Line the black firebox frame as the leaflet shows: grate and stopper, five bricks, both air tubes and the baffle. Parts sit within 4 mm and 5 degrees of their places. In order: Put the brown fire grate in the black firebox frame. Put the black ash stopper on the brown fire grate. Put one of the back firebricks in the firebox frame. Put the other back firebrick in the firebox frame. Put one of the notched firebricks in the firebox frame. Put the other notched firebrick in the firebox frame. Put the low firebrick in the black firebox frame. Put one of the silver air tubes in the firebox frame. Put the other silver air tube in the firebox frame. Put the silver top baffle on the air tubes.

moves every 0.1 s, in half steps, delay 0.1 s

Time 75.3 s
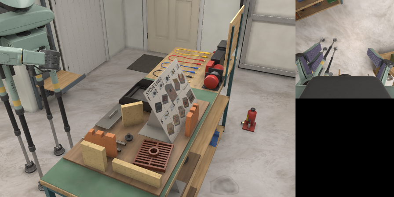C533 R302670509500600500431500427120e380637544

hold
R516498499500498500500
R540498499500494500500
R571496497500488500500
R597494496500484500500
R611494496500484500500
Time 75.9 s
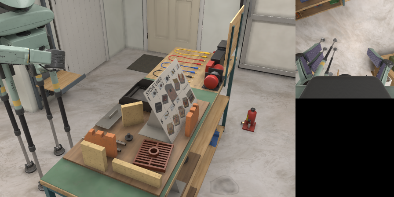C533 R315669508500600500437500422120e389639550

R618492496500482500500
R617492495501482498500e557508561
R617492495501482498500e550486575
R617494495501482498500e544486573
R618492496501482498500e539498565
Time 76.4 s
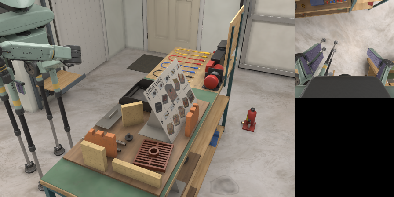C533 R346667507500600500450500413120e404639568

R617494495500482500500
R620494495500482500500e529506553
R617494495500482497500e518484557
R618492496500482497500e513480551
R617492495501482498500e512492538
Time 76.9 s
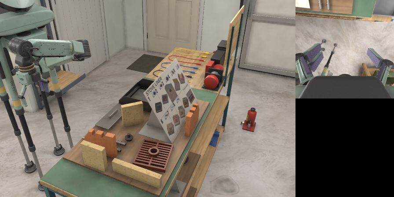C533 R376665506500600500464500407120e411639582

R618494494500482500500
R618494494501482498500
R620494495500480497500
R617496495500482497500
R617500495500482497500
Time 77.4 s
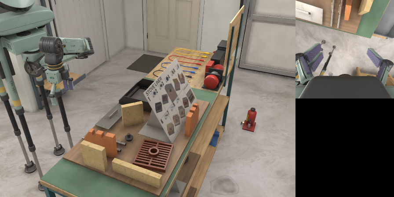C533 R407664504499600501480500402120e413640586

R611504496500482497500
R595506494498486499500
R572506495498488499500
R550508496500492497500
R525506496
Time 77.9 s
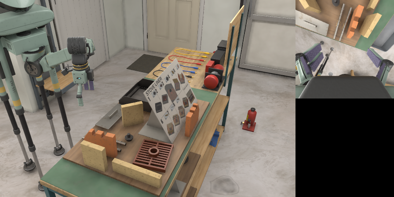C533 R429665504499600500492500400120e412641584

R510502497
hold
hold
hold
hold
B501498501
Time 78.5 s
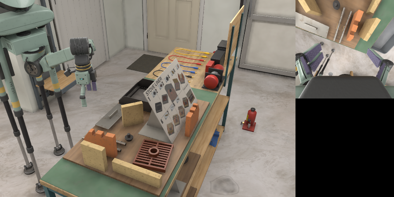C533 R430665503500600500492500400120e412641584

B504494504
B509488508
B514482512
B519476516
B523471520
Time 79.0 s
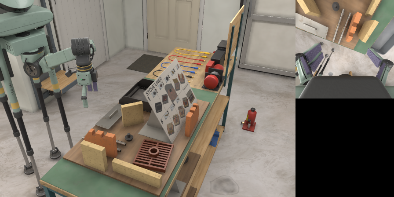C533 R433665500500600500495500400120e414641579

B526467523
B529464525
B531461526
B533458528
B534457530
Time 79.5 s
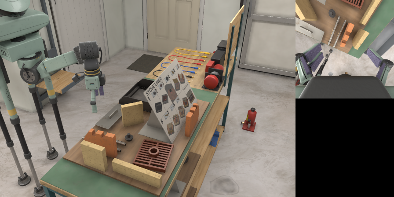C533 R444665490500600500503500400120e418641566

B534458530
B534458530
B534458529
B532460527
B529464524
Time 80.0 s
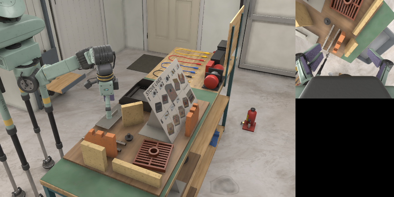C533 R459665478500600500514500401120e425641552

B526467523
B522472519
B518476517
B513482512
B509488508
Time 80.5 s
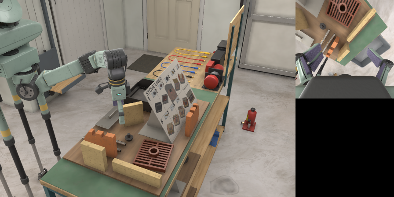C533 R469666472500600500521500402120e429641543

B505494504
hold
hold
hold
hold
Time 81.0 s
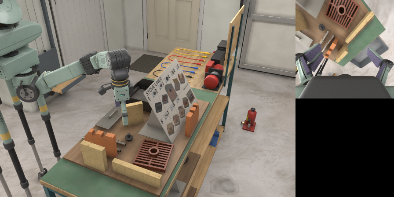C533 R471665471500600500522500402120e430641543

hold
hold
R515516506498494499460
R535534510498486499460
R557548516502476504460
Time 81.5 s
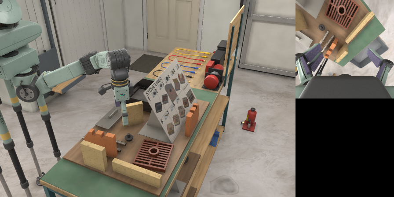C533 R473667472500600500525500403118e431643543

R571552521507470510460
R579562524510466510464
R581572524510464507500
R575584522506468502500
R565590519501472498500
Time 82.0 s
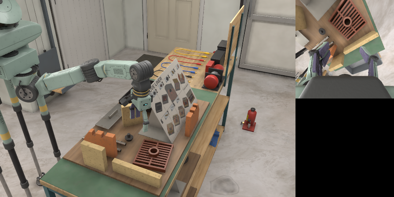C533 R492683477492600505550508414077e432650531

R551600522496474492500
R538600522495476487500
R522594521495482487500
R511580513494488491500
R503558507496494495500
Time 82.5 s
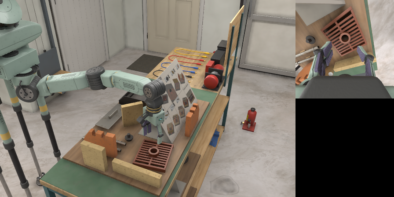C533 R502708482498600501567502425072e436662542

R502538504
R500516500
hold
R500500500
hold
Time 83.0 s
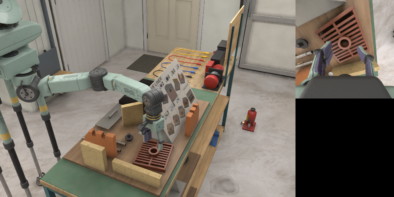C533 R502715483500600500568500427073e436665544

R499502502
R499512502
R500524503
R499540502
R500548500
R500544500
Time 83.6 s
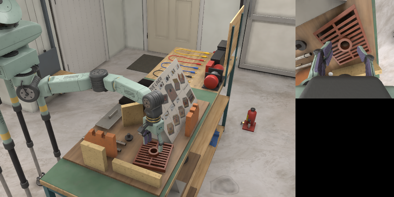C533 R502721483500600500568500427072e437668546

R500532500
R500516500498500499500
R500506500
hold
hold
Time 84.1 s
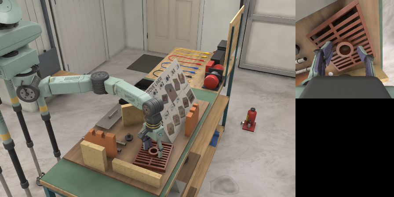C533 R502726483500600500568500427073e437671547

R500500500500500500460
R500500500500500500460
R500500500500500500460
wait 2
R500500500500500500460
R500500500500500500460
R500500500500500500460
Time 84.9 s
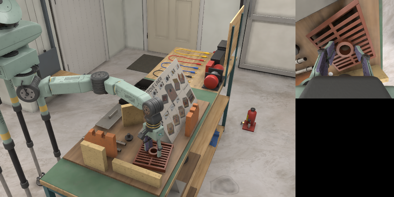C533 R502726483500600499568499427051e437671547

R499500502500500500460
R499500502500500500490
R499488502500500500490
R499464502500500500490
R492430501499500502500
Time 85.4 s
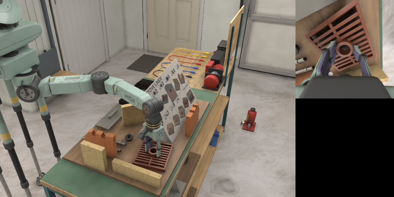C533 R502726483500600500568500427049e437670547

R477400505498502503500
R460386511496502505500
R447388519495500506500
R437400526494500508500
R427408536496502509500e481450565
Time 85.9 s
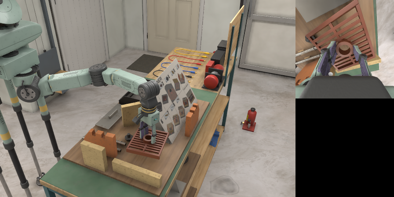C533 R493702486496600497568500426049e435658555

R425424550496502509500e475452576
R424436564497502508500
R428450579
R435462591498502503500
R448476600499502502500e448472600
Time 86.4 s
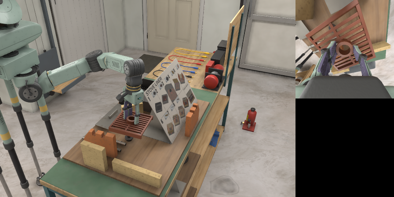C533 R474687502492599494566501425049e427651578

R462484608e441472596
R475488613503502500500e447488585
R489490618501502498500e448502579
R503494616501502498500e451506568
R512496617501502498500e455510559
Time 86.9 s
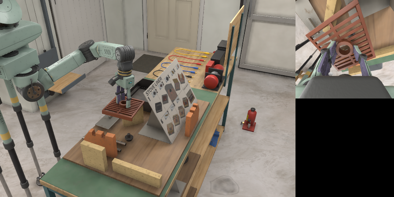C533 R467685530493600494565500424049e413648600

R520498613500504497500e452494549
R526500615501504496500e450482543
R530500615e458488534
R532502614502502497500e469504529
R535508609502504497500e478514524
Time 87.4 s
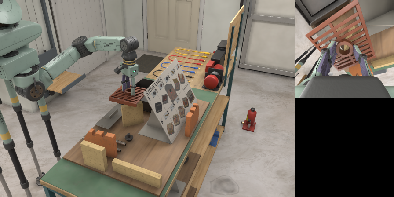C533 R473686559495600495562499422049e403648611

R535512609502504497500e483516520
R536518607502504497500e489518515
R536522607502502497500e492516511
R536530604502504497500e493520510
R530538598502504497500e496522509
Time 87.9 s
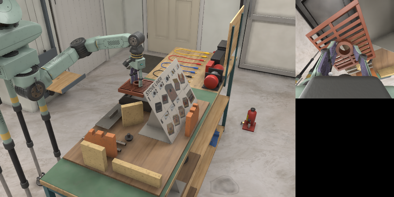C533 R483692587497600496559499419049e400653615

R527552596502504497500e497530510
R525564589505504496500e500534510
R518572567e499536509
R512574545e500536507
R507562525501500498500e497534508
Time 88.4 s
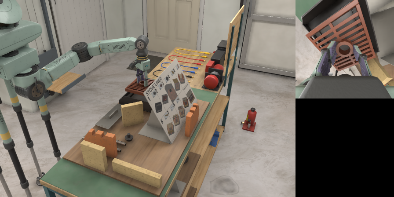C533 R489708608500600499556499417049e400662617

R503542510e499520504
R500520500
R498504499
R500494500
hold
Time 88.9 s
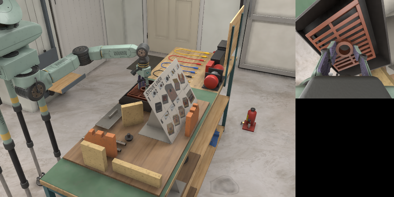C533 R490717610500600499556499417049e400665618

hold
R496498495501500498500
R493504490503500500500
R494514491
R498518496
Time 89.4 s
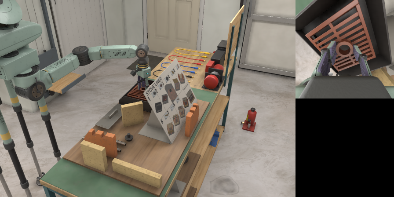C533 R489719609500600501556500417049e399666619

R500520500
R500514500
R497510500
R497504500
hold
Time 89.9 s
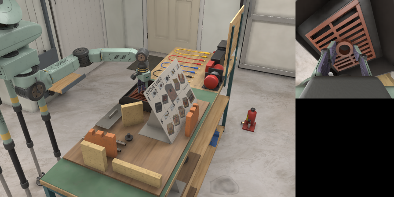C533 R489725609500600500556500417049e399669619

R500496500
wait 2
R500500500501500498517
hold
R500502500500500500500
hold
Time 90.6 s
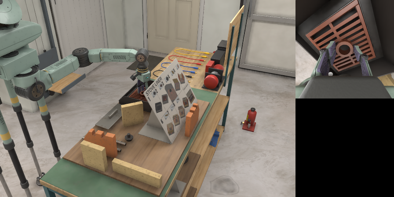C533 R489725609501600501556500417060e399669619

hold
hold
R498488499
R498466499
R495436496
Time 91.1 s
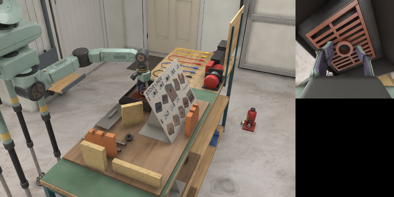C533 R489722609501600501556500417066e399667619

R489412492
R477402481
R463404469
R447422454499500502470
R432444441
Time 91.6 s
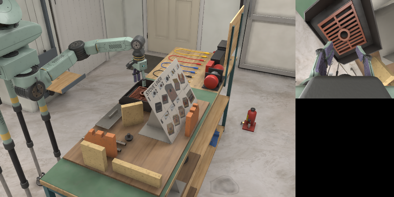C533 R481700603501600501556500417065e394656620

R421466431
R418482429
R415494427
R415504427
R420516433
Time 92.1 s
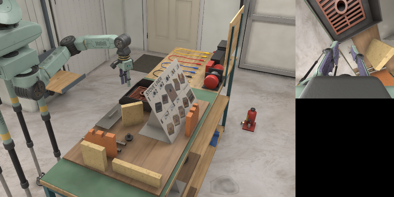C533 R460695585501600501556500417036e381652626

R435528446
R453532459
R471528475
R485518487
hold
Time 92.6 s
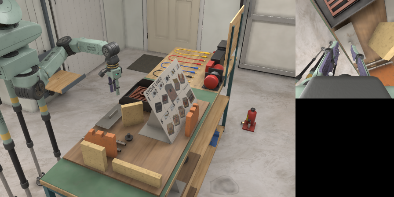C533 R450701576501600501556500417036e377654628

R500502497
hold
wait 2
B500501500
B505505500
B514513499
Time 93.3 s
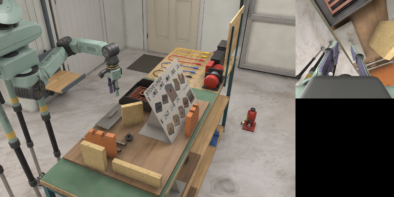C533 R450701576501600500556500417036e378655628

B525522499
B534530498
R502502501 B540535498
B543538498
B543538499
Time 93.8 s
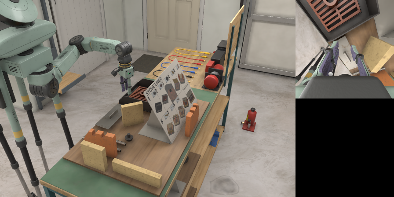C533 R472701581501600500556500417036e400655634

B539534499
B532529498
B524522498
B513512499
hold
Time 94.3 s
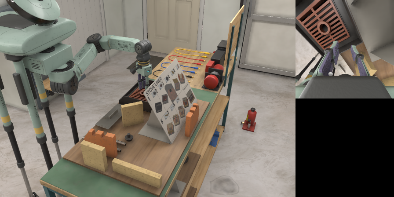C533 R492702586500600500555500417036e420655639

hold
hold
hold
hold
hold
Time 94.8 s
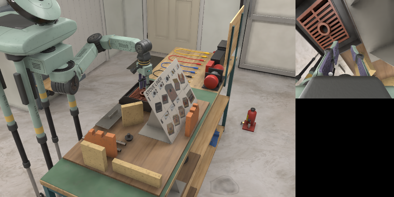C533 R492701586500600500555500417036e420655639

R494490478500504500500
R487482453500508500500
R479472426500514500500
R474468410500516500500
R473470397500520500500
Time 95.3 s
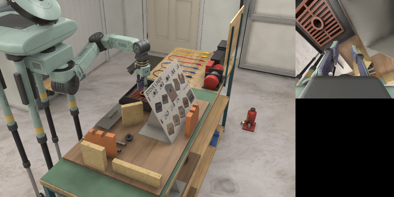C533 R488696572501600500548500412036e425651636

R471478393499522502500
R471484390499524502500
R469490392499522502500e558474453
R468498391500522500500
R465510391500524500500
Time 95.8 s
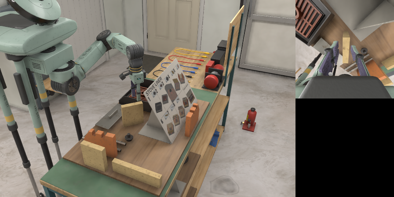C533 R480692544500600501530501405036e440644624

R464526393497524500500
R467540402497522500500
R471556407497522500500
R476568414500520500500
R483574434499514502500
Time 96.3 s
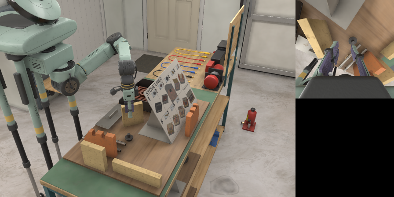C533 R472704519500600501510501401036e457645608

R490570456497508500500e531520468
R495554479497504500500e516518484
R499536492498502499500
R501518498
hold
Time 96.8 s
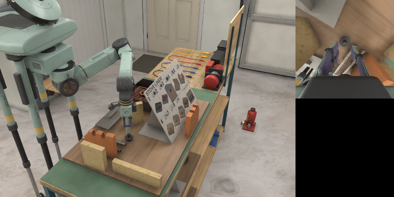C533 R470716513500600500506500400036e462649603

hold
hold
R502512501
R502524501
R502534501
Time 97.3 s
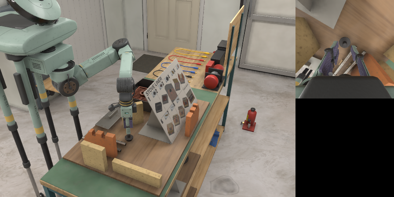C533 R471718513500600500506500400036e462651603

R503536500
R500534500
R500528500
R500516500
R500506500
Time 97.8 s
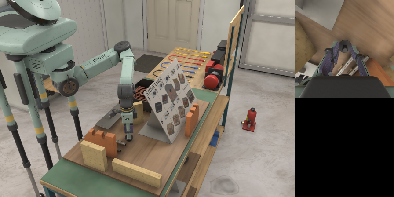C533 R471726513500600500506500400036e463654603

hold
hold
R500500500500500500464
hold
hold
hold
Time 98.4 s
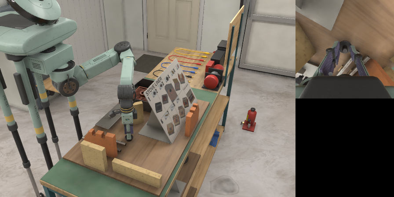C533 R471726513500600500506500400022e463654603

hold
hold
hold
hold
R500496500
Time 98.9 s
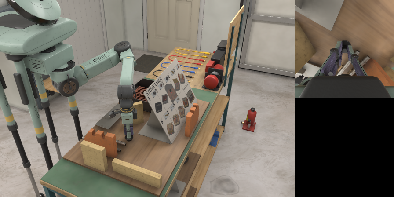C533 R471726513500600500506500400015e463654603

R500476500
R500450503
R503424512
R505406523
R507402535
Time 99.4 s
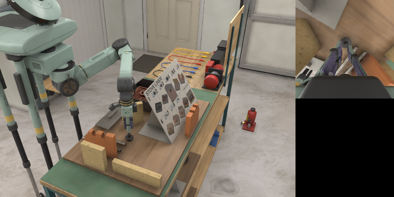C533 R471712516500600499506499400011e460648605

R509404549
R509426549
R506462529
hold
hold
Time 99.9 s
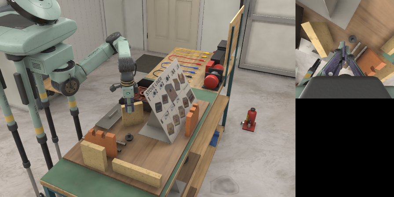C533 R473697524500600499506499400000e453644612

R498510486500500500536
R494524471
R492548460
R494566461
R495568469
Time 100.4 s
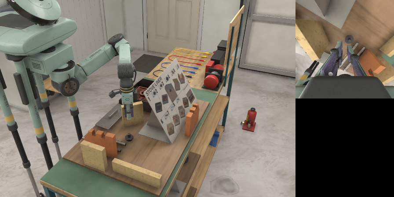C533 R472706517500600500506500400022e458646606

R496560478500500500500
R497542488
R498528496
R500512500
hold
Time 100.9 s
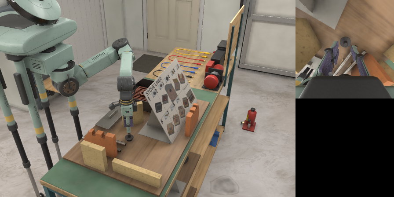C533 R471716514500600500506500400036e462650604

hold
R500500500
R500502500
R500512500
R500522497
R500532497
R501536498
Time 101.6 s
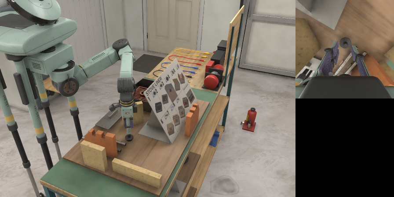C533 R471719513500600500506500400036e462652603

R499534502
R500528500
R500516500
R500506500
hold
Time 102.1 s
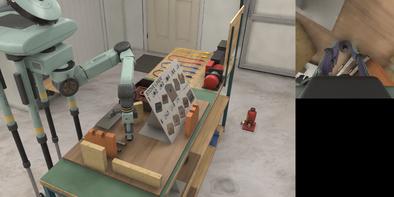C533 R471726513500600500506500400036e463654603

hold
R500500500500500500464
hold
hold
hold
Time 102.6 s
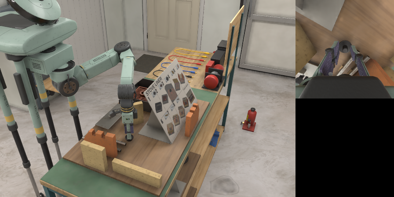C533 R471726513500600500506500400026e463654603

hold
hold
hold
hold
R500496500
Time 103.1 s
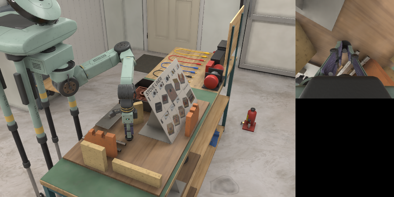C533 R471726513500600500506500400015e463654603

R502478501
R502452504
R502424511
R504406522
R506402536
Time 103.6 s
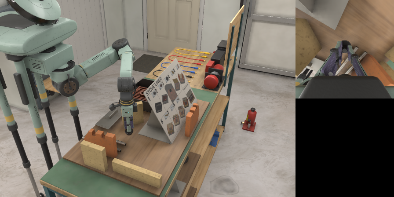C533 R472712516500600500506500400015e460649606

R511400550
R512410563
R516420570
R519436583e445490552
R523450595
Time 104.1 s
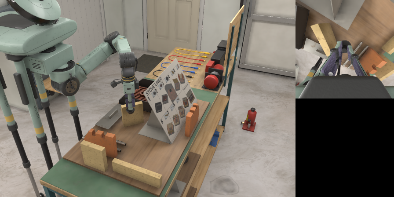C533 R475690532500600499506499400015e447644617

R521472604
R522488610
R521502611e436526555
R519512610e422502547
R518518612e422504543
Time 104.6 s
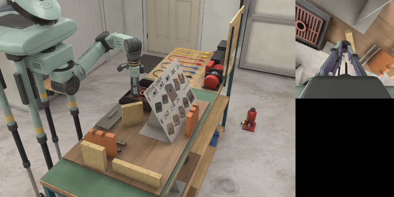C533 R480687559500600499506499400015e431648632

R518520609e430514539
R518524609e432504530
R518528609e434498524
R517528606
R518532602
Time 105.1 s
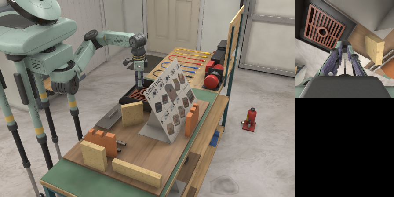C533 R485694587500600499506499400014e414651640

R516542600
R514548594
R512554575
R509554549
R507546525
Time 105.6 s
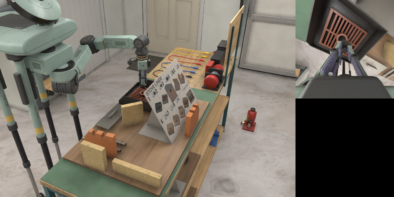C533 R489706609500600499506499400014e407661644

R503532510
R500516503
hold
hold
hold
R500506497
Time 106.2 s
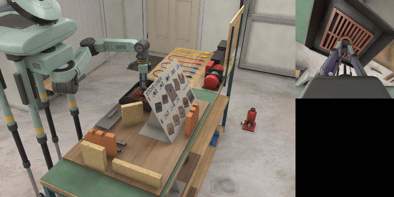C533 R489711610500600500506500400015e406663645

R501514496
R501522498499500502500
R501524498
R500524500
R498520499
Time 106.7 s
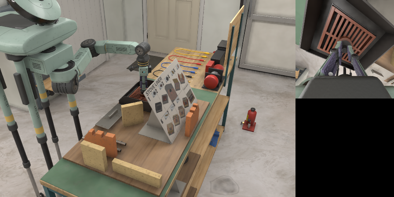C533 R489716610499600499506499400015e407666645

R500516500
R500512500
hold
hold
hold
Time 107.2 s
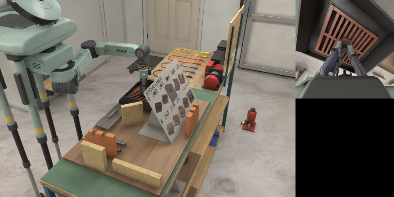C533 R489719610499600499506499400015e407667645

R500500500500500500513
hold
hold
hold
hold
hold
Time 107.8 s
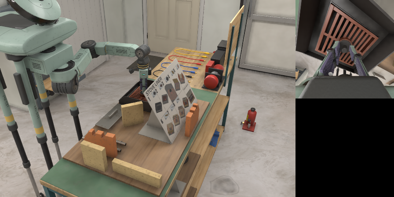C533 R489719610499600499506499400028e407667645

R500486500
R500464500
R495440489500502500500
R490420473500504500500
R482416450500506500500
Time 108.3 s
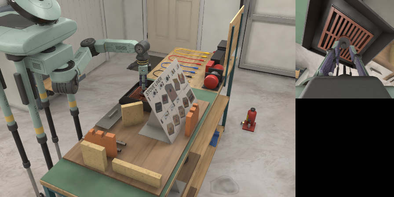C533 R488708607500600499505499400028e407662644

R474424430500508500500
R467440412500508500517
R462452402502510501500e521458485
R460464398499510502500e526460481
R461474396499512502500
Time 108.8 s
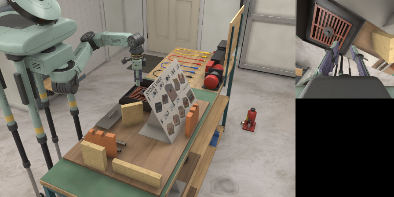C533 R480692585500600500497500400043e411651641

R461482393499512502500
R459488392499512502500
R459492389497512500500e547470472
R461494393497510500500e549466466
R459496392499512502500e556464459
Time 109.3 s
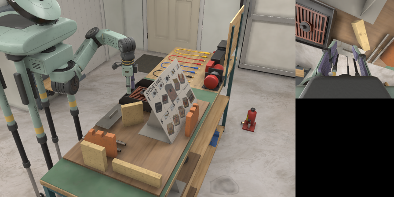C533 R469689558500600500487500401045e423642634

R460496395499512502500e572484455
R459496392497512500500e585496447
R461498393497510500500e585494440
R461498393498510499500e591500428
R459500392500512500500e592500416
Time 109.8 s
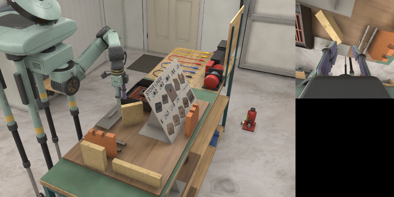C533 R459688530500600501477501403045e443639618

R461500393499512502500e592510406
R461500393497512500500e582506399
R459500392497512500500e579512387
R460500395498512499500e562500387
R461500393497512500500e554506376
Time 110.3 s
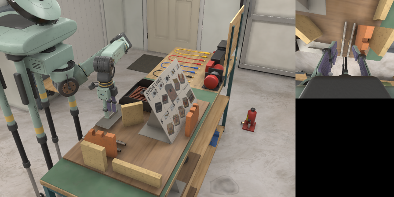C533 R448688503500600501467501406045e464639591

R461500393497510500500e547512373
R461502390499510502500
R460506395500512500500
R464512403498510499500e511502389
R471524420498508499500e515530407
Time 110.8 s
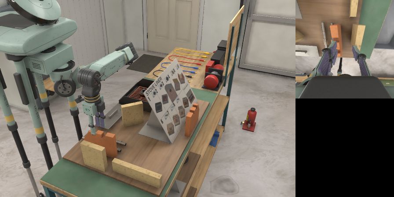C533 R438689476500600501458501409045e471640558

R482532446497506500500e514538436
R491532471
R497522490
hold
hold
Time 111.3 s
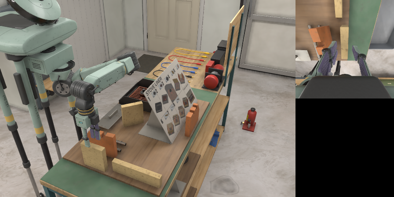C533 R435695468500600500455500410045e473645550

hold
R502512501
R502526501
R502544501
R500554500
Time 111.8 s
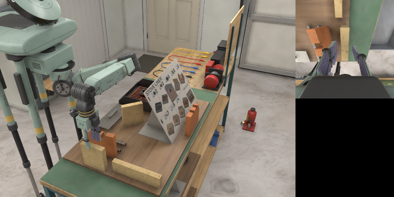C533 R436700468500600500455500410045e474647550

R500548500
R500534500498500499500
R500518500
hold
hold
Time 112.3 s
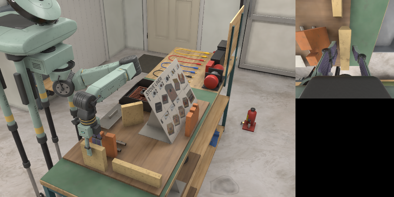C533 R436708468500600499456500410045e475651550

hold
R500500500500500500460
R500500500500500500460
R500500500500500500460
R500500500500500500460
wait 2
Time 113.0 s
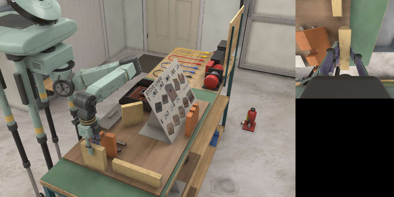C533 R436708468500600499456500410025e475651550

hold
hold
R500486500
R500462500
R502430504500498500500
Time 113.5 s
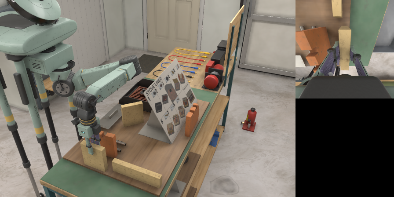C533 R436706468500600500456500410025e475649550

R507404507500494500500
R514388515500490500500
R520386524500486500500
R529394538498482499500
R539404552498476499500
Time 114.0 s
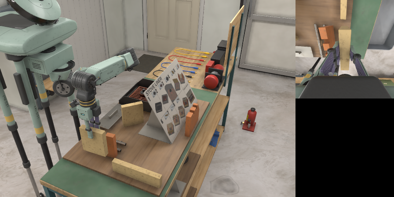C533 R439682472500600499463499407025e471639556

R546422570500470500500
R551444583500464500500
R553468595500462500500e479494601
R554486600501464498500e477504607
R551500603502464501500e476516606
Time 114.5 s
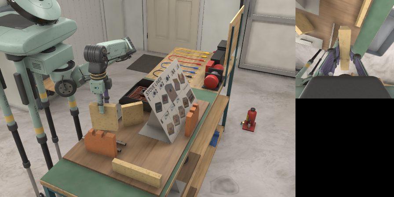C533 R451666493501600498491498400025e466636580

R551508603502464501500e472524601
R553508605502464501500e466526599
R552506606502464501500e456520596
R552502606502464501500e436496597
R553500605503464500500e431490586
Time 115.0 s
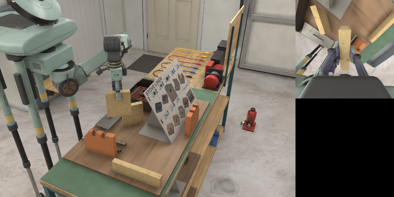C533 R464668519500600499523499403025e456641606

R556498604503464500500e439504574
R554498603500464500500e444512564
R554498603500462500500e431492559
R554498603501462498500e432486550
R552500602501462498500e446498540
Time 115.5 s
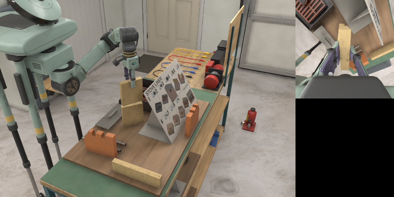C533 R479668546500600499553499415025e439640623

R555506601500462500500e458510534
R557512602500464500500e467514528
R557518602502464501500e472516525
R556526597501464498500e475512521
R554538593501464498500e470496515
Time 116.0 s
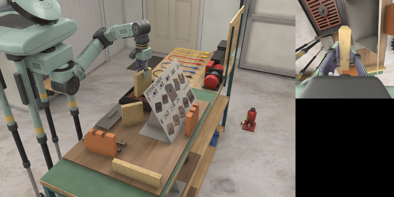C533 R493672572500600499578500437025e430644630

R548546581501470498500e473496513
R538554564501476498500e485510511
R525550540500486500500e495520511
R513538519500492500500
R506524505
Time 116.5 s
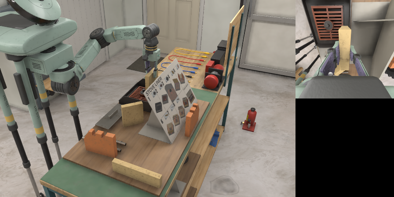C533 R502684589500600499589500455025e427646633

hold
hold
hold
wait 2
R498506496502502501500
R499518492
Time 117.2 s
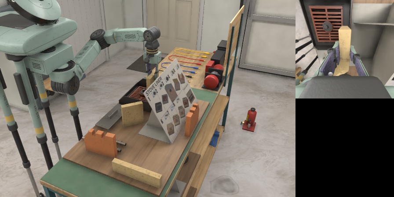C533 R503686589500600500590499456025e427647633

R501530491
R503534492
R505540489
R506544485
R504544488
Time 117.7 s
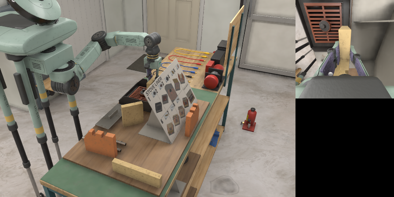C533 R504696587500600500589500455025e429651634

R501538496
R499532502
R499524502
R499518502
R500512500
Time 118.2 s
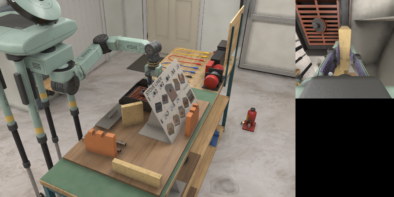C533 R504705586500600500589500455025e429655635

R500504500
hold
hold
R500500500501500498513
hold
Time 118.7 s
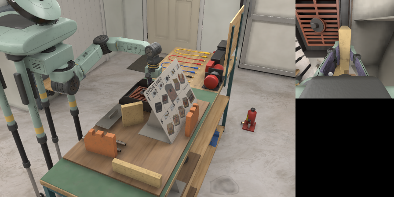C533 R504706586500600501589500455026e429656635

hold
hold
hold
hold
R500488500
R500464500
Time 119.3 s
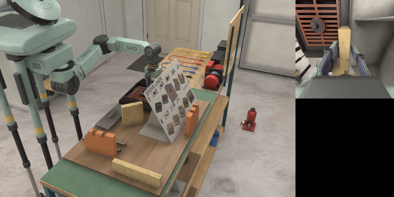C533 R504706586501600501589500455038e429655635

R497436498
R493416493500504500500
R485424479499510502500
R476452465499520502500
R463478449499528502507
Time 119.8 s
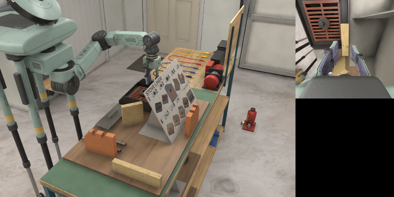C533 R501689582500600500586500449038e429648633

R454492437502536501500
R449496431502540501500
R447498430500540500500
R447500430499540502500
R449502431499540502500
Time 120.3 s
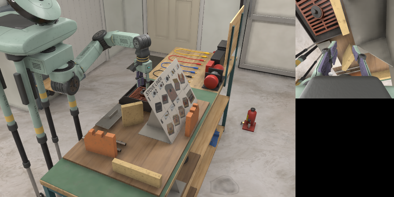C533 R488688565501600501564500423045e431648631

R449506431499540502500e521500488
R449506431499540502500e523498485
R454512440499536502500
R463524452499528502500
R476532468499518502500
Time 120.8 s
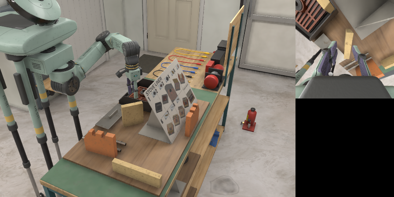C533 R476691549501600501536501407045e437648628

R489532485499508502500
R496524495
hold
hold
hold
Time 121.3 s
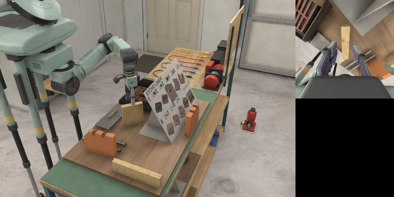C533 R474696547500600500532500405045e439651628

hold
R503512500
R503526500
R503542500
R500550500
R500544500
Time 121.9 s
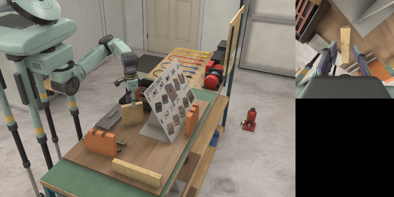C533 R475703547500600500532500405045e439655629

R500532500
R500516500
R500506500
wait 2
R500500500500500500460
R500500500500500500460
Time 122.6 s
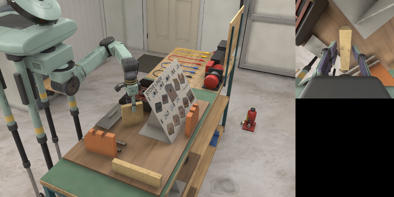C533 R475708547500600500532500405045e440657629

R500500500500500500460
R500500500500500500461
hold
hold
hold
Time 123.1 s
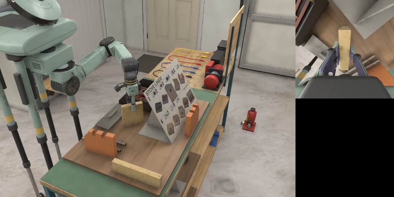C533 R475708547500600500532500405025e440657629

hold
R500486500
R500462503
R506432512500496500500
R512410528500492500500
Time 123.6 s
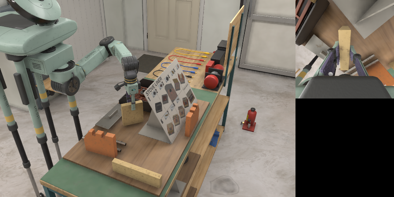C533 R475703547500600500532500405025e439654629

R514406552500486500500
R510416576500478500500e443470525
R502438593499470502500e425474532
R496456605500464503500e403460532
R505474610500464503500e413470526
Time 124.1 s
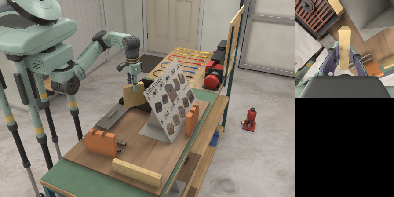C533 R477683564499600499550500413025e423646635

R529484607500466503500e444488516
R554494603502470501500e477502508
R567500595503474500500e499504502
R573504594504478498500e510506500
R572506591504480498500e517508497
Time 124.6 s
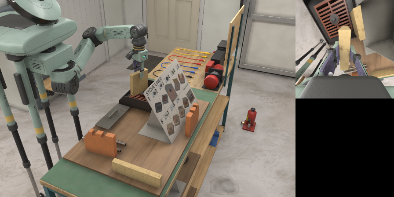C533 R488681591497600499571501430025e416645637

R576510594504480498500e523508495
R575510591502482497500e529506491
R576504582502480497500
R577496568502478497500
R570494540502478497500
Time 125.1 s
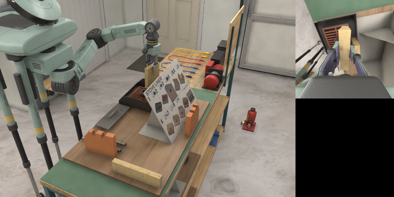C533 R507683614498600500583501444025e425646634

R553500509502480497500
R535510488500484497500
R517520487
R505520494
hold
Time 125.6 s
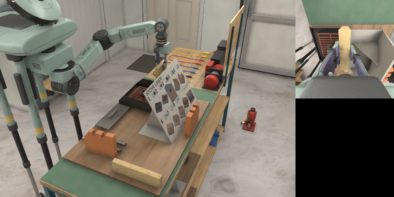C533 R516685616500600500589500455025e430648632

R500498497500500500500
hold
hold
R499502492
R497506483
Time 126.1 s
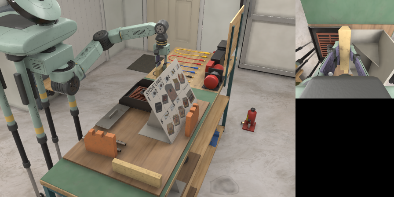C533 R516686616500600500589500455025e431648632

R495510479
R494510484
R497518490
R500528497
R507540497
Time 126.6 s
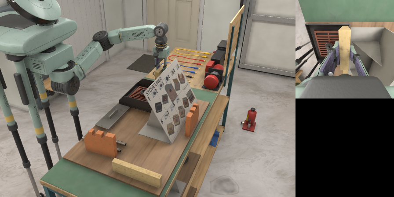C533 R516690612500600500589500455025e430650633

R511546495
R510546497
R504544501
R502536501
R502528501
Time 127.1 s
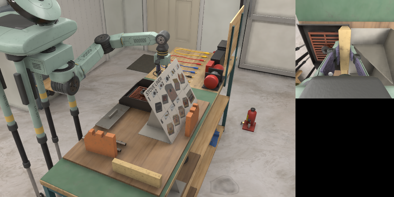C533 R517702612499600500590501456025e431656634

R500518500
R500514500
hold
hold
hold
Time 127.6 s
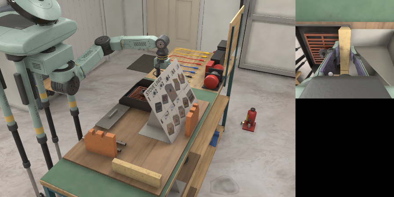C533 R517706612499600500590501455025e431657635

R500500500500500500513
hold
hold
hold
hold
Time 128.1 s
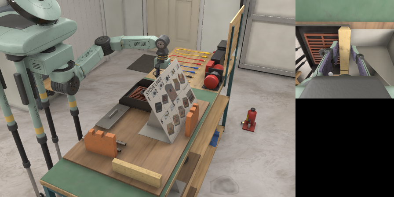C533 R517706612499600500590501456038e431657635

hold
R500488500
R500464500
R500432497
R498408496498500499500
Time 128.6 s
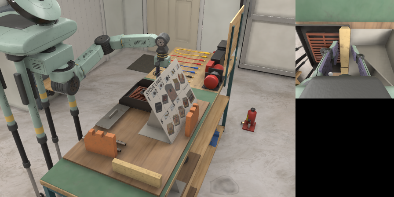C533 R517699612499600500590501456038e431654634

R494392491
R491386486497500498500
R491386474496502499507
R496392465496502499500
R509402447494500498500e533468465
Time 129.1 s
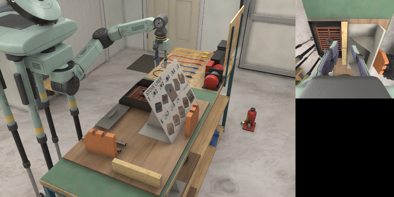C533 R515671607501600497589498455042e432641628

R527420431e553482454
R545448417498500499500
R558470406e565476431
R562494404e560482430
R563508402501500498500e561492428
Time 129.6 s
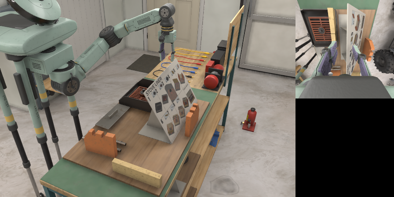C533 R526658586502600495589496455045e447636612

R558524402
R551536401503500500500
R546548402503500500500
R542558407503500500500
R540566410503498500500
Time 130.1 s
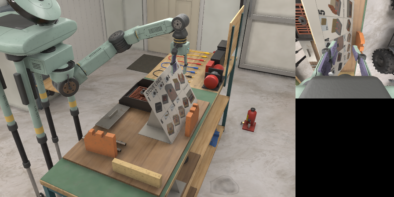C533 R539668560501600497589498455045e461639596

R536568412
R532570415502500501500
R533572413
R529570425502500501500
R524570443
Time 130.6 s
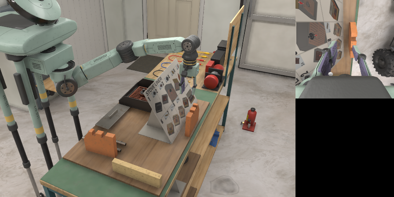C533 R548686539500600499590500455045e471648580

R516558464
R507546483501500498500
R502526494
hold
hold
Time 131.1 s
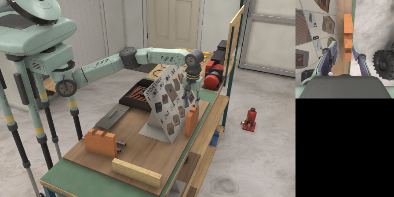C533 R550696534500600500590500456045e473652578

hold
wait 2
R512504501500498500500
R522510501500496500500
R519520501499496502500
R507526500
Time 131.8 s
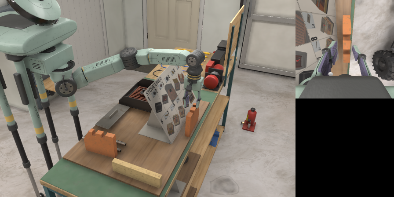C533 R553697534500600500590500457045e474654575

R502540501
R500550500
R500548500
R500534500
R498518499
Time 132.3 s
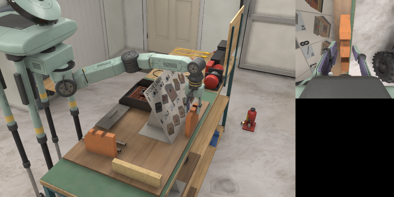C533 R553707534499600500591500458045e475659578

hold
hold
hold
R500500500500500500460
R500500500500500500460
R500500500500500500460
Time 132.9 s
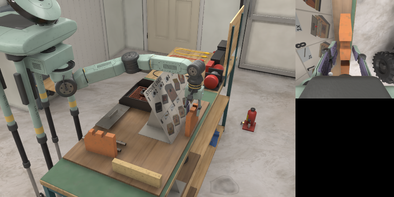C533 R553709534500600500591500457040e475659578

R500500500500500500463
hold
hold
hold
hold
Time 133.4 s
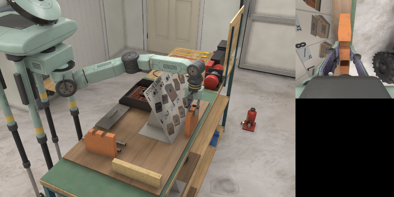C533 R553709534500600500591500457025e475659578

R502488501
R500464503
R504436515501496498500
R509414536501490496500
R516412560501484496500
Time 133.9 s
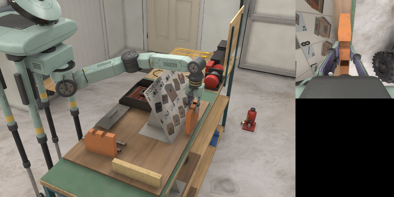C533 R554701536500600500591500459025e474654577

R520420581501480496500
R519434593502478494500
R521444601503474492500
R519450604503472490500
R515458607501472488500
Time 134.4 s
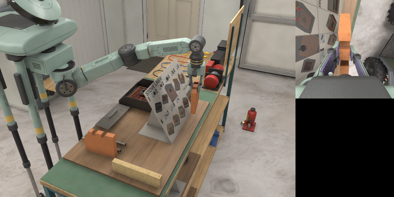C533 R559684558505600501597496478025e471647580

R509462607501470488500
R505468610501470488500
R502472610499468487500
R497476614499466487500
R490478613498464489500
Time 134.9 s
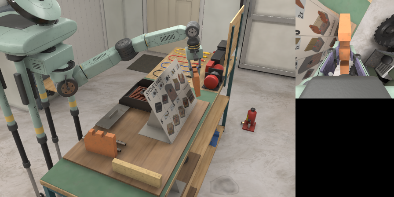C533 R561676586515599504599485505025e465644592

R484482612497464493500
R472484611495462496500
R463486606494462498500
R448486603496462499500
R435486594495466504500
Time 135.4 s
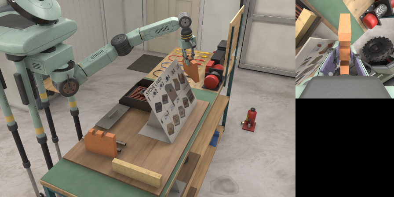C533 R555672615517598505591482538025e458642604

R422486584495468506500
R415486574493472507500
R408488567494474508500
R404488562494474508500
R401490552496476509500e428504559
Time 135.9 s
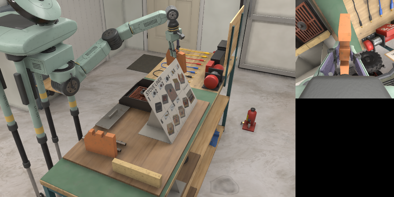C533 R533670635511599504578489561025e441640621

R396494546496476509500
R392502533496472509500
R392510516493470510500
R409524486494468508500
R432542458495468506500
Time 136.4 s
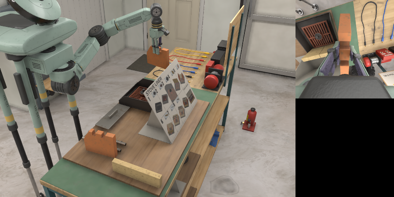C533 R507671644503600502561497579025e419641635

R458556442495472504500e449506520
R481560444496480502500e469508512
R493554458497488500500e486512509
R500540476497494500500e497516508
R501520491e499512504
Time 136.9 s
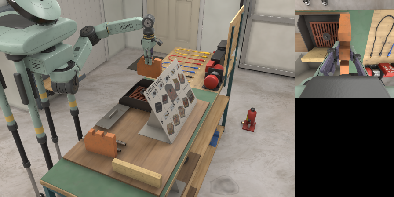C533 R499685632501600500545500589025e411644639

R500508497e499506502
Re498498499
R500496500
hold
R502502501
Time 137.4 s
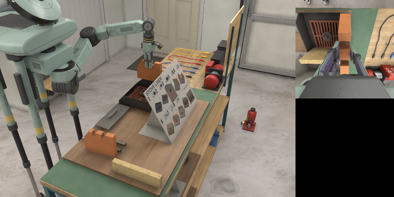C533 R499687631500600499544500590025e411645639

R503510500498502499500
R504522501
R506530502500500497500
R510538503
R515542503
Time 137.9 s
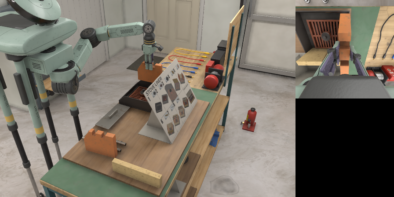C533 R500693632502600499545500589025e411648640

R515544503
R508542503
R503536502
R502530501
R502522501
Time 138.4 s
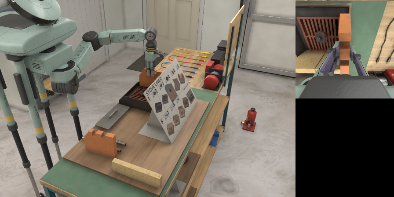C533 R502704632501600498545501590025e412653641

R502516501
R502508501
hold
hold
R500500503501502498513
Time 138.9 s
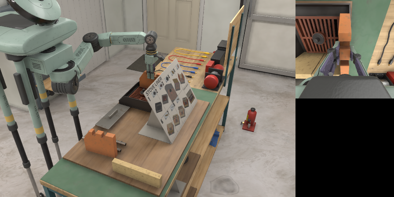C533 R502707632501600499545501590025e412654641

hold
hold
hold
R498496499
R498476499
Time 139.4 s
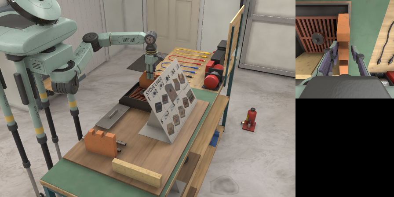C533 R502707632501600499545500589038e412654641

R498450499
R497426493
R493420483
R482434453500498500500
R470460422500498500507
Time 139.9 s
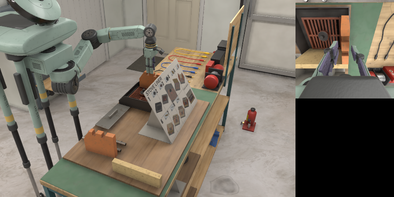C533 R501692630502600499545500589038e411646639

R464486400500498500500
R461500393500498500500
R460508388499496502500
R458510386e506502499
R460506388499498502500e519514501
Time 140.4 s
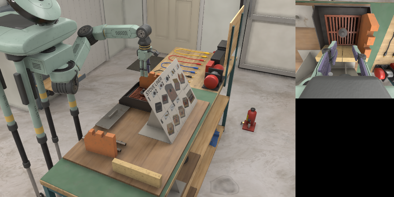C533 R491690603502600500543499590045e408642638

R459506389499498502500e524508498
R458504386500498500500
R457504388498498499500
R456502390498498499500e543506489
R455500391498496499500e550506485
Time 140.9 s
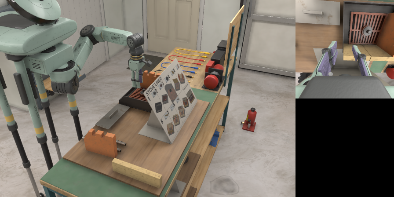C533 R481691575503600501541498591045e415641636

R455500389e555492475
R453500390500498500500e568494467
R455502389502498501500e581496460
R456504390502496501500e592502448
R459504389502496501500e593494436
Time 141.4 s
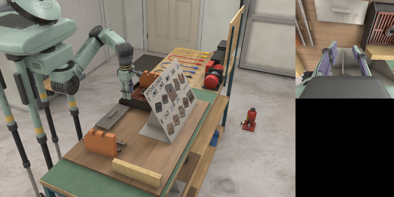C533 R469691547504600502539496592045e434640626

R460504388500498503500e599502424
R459502389501498506500e593496412
R457502392e590506405
R449498392499498504500e580500400
R446496397e574510398
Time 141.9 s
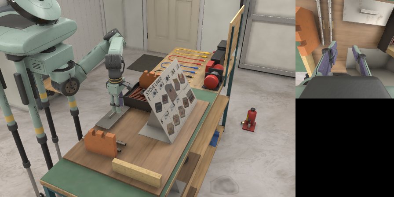C533 R458691519501600504537496593045e457639603

R440494398496500502500e556500398
R440496402493500500500e548504399
R439506414493500500500e542512404
R450516432e530512423
R469524458
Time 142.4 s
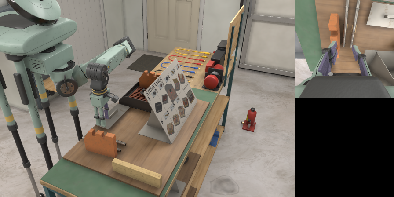C533 R442691494500600501537499593045e469640577

R487524481497500500500
R495514496
R498506499
hold
hold
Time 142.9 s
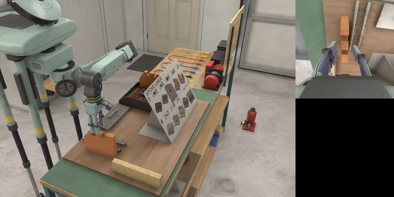C533 R439695490500600500537500593045e470641575

R502512501
R502526501497500500500
R502548501
R500560500
R498556499
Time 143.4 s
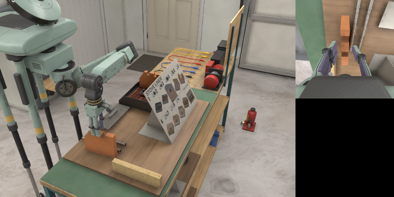C533 R440702490500600499537501593045e471644576

R498536499
R500518500
hold
hold
hold
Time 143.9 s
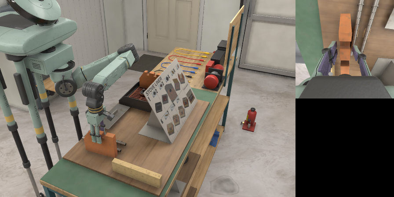C533 R439709490500600499537501593045e472646575

R500500500500500500460
R500500500500500500460
R500500500500500500460
R500500500500500500463
hold
hold
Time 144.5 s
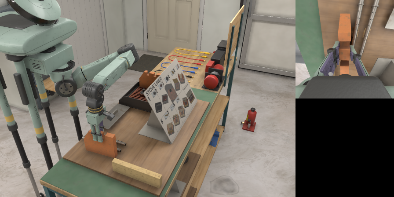C533 R439709490500600499537501593025e472646575

hold
hold
R500486500
R500464503
R507438515e492488519
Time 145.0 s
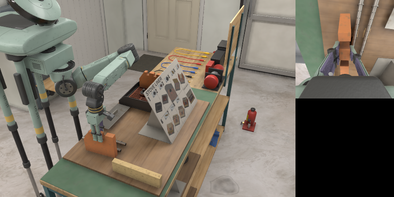C533 R439708490500600499537501593025e471645576

R517418534500502500500e485488541
R528420557
R539434580500502500500
R544452593500502500500
R545464601502504501500
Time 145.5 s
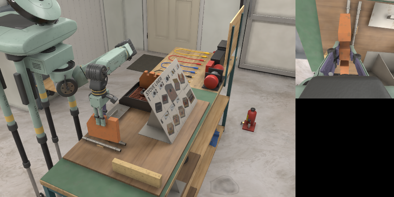C533 R446690504500600499538501592025e465645594

R544472603e449518599
R544480603503502500500e432502599
R545482606503502500500e413486600
R542484606503504500500e414494589
R539486607e410494578
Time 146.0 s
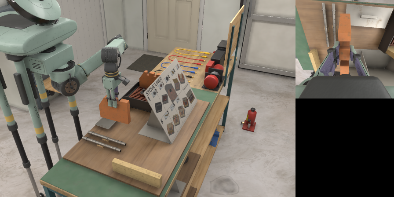C533 R457684530499600500540501591025e447647619

R535490609503502500500e401490572
R529496610503502500500e397488564
R524502611e393488556
R520506613e401504549
R518508612500502500500e402504540
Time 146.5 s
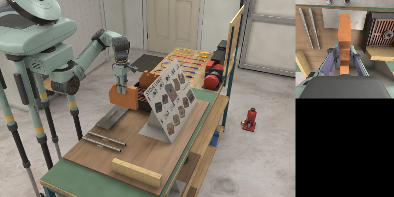C533 R465684558499600501542500591025e421647636

R525502609e415502530
R536492604500502500500e430488516
R543492590498502499500e457492508
R544500569
R535510545
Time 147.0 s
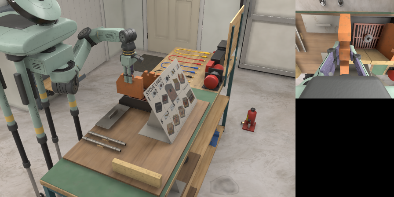C533 R474684585499600499544501590025e406647641

R519520521
R508518506
hold
hold
hold
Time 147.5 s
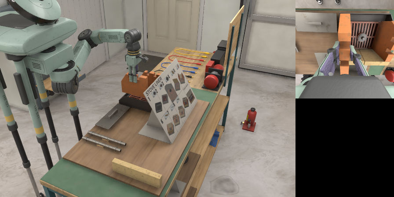C533 R477688589500600499544501590025e407649641

R501504496501502498500
R501514491500502497500
R504524491
R503532492
R504540488
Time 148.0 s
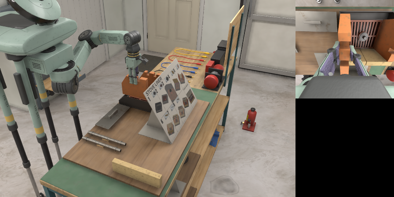C533 R478692587501600499545500589025e408651642

R504544484
R504544488
R504538495
R501532498
R500524500
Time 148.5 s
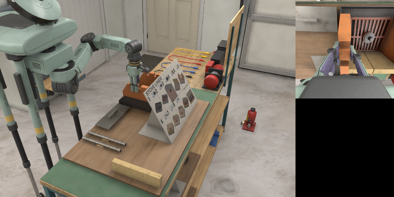C533 R479704585500600499545500589025e410656643

R500516500
R500510500
R500504500
R500500500
hold
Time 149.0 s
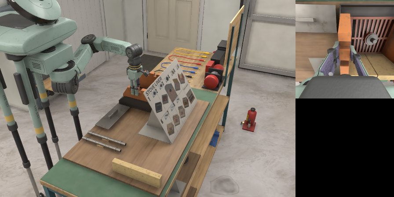C533 R479707585500600499545501589025e410658643

hold
R500502500498500499513
hold
hold
hold
hold
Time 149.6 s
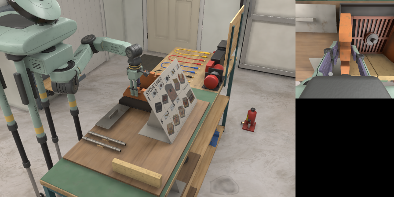C533 R479708585501600499545501589038e409658643

hold
R500488500
R499466502
R499442502
R498424499
R496426492
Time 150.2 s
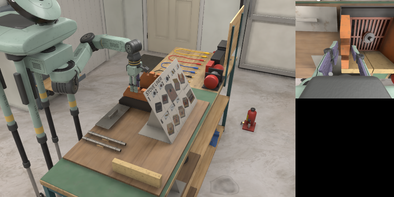C533 R479697585501600498545501589038e409653642

R490448480502500501500
R482474463502500501507
R473496441
R463514424
R459526414502500501500
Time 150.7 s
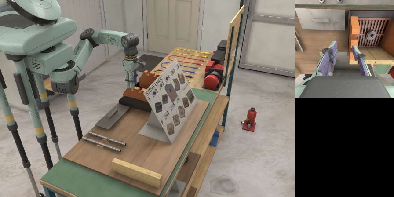C533 R473691574501600499545500589045e412647639

R459540414
R463560422
R472570440
R480570459
R488556476
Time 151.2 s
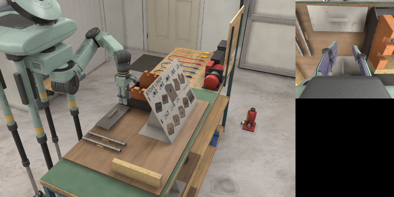C533 R465706556500600501545499589045e422646635

R492540487
R495524494
hold
R500502500
hold
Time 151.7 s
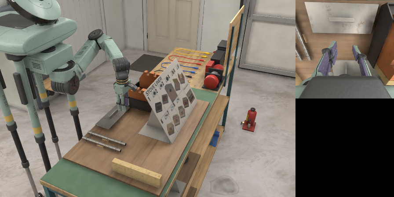C533 R463711554500600500545500589045e423648635

hold
B496499500
B485494500
B469488501
B456483501
B451482501
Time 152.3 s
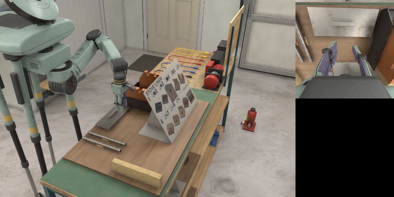C533 R455712555500600500545500589045e412648637

B456483501
B468487501
B483493501
hold
hold
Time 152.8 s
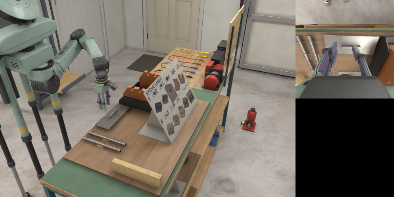C533 R436711558501600500544500590045e396648639

hold
hold
hold
hold
R508498479
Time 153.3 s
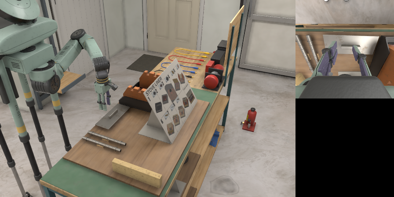C533 R438711558500600500544500590045e397648638

R518494454
R531490429
R537490414e602510440
R541490402e610520429
R542492397
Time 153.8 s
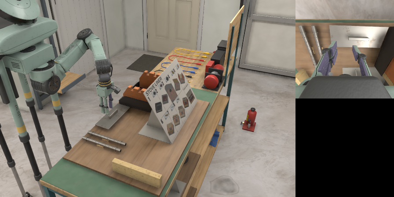C533 R444709542500600500544500590045e418647625

R544490398
R542490397
R544494398
R545494397e562500404
R545494397e563528405
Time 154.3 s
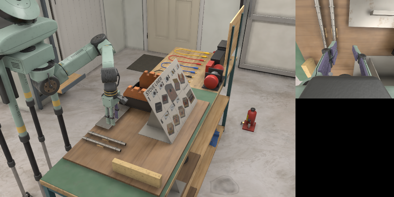C533 R455707516500600501544500590045e437645601

R544494398e556532405
R544498398e544520401
R544498398
R546498395
R545500399
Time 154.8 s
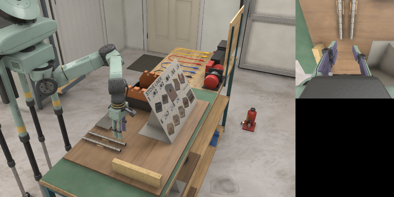C533 R466706489499600501544500590045e448650574

R544500398
R544500398
R546502395
R544506401
R538518416e488514400
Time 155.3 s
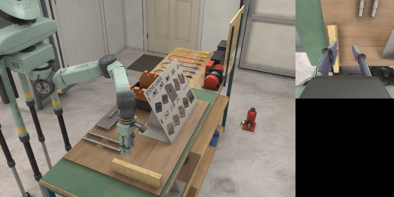C533 R477707462499600501544500590045e449653544

R530528438e487514429
R520530465
R511528485
R504516498
hold
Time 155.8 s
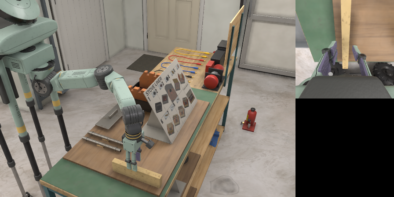C533 R482713451500600500544500590045e447656534

hold
hold
hold
R503500500
hold
hold
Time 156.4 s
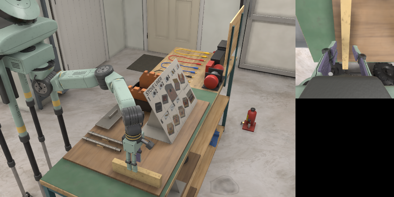C533 R482713451500600500544500590045e447656534

hold
R500512503499498502500
R499524504
R499534504
R499538502
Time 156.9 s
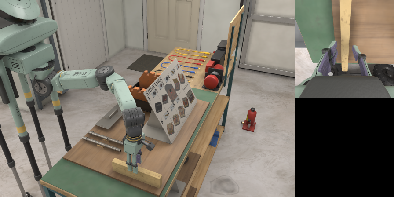C533 R482717451500600500544501590045e448658535

R500536500
R500530500
R500518500
hold
hold
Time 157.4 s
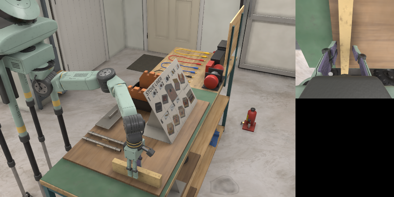C533 R482724451500600500544501590045e449661536

hold
R500500500500500500460
R500500500500500500460
R500500500500500500460
R500500500500500500460
R500500500500500500465
hold
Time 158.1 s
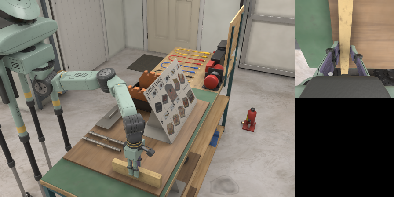C533 R482724452500600500544501590025e449661536

hold
hold
R500486500
R499464502
R493440520500494500500
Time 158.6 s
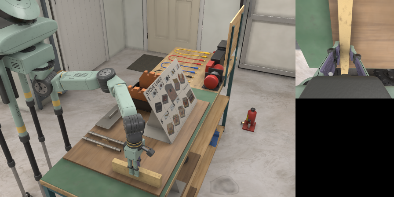C533 R482722452499600500544501590025e448660536

R483426547501488498500
R475430576503480500500
R471444592502476501500
R470456604502474501500
R470464607502472501500
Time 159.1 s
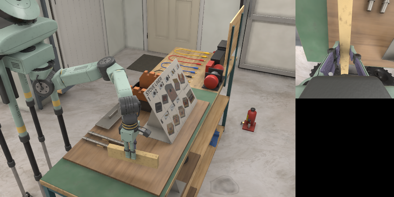C533 R477707468501600500530500595025e449649556

R471466609503472500500
R472466608503472500500e483482603
R475466607503472500500e483500603
R478466610502470501500e474498602
R478468610502470501500
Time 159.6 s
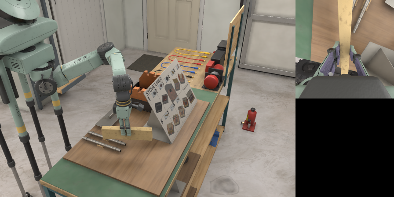C533 R470699495502600501505498600025e444644584

R474468612502470501500
R472470611502472501500
R472472608502474501500
R472474611502472501500
R469474611502472501500
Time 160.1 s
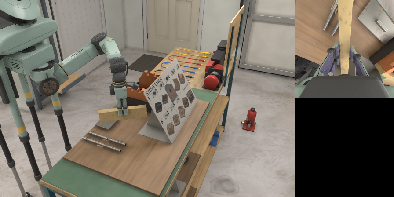C533 R464692523502600502480498598025e429639608

R471476612503472502500
R471478609503472502500
R472482611502472501500
R475482613502472501500e418510569
R478484612502472501500
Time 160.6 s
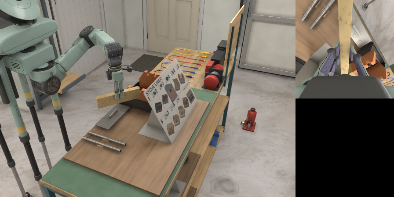C533 R456686552501600504457497590025e408639628

R483486613503470500500
R486490616503470500500
R493492616503470500500
R499498615504470498500e419500528
R505504612502468497500e426500521
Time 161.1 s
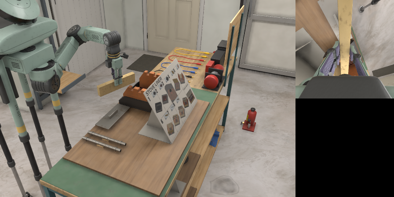C533 R453684581500600505435496576025e387642640

R514514614502468497500
R523524612501468496500
R530534603501470496500
R534546596501472496500
R535554582501476496500
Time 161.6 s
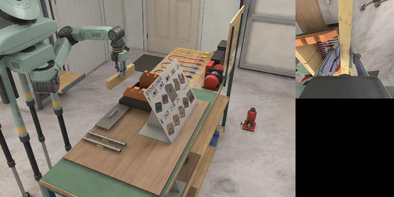C533 R458690609501600506416498555025e376646644

R532560562500482497500
R522552538500488497500
R512538518501494498500
R505522504
R501508498
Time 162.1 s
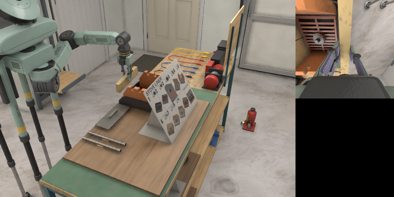C533 R463703621502600506410499544025e377652646

hold
hold
R513508495498500499500
R524518490
R524524488
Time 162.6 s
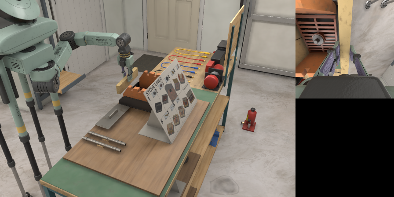C533 R465705621503600505410500544025e379654646

R516520492
R507516493
R502508494
R497504493498500499500
R496500492
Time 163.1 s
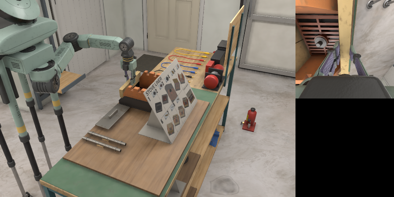C533 R468710619502600506410500544025e381655646

R497504493494500501500
R501510496492500504500
R501518498489500505500
R500526497492500504500
R500528497
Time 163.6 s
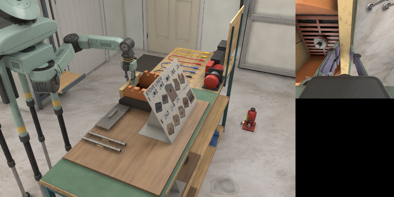C533 R468713619501600500410500544025e382658646

R500524497
R496514499
R493510500
R493510500
R496514499
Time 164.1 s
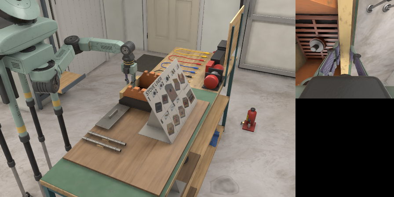C533 R468718619500600500410500544025e381660647

R497516498
R500516497
R500512497
R500510497
hold
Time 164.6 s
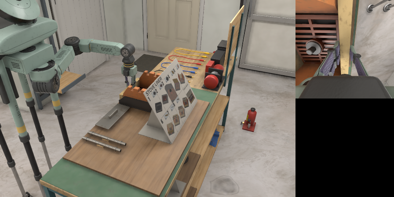C533 R468722619500600500410500544025e381662647

hold
hold
R500502497499500502513
hold
hold
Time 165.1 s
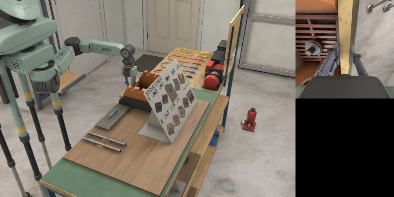C533 R468722619500600500410500544030e382662647

hold
hold
hold
R500486500
R500462500
R498432496498502499500
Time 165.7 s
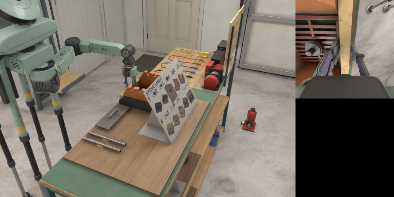C533 R468720619500600499410500544038e382661647

R494408488498506499500e497464493
R489400470500514500500e501460491
R484404444500526500500
R482424423500534500494
R479442409500538500500
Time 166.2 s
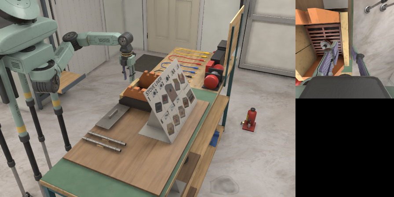C533 R465698611501600499417501555038e382651644

R482466401500540500500
R486488399500542500500
R490504394499542502500
R491516395499540502500
R493522397500540500500
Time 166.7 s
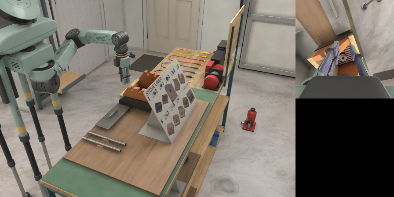C533 R461692585500600499442501581032e393648640

R491530395500542500500
R490534397500542500500
R489536399500540500500
R489534399498540499500e570518464
R489532399497542500500
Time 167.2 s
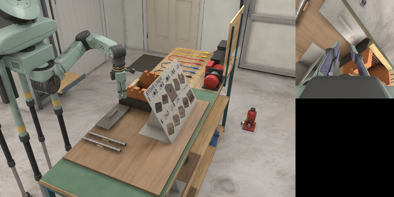C533 R459700559500600500475500597032e410650632

R488528403499540502500
R486524399500542500500
R486522399498542499500
R487520402498540499500
R487522402498540499500
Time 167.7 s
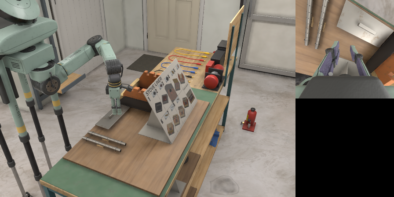C533 R455707533500600500512500599032e428652617

R486526396500540500500
R487534405500536500500
R489546423498530499500
R493548448498520499500
R496540475498510499500
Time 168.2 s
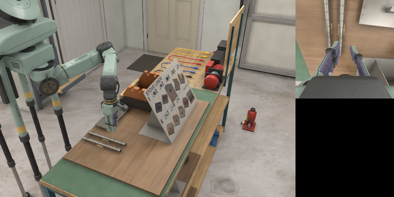C533 R452716510500600500542500591032e442655599

R499526492
hold
hold
hold
hold
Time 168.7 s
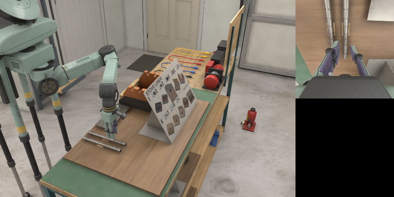C533 R452720508501600500544500590032e442657598

R499512502e503514500
R498524503499502502500
R498536503
R500538503
R500536500
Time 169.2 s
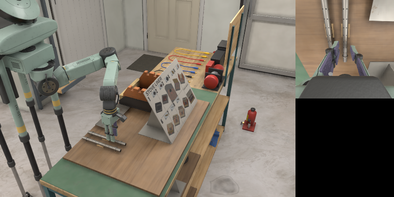C533 R451727509500600499545501589032e443661599

R500528500
R500518500
hold
hold
hold
R500500500500500500468
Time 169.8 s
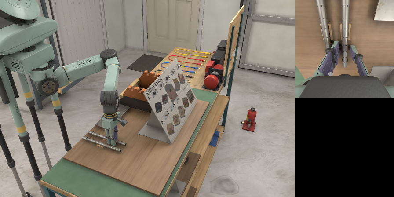C533 R451731509500600499545501589032e443663599

hold
hold
hold
hold
hold
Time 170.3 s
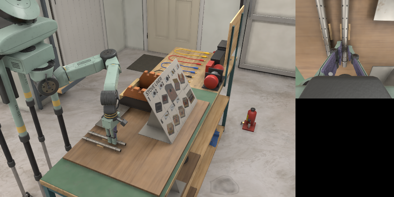C533 R452731509500600499545501589015e443663599

hold
hold
R500486500
R500464500
R504436508502504501500
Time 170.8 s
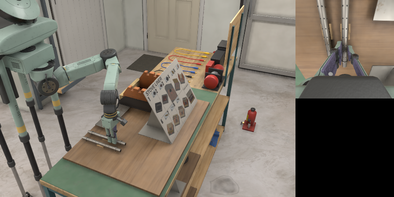C533 R452728509500600499545501589015e443662599

R509412521502510501500
R518402540500518500500
R526402556500526500500
R530414568502532501500
R534430573502536501500
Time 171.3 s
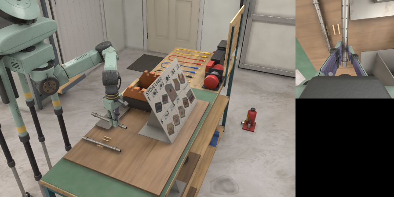C533 R456705519500600499560501580015e436653607

R536442577502540501500
R536454577500540500500e463492545
R534466576500540500500e461486541
R536472577503540500500e463490538
R534478573503540500500e467494533
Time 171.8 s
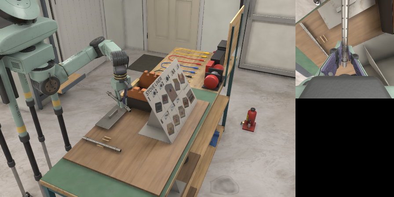C533 R465693539500600499585501553015e426651619

R534482573500540500500e463484530
R534482573500540500500e466492530
R534484576500538500500e465484524
R534488573501538498500e468484521
R534488576501540498500e473494520
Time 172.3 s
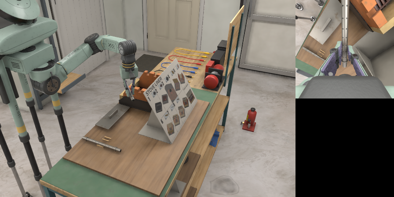C533 R474689558499600499598501521015e417648626

R534490576501542498500e483510517
R534494573500540500500e481498513
R534494573502540501500e481488509
R534494576503540500500e486496509
R534496576501540498500e490510510
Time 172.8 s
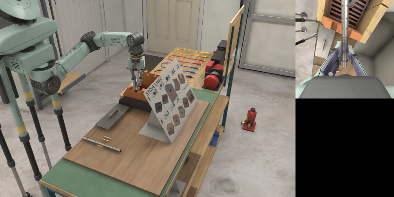C533 R483687578499600499599501485015e413649630

R536498577501540498500e491508509
R532506572500536500500e489492505
R527518561501530498500e492494504
R520528541501520498500e496506505
R511530523501512498500
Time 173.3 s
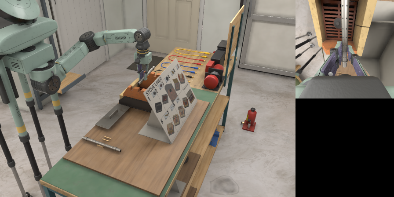C533 R491690595499600499590500457015e411650632

R503522507
hold
hold
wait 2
R500500500
R500504500
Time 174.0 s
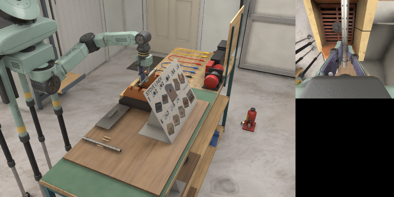C533 R491693595500600499589500455015e411651632

R500510500
R500516500502498501500
R500524500
R500530500
R500532500
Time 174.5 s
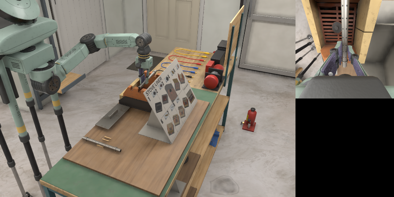C533 R491698595499600500590501456015e411653633

R500526500
R500520500
R499512502
R499506502
hold
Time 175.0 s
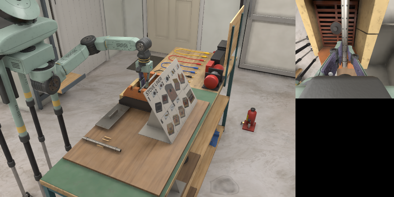C533 R491703595499600500590500456015e411656634

hold
R500500500500500500514
hold
hold
R500500500
hold
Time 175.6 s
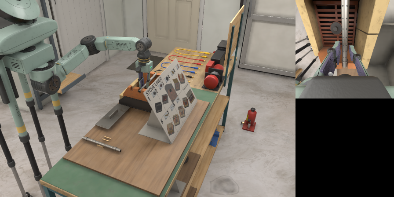C533 R491703596499600500590500456029e411656634

hold
R500488500
R500464500
R497444490500496500500
R489436475500488500500
R478450452500480500500
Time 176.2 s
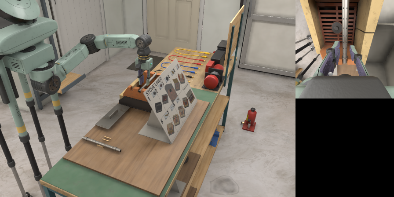C533 R491695594500600500591500458029e411651632

R469476431500470500500
R463496414500462500503
R461504410500460500500
R461506413500460500500
R461506413499460502500
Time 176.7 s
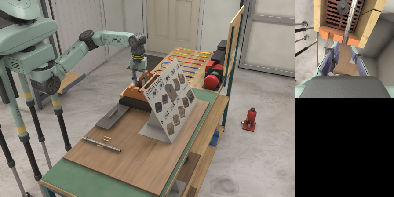C533 R482690575500600500599500485032e412645629

R460506412499460502500
R460506415499460502500
R460508415500458500500e526496477
R462510416500458500500e532504476
R463512414498460499500e539512474
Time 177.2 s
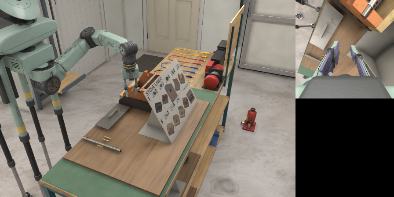C533 R472692553500600501598500522032e417641623

R461512413497460500500e541512468
R461514413499460502500e541506463
R462516416499458502500e546512457
R462518416500458500500e544508455
R460524415500458500500e542504449
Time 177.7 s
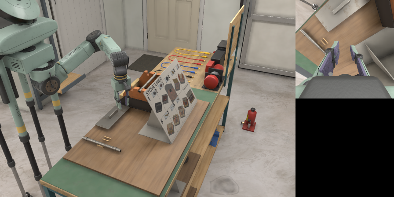C533 R462696531499600500583500555032e428644613

R461528413500460500500e547514445
R461534413498460499500e546518442
R461546410498460499500
R459558414500462500500
R465566426500466500500
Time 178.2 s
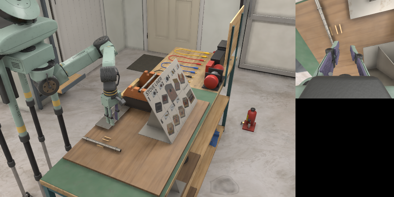C533 R452705509500600501559499581032e440645595

R475570445497474500500
R484564464497484500500
R491548481498492499500
R497526493
R500510500
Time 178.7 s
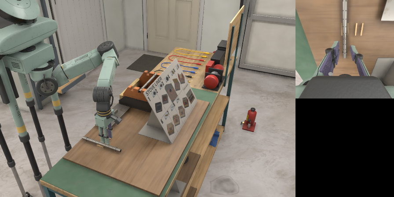C533 R446720498500600501544499590032e444648587

hold
hold
hold
R499512502499500502500
R499524502
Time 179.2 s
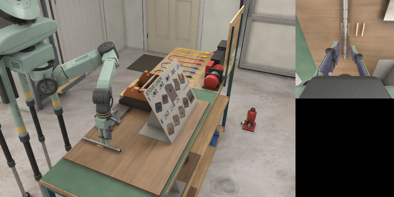C533 R446722498500600500544500590032e444649587

R499534502
R499536502
R500534500498500499500
R498528499
R500516500
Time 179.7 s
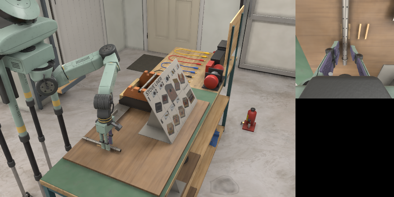C533 R446730498500600499544501590032e446653587

hold
R500500500
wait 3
R500500500500500500468
hold
hold
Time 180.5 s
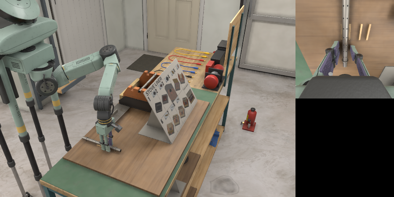C533 R446731498500600499544501590028e446653587

hold
hold
hold
hold
hold
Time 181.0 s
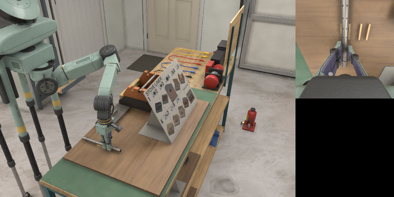C533 R446731498500600500545500590015e446653587

R500488500
R500464500
R505436511500504500500
R509412526500510500500
R515404545502518501500
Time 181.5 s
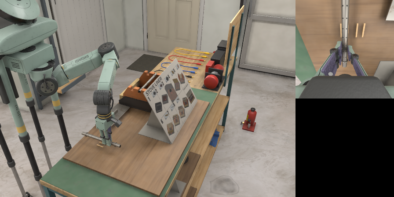C533 R447719500500600499547501588015e443648591

R520406561502526501500e466480557
R525418575502532501500
R527430586502536501500
R531442591502538501500
R531454591502538501500
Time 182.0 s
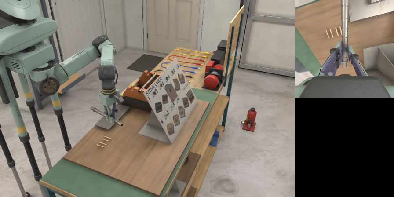C533 R453699519500600499570501572015e433645607

R531464594500540500500
R529472593500542500500
R529476593502542501500
R531480591503540500500e457506546
R531482591503540500500e451494544
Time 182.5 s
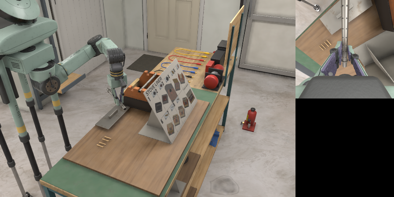C533 R461691542499600499591501542015e422650622

R531484591501540498500e452496539
R529486590500540500500e450490535
R529490590502540501500e456494530
R529490590502540501500e456490527
R529494590501540498500e458492524
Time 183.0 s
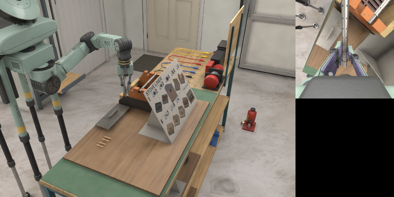C533 R468688566499600499600501507015e410649632

R529494590501540498500e465500522
R528496591501540498500e467498518
R529496593500540500500e471492513
R531496594501540498500e477498511
R529504587503538500500e487512511
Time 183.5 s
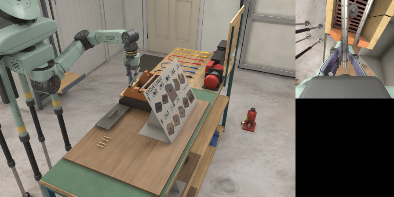C533 R476687590500600499596500472015e402648636

R524520574503532500500e487504508
R517530552501522498500e484494506
R509530529501512498500e489498505
R503522510
hold
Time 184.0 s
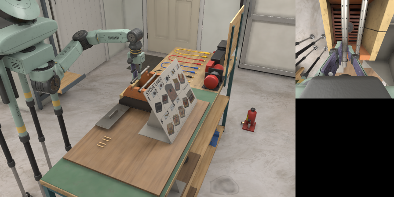C533 R480693601500600500590500456015e399650638

R498502499500500500500
R500498497
hold
hold
R500506500
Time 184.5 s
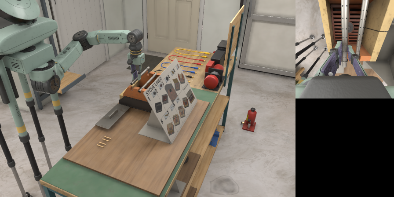C533 R480693601500600499590500456015e399650638

R500512500
R500520500
R498526499
R498530499
R500528500
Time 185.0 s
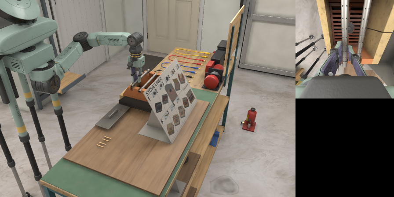C533 R480699601500600499590500456015e399653639

R500522500
R500518500
hold
R500504500
hold
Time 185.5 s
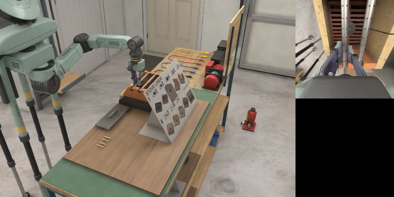C533 R480703601500600500590500456015e399654640

hold
R500500500500500500514
hold
hold
hold
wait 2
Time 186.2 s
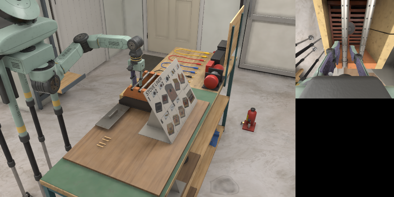C533 R480703601500600500590500456029e399654640

R500488500
R500468500
R497448498
R491436489
R480446476
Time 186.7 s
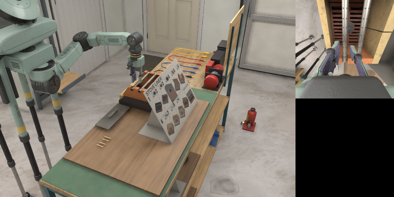C533 R479693600500600500590500456029e399650638

R466474458
R450500442500500500505
R438510428500502500500
R433514422
R431522418
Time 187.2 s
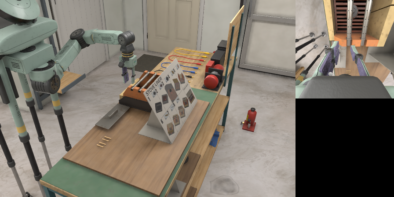C533 R466692585501600500589500455034e395647639

R432532419499502502500e497492498
R434540421
R438550428
R443564432
R457570447
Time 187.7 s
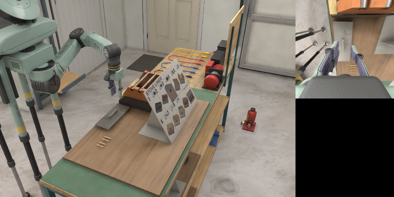C533 R450703566500600500589500454034e396647638

R471570465
R484558481
R493540493
R497524498500502500500
R500510500
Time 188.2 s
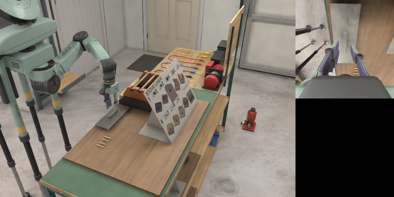C533 R445716561500600500589500454034e399651638

R500502500
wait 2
R500512500
R500524500
R500534500
R500534500
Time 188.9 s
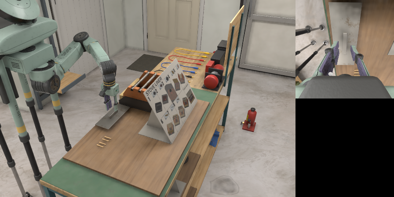C533 R445720561500600500588500453034e400653639

R500532500
R500528500
R500516500
hold
R500500500
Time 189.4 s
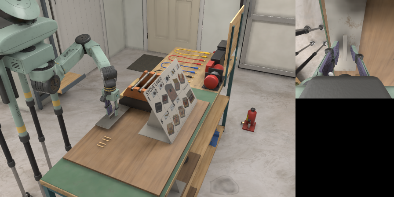C533 R445726561500600500588500453034e401656639

hold
R500500500500500500466
hold
hold
hold
hold
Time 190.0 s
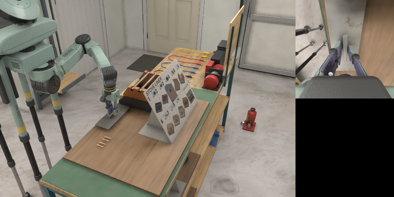C533 R445726561500600500588500453012e401656639

hold
hold
hold
R500496500
R500476500
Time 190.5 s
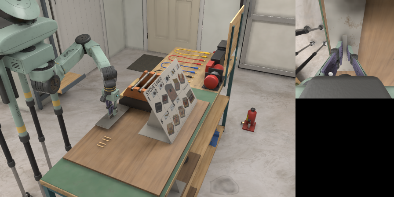C533 R445726561500600500588500453012e401656639

R500448500
R501414496
R499390492501498498500
R502378487
R507378487502498497500
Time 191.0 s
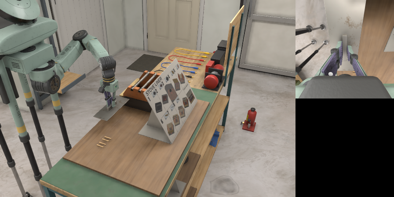C533 R445705559500600501589500454012e399646637

R522392501
R540410519501498498500
R563432546
R577454565e501498498
R584470578e504506501
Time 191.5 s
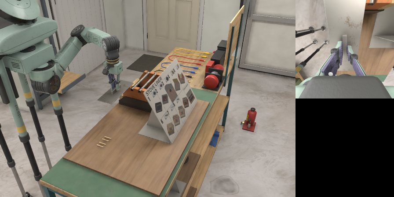C533 R457685567501600501589500455012e400640634

R586474576500500500500e515508496
R590476574e523508492
R592480574500498500500e529504487
R593486572e536504481
R592490571e540508479
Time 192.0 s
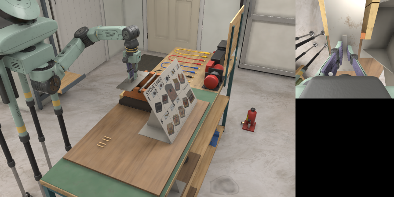C533 R480681586499600500589501455012e406643632

R595494570e543508474
R593498569e549508469
R577510558501498498500e541512473
R557522544e533516482
R534528525e517516493
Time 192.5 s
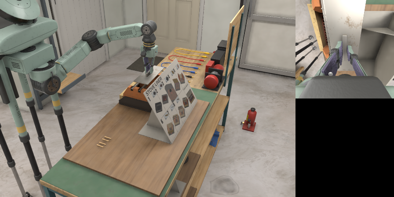C533 R501683601499600500590501456012e418646625

R515522511e504512501
R504512501e499506502
R500500500e497500500
Re498496499
hold
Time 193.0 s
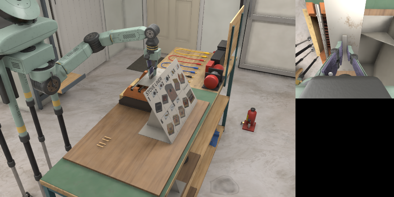C533 R503687603500600500590500456012e418648625

hold
hold
R498494499
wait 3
R498500499498502499500
R497508498
R497518498
R498520499
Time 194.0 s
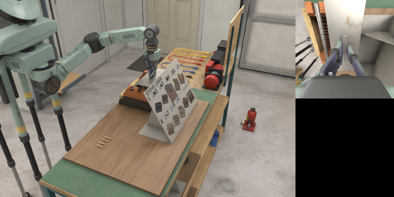C533 R503689602500600500589499455012e418649626

R500520500
R500516500
R498510499
R498504499
R500498500
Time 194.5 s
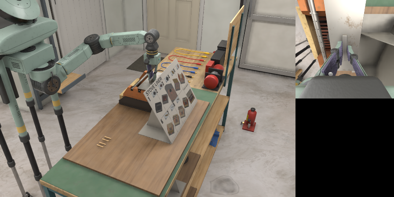C533 R503695602500600500589500455012e417652627

R499496502
hold
hold
R500500500498500499513
hold
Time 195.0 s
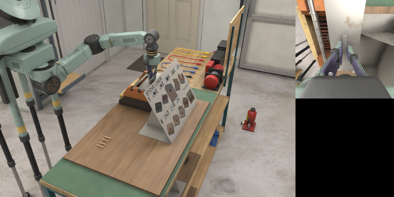C533 R503695602500600500589500455012e417652628

hold
hold
hold
hold
R498490499
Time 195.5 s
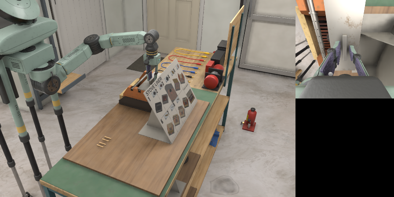C533 R503695602501600499589499455025e417652628

R500470500
R494446498
R482426497502500501500
R471414496502500501540
R463408493502500501540
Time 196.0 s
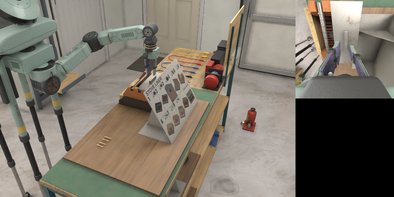C533 R499681602501600500589499455025e416645626

R463418490504500501540
R464432489504500501540e485472497
R471454489500498500540
R480476490497500500535
R487490493496500502500
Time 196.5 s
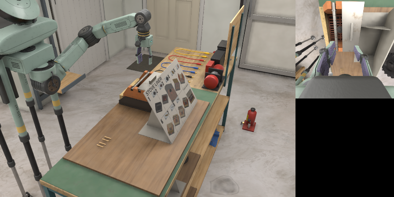C533 R491665599501600501590499455063e412638626

R495496496
hold
R500500500
hold
hold
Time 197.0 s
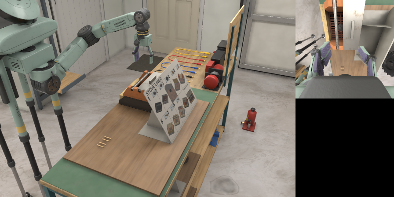C533 R491665599500600500590500456080e412638626

hold
hold
hold
hold
hold
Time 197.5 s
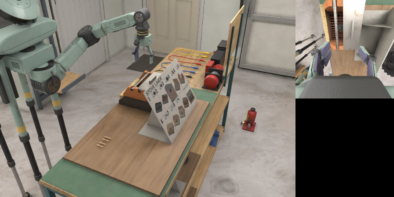C533 R491665599500600500590500456080e412638626

done
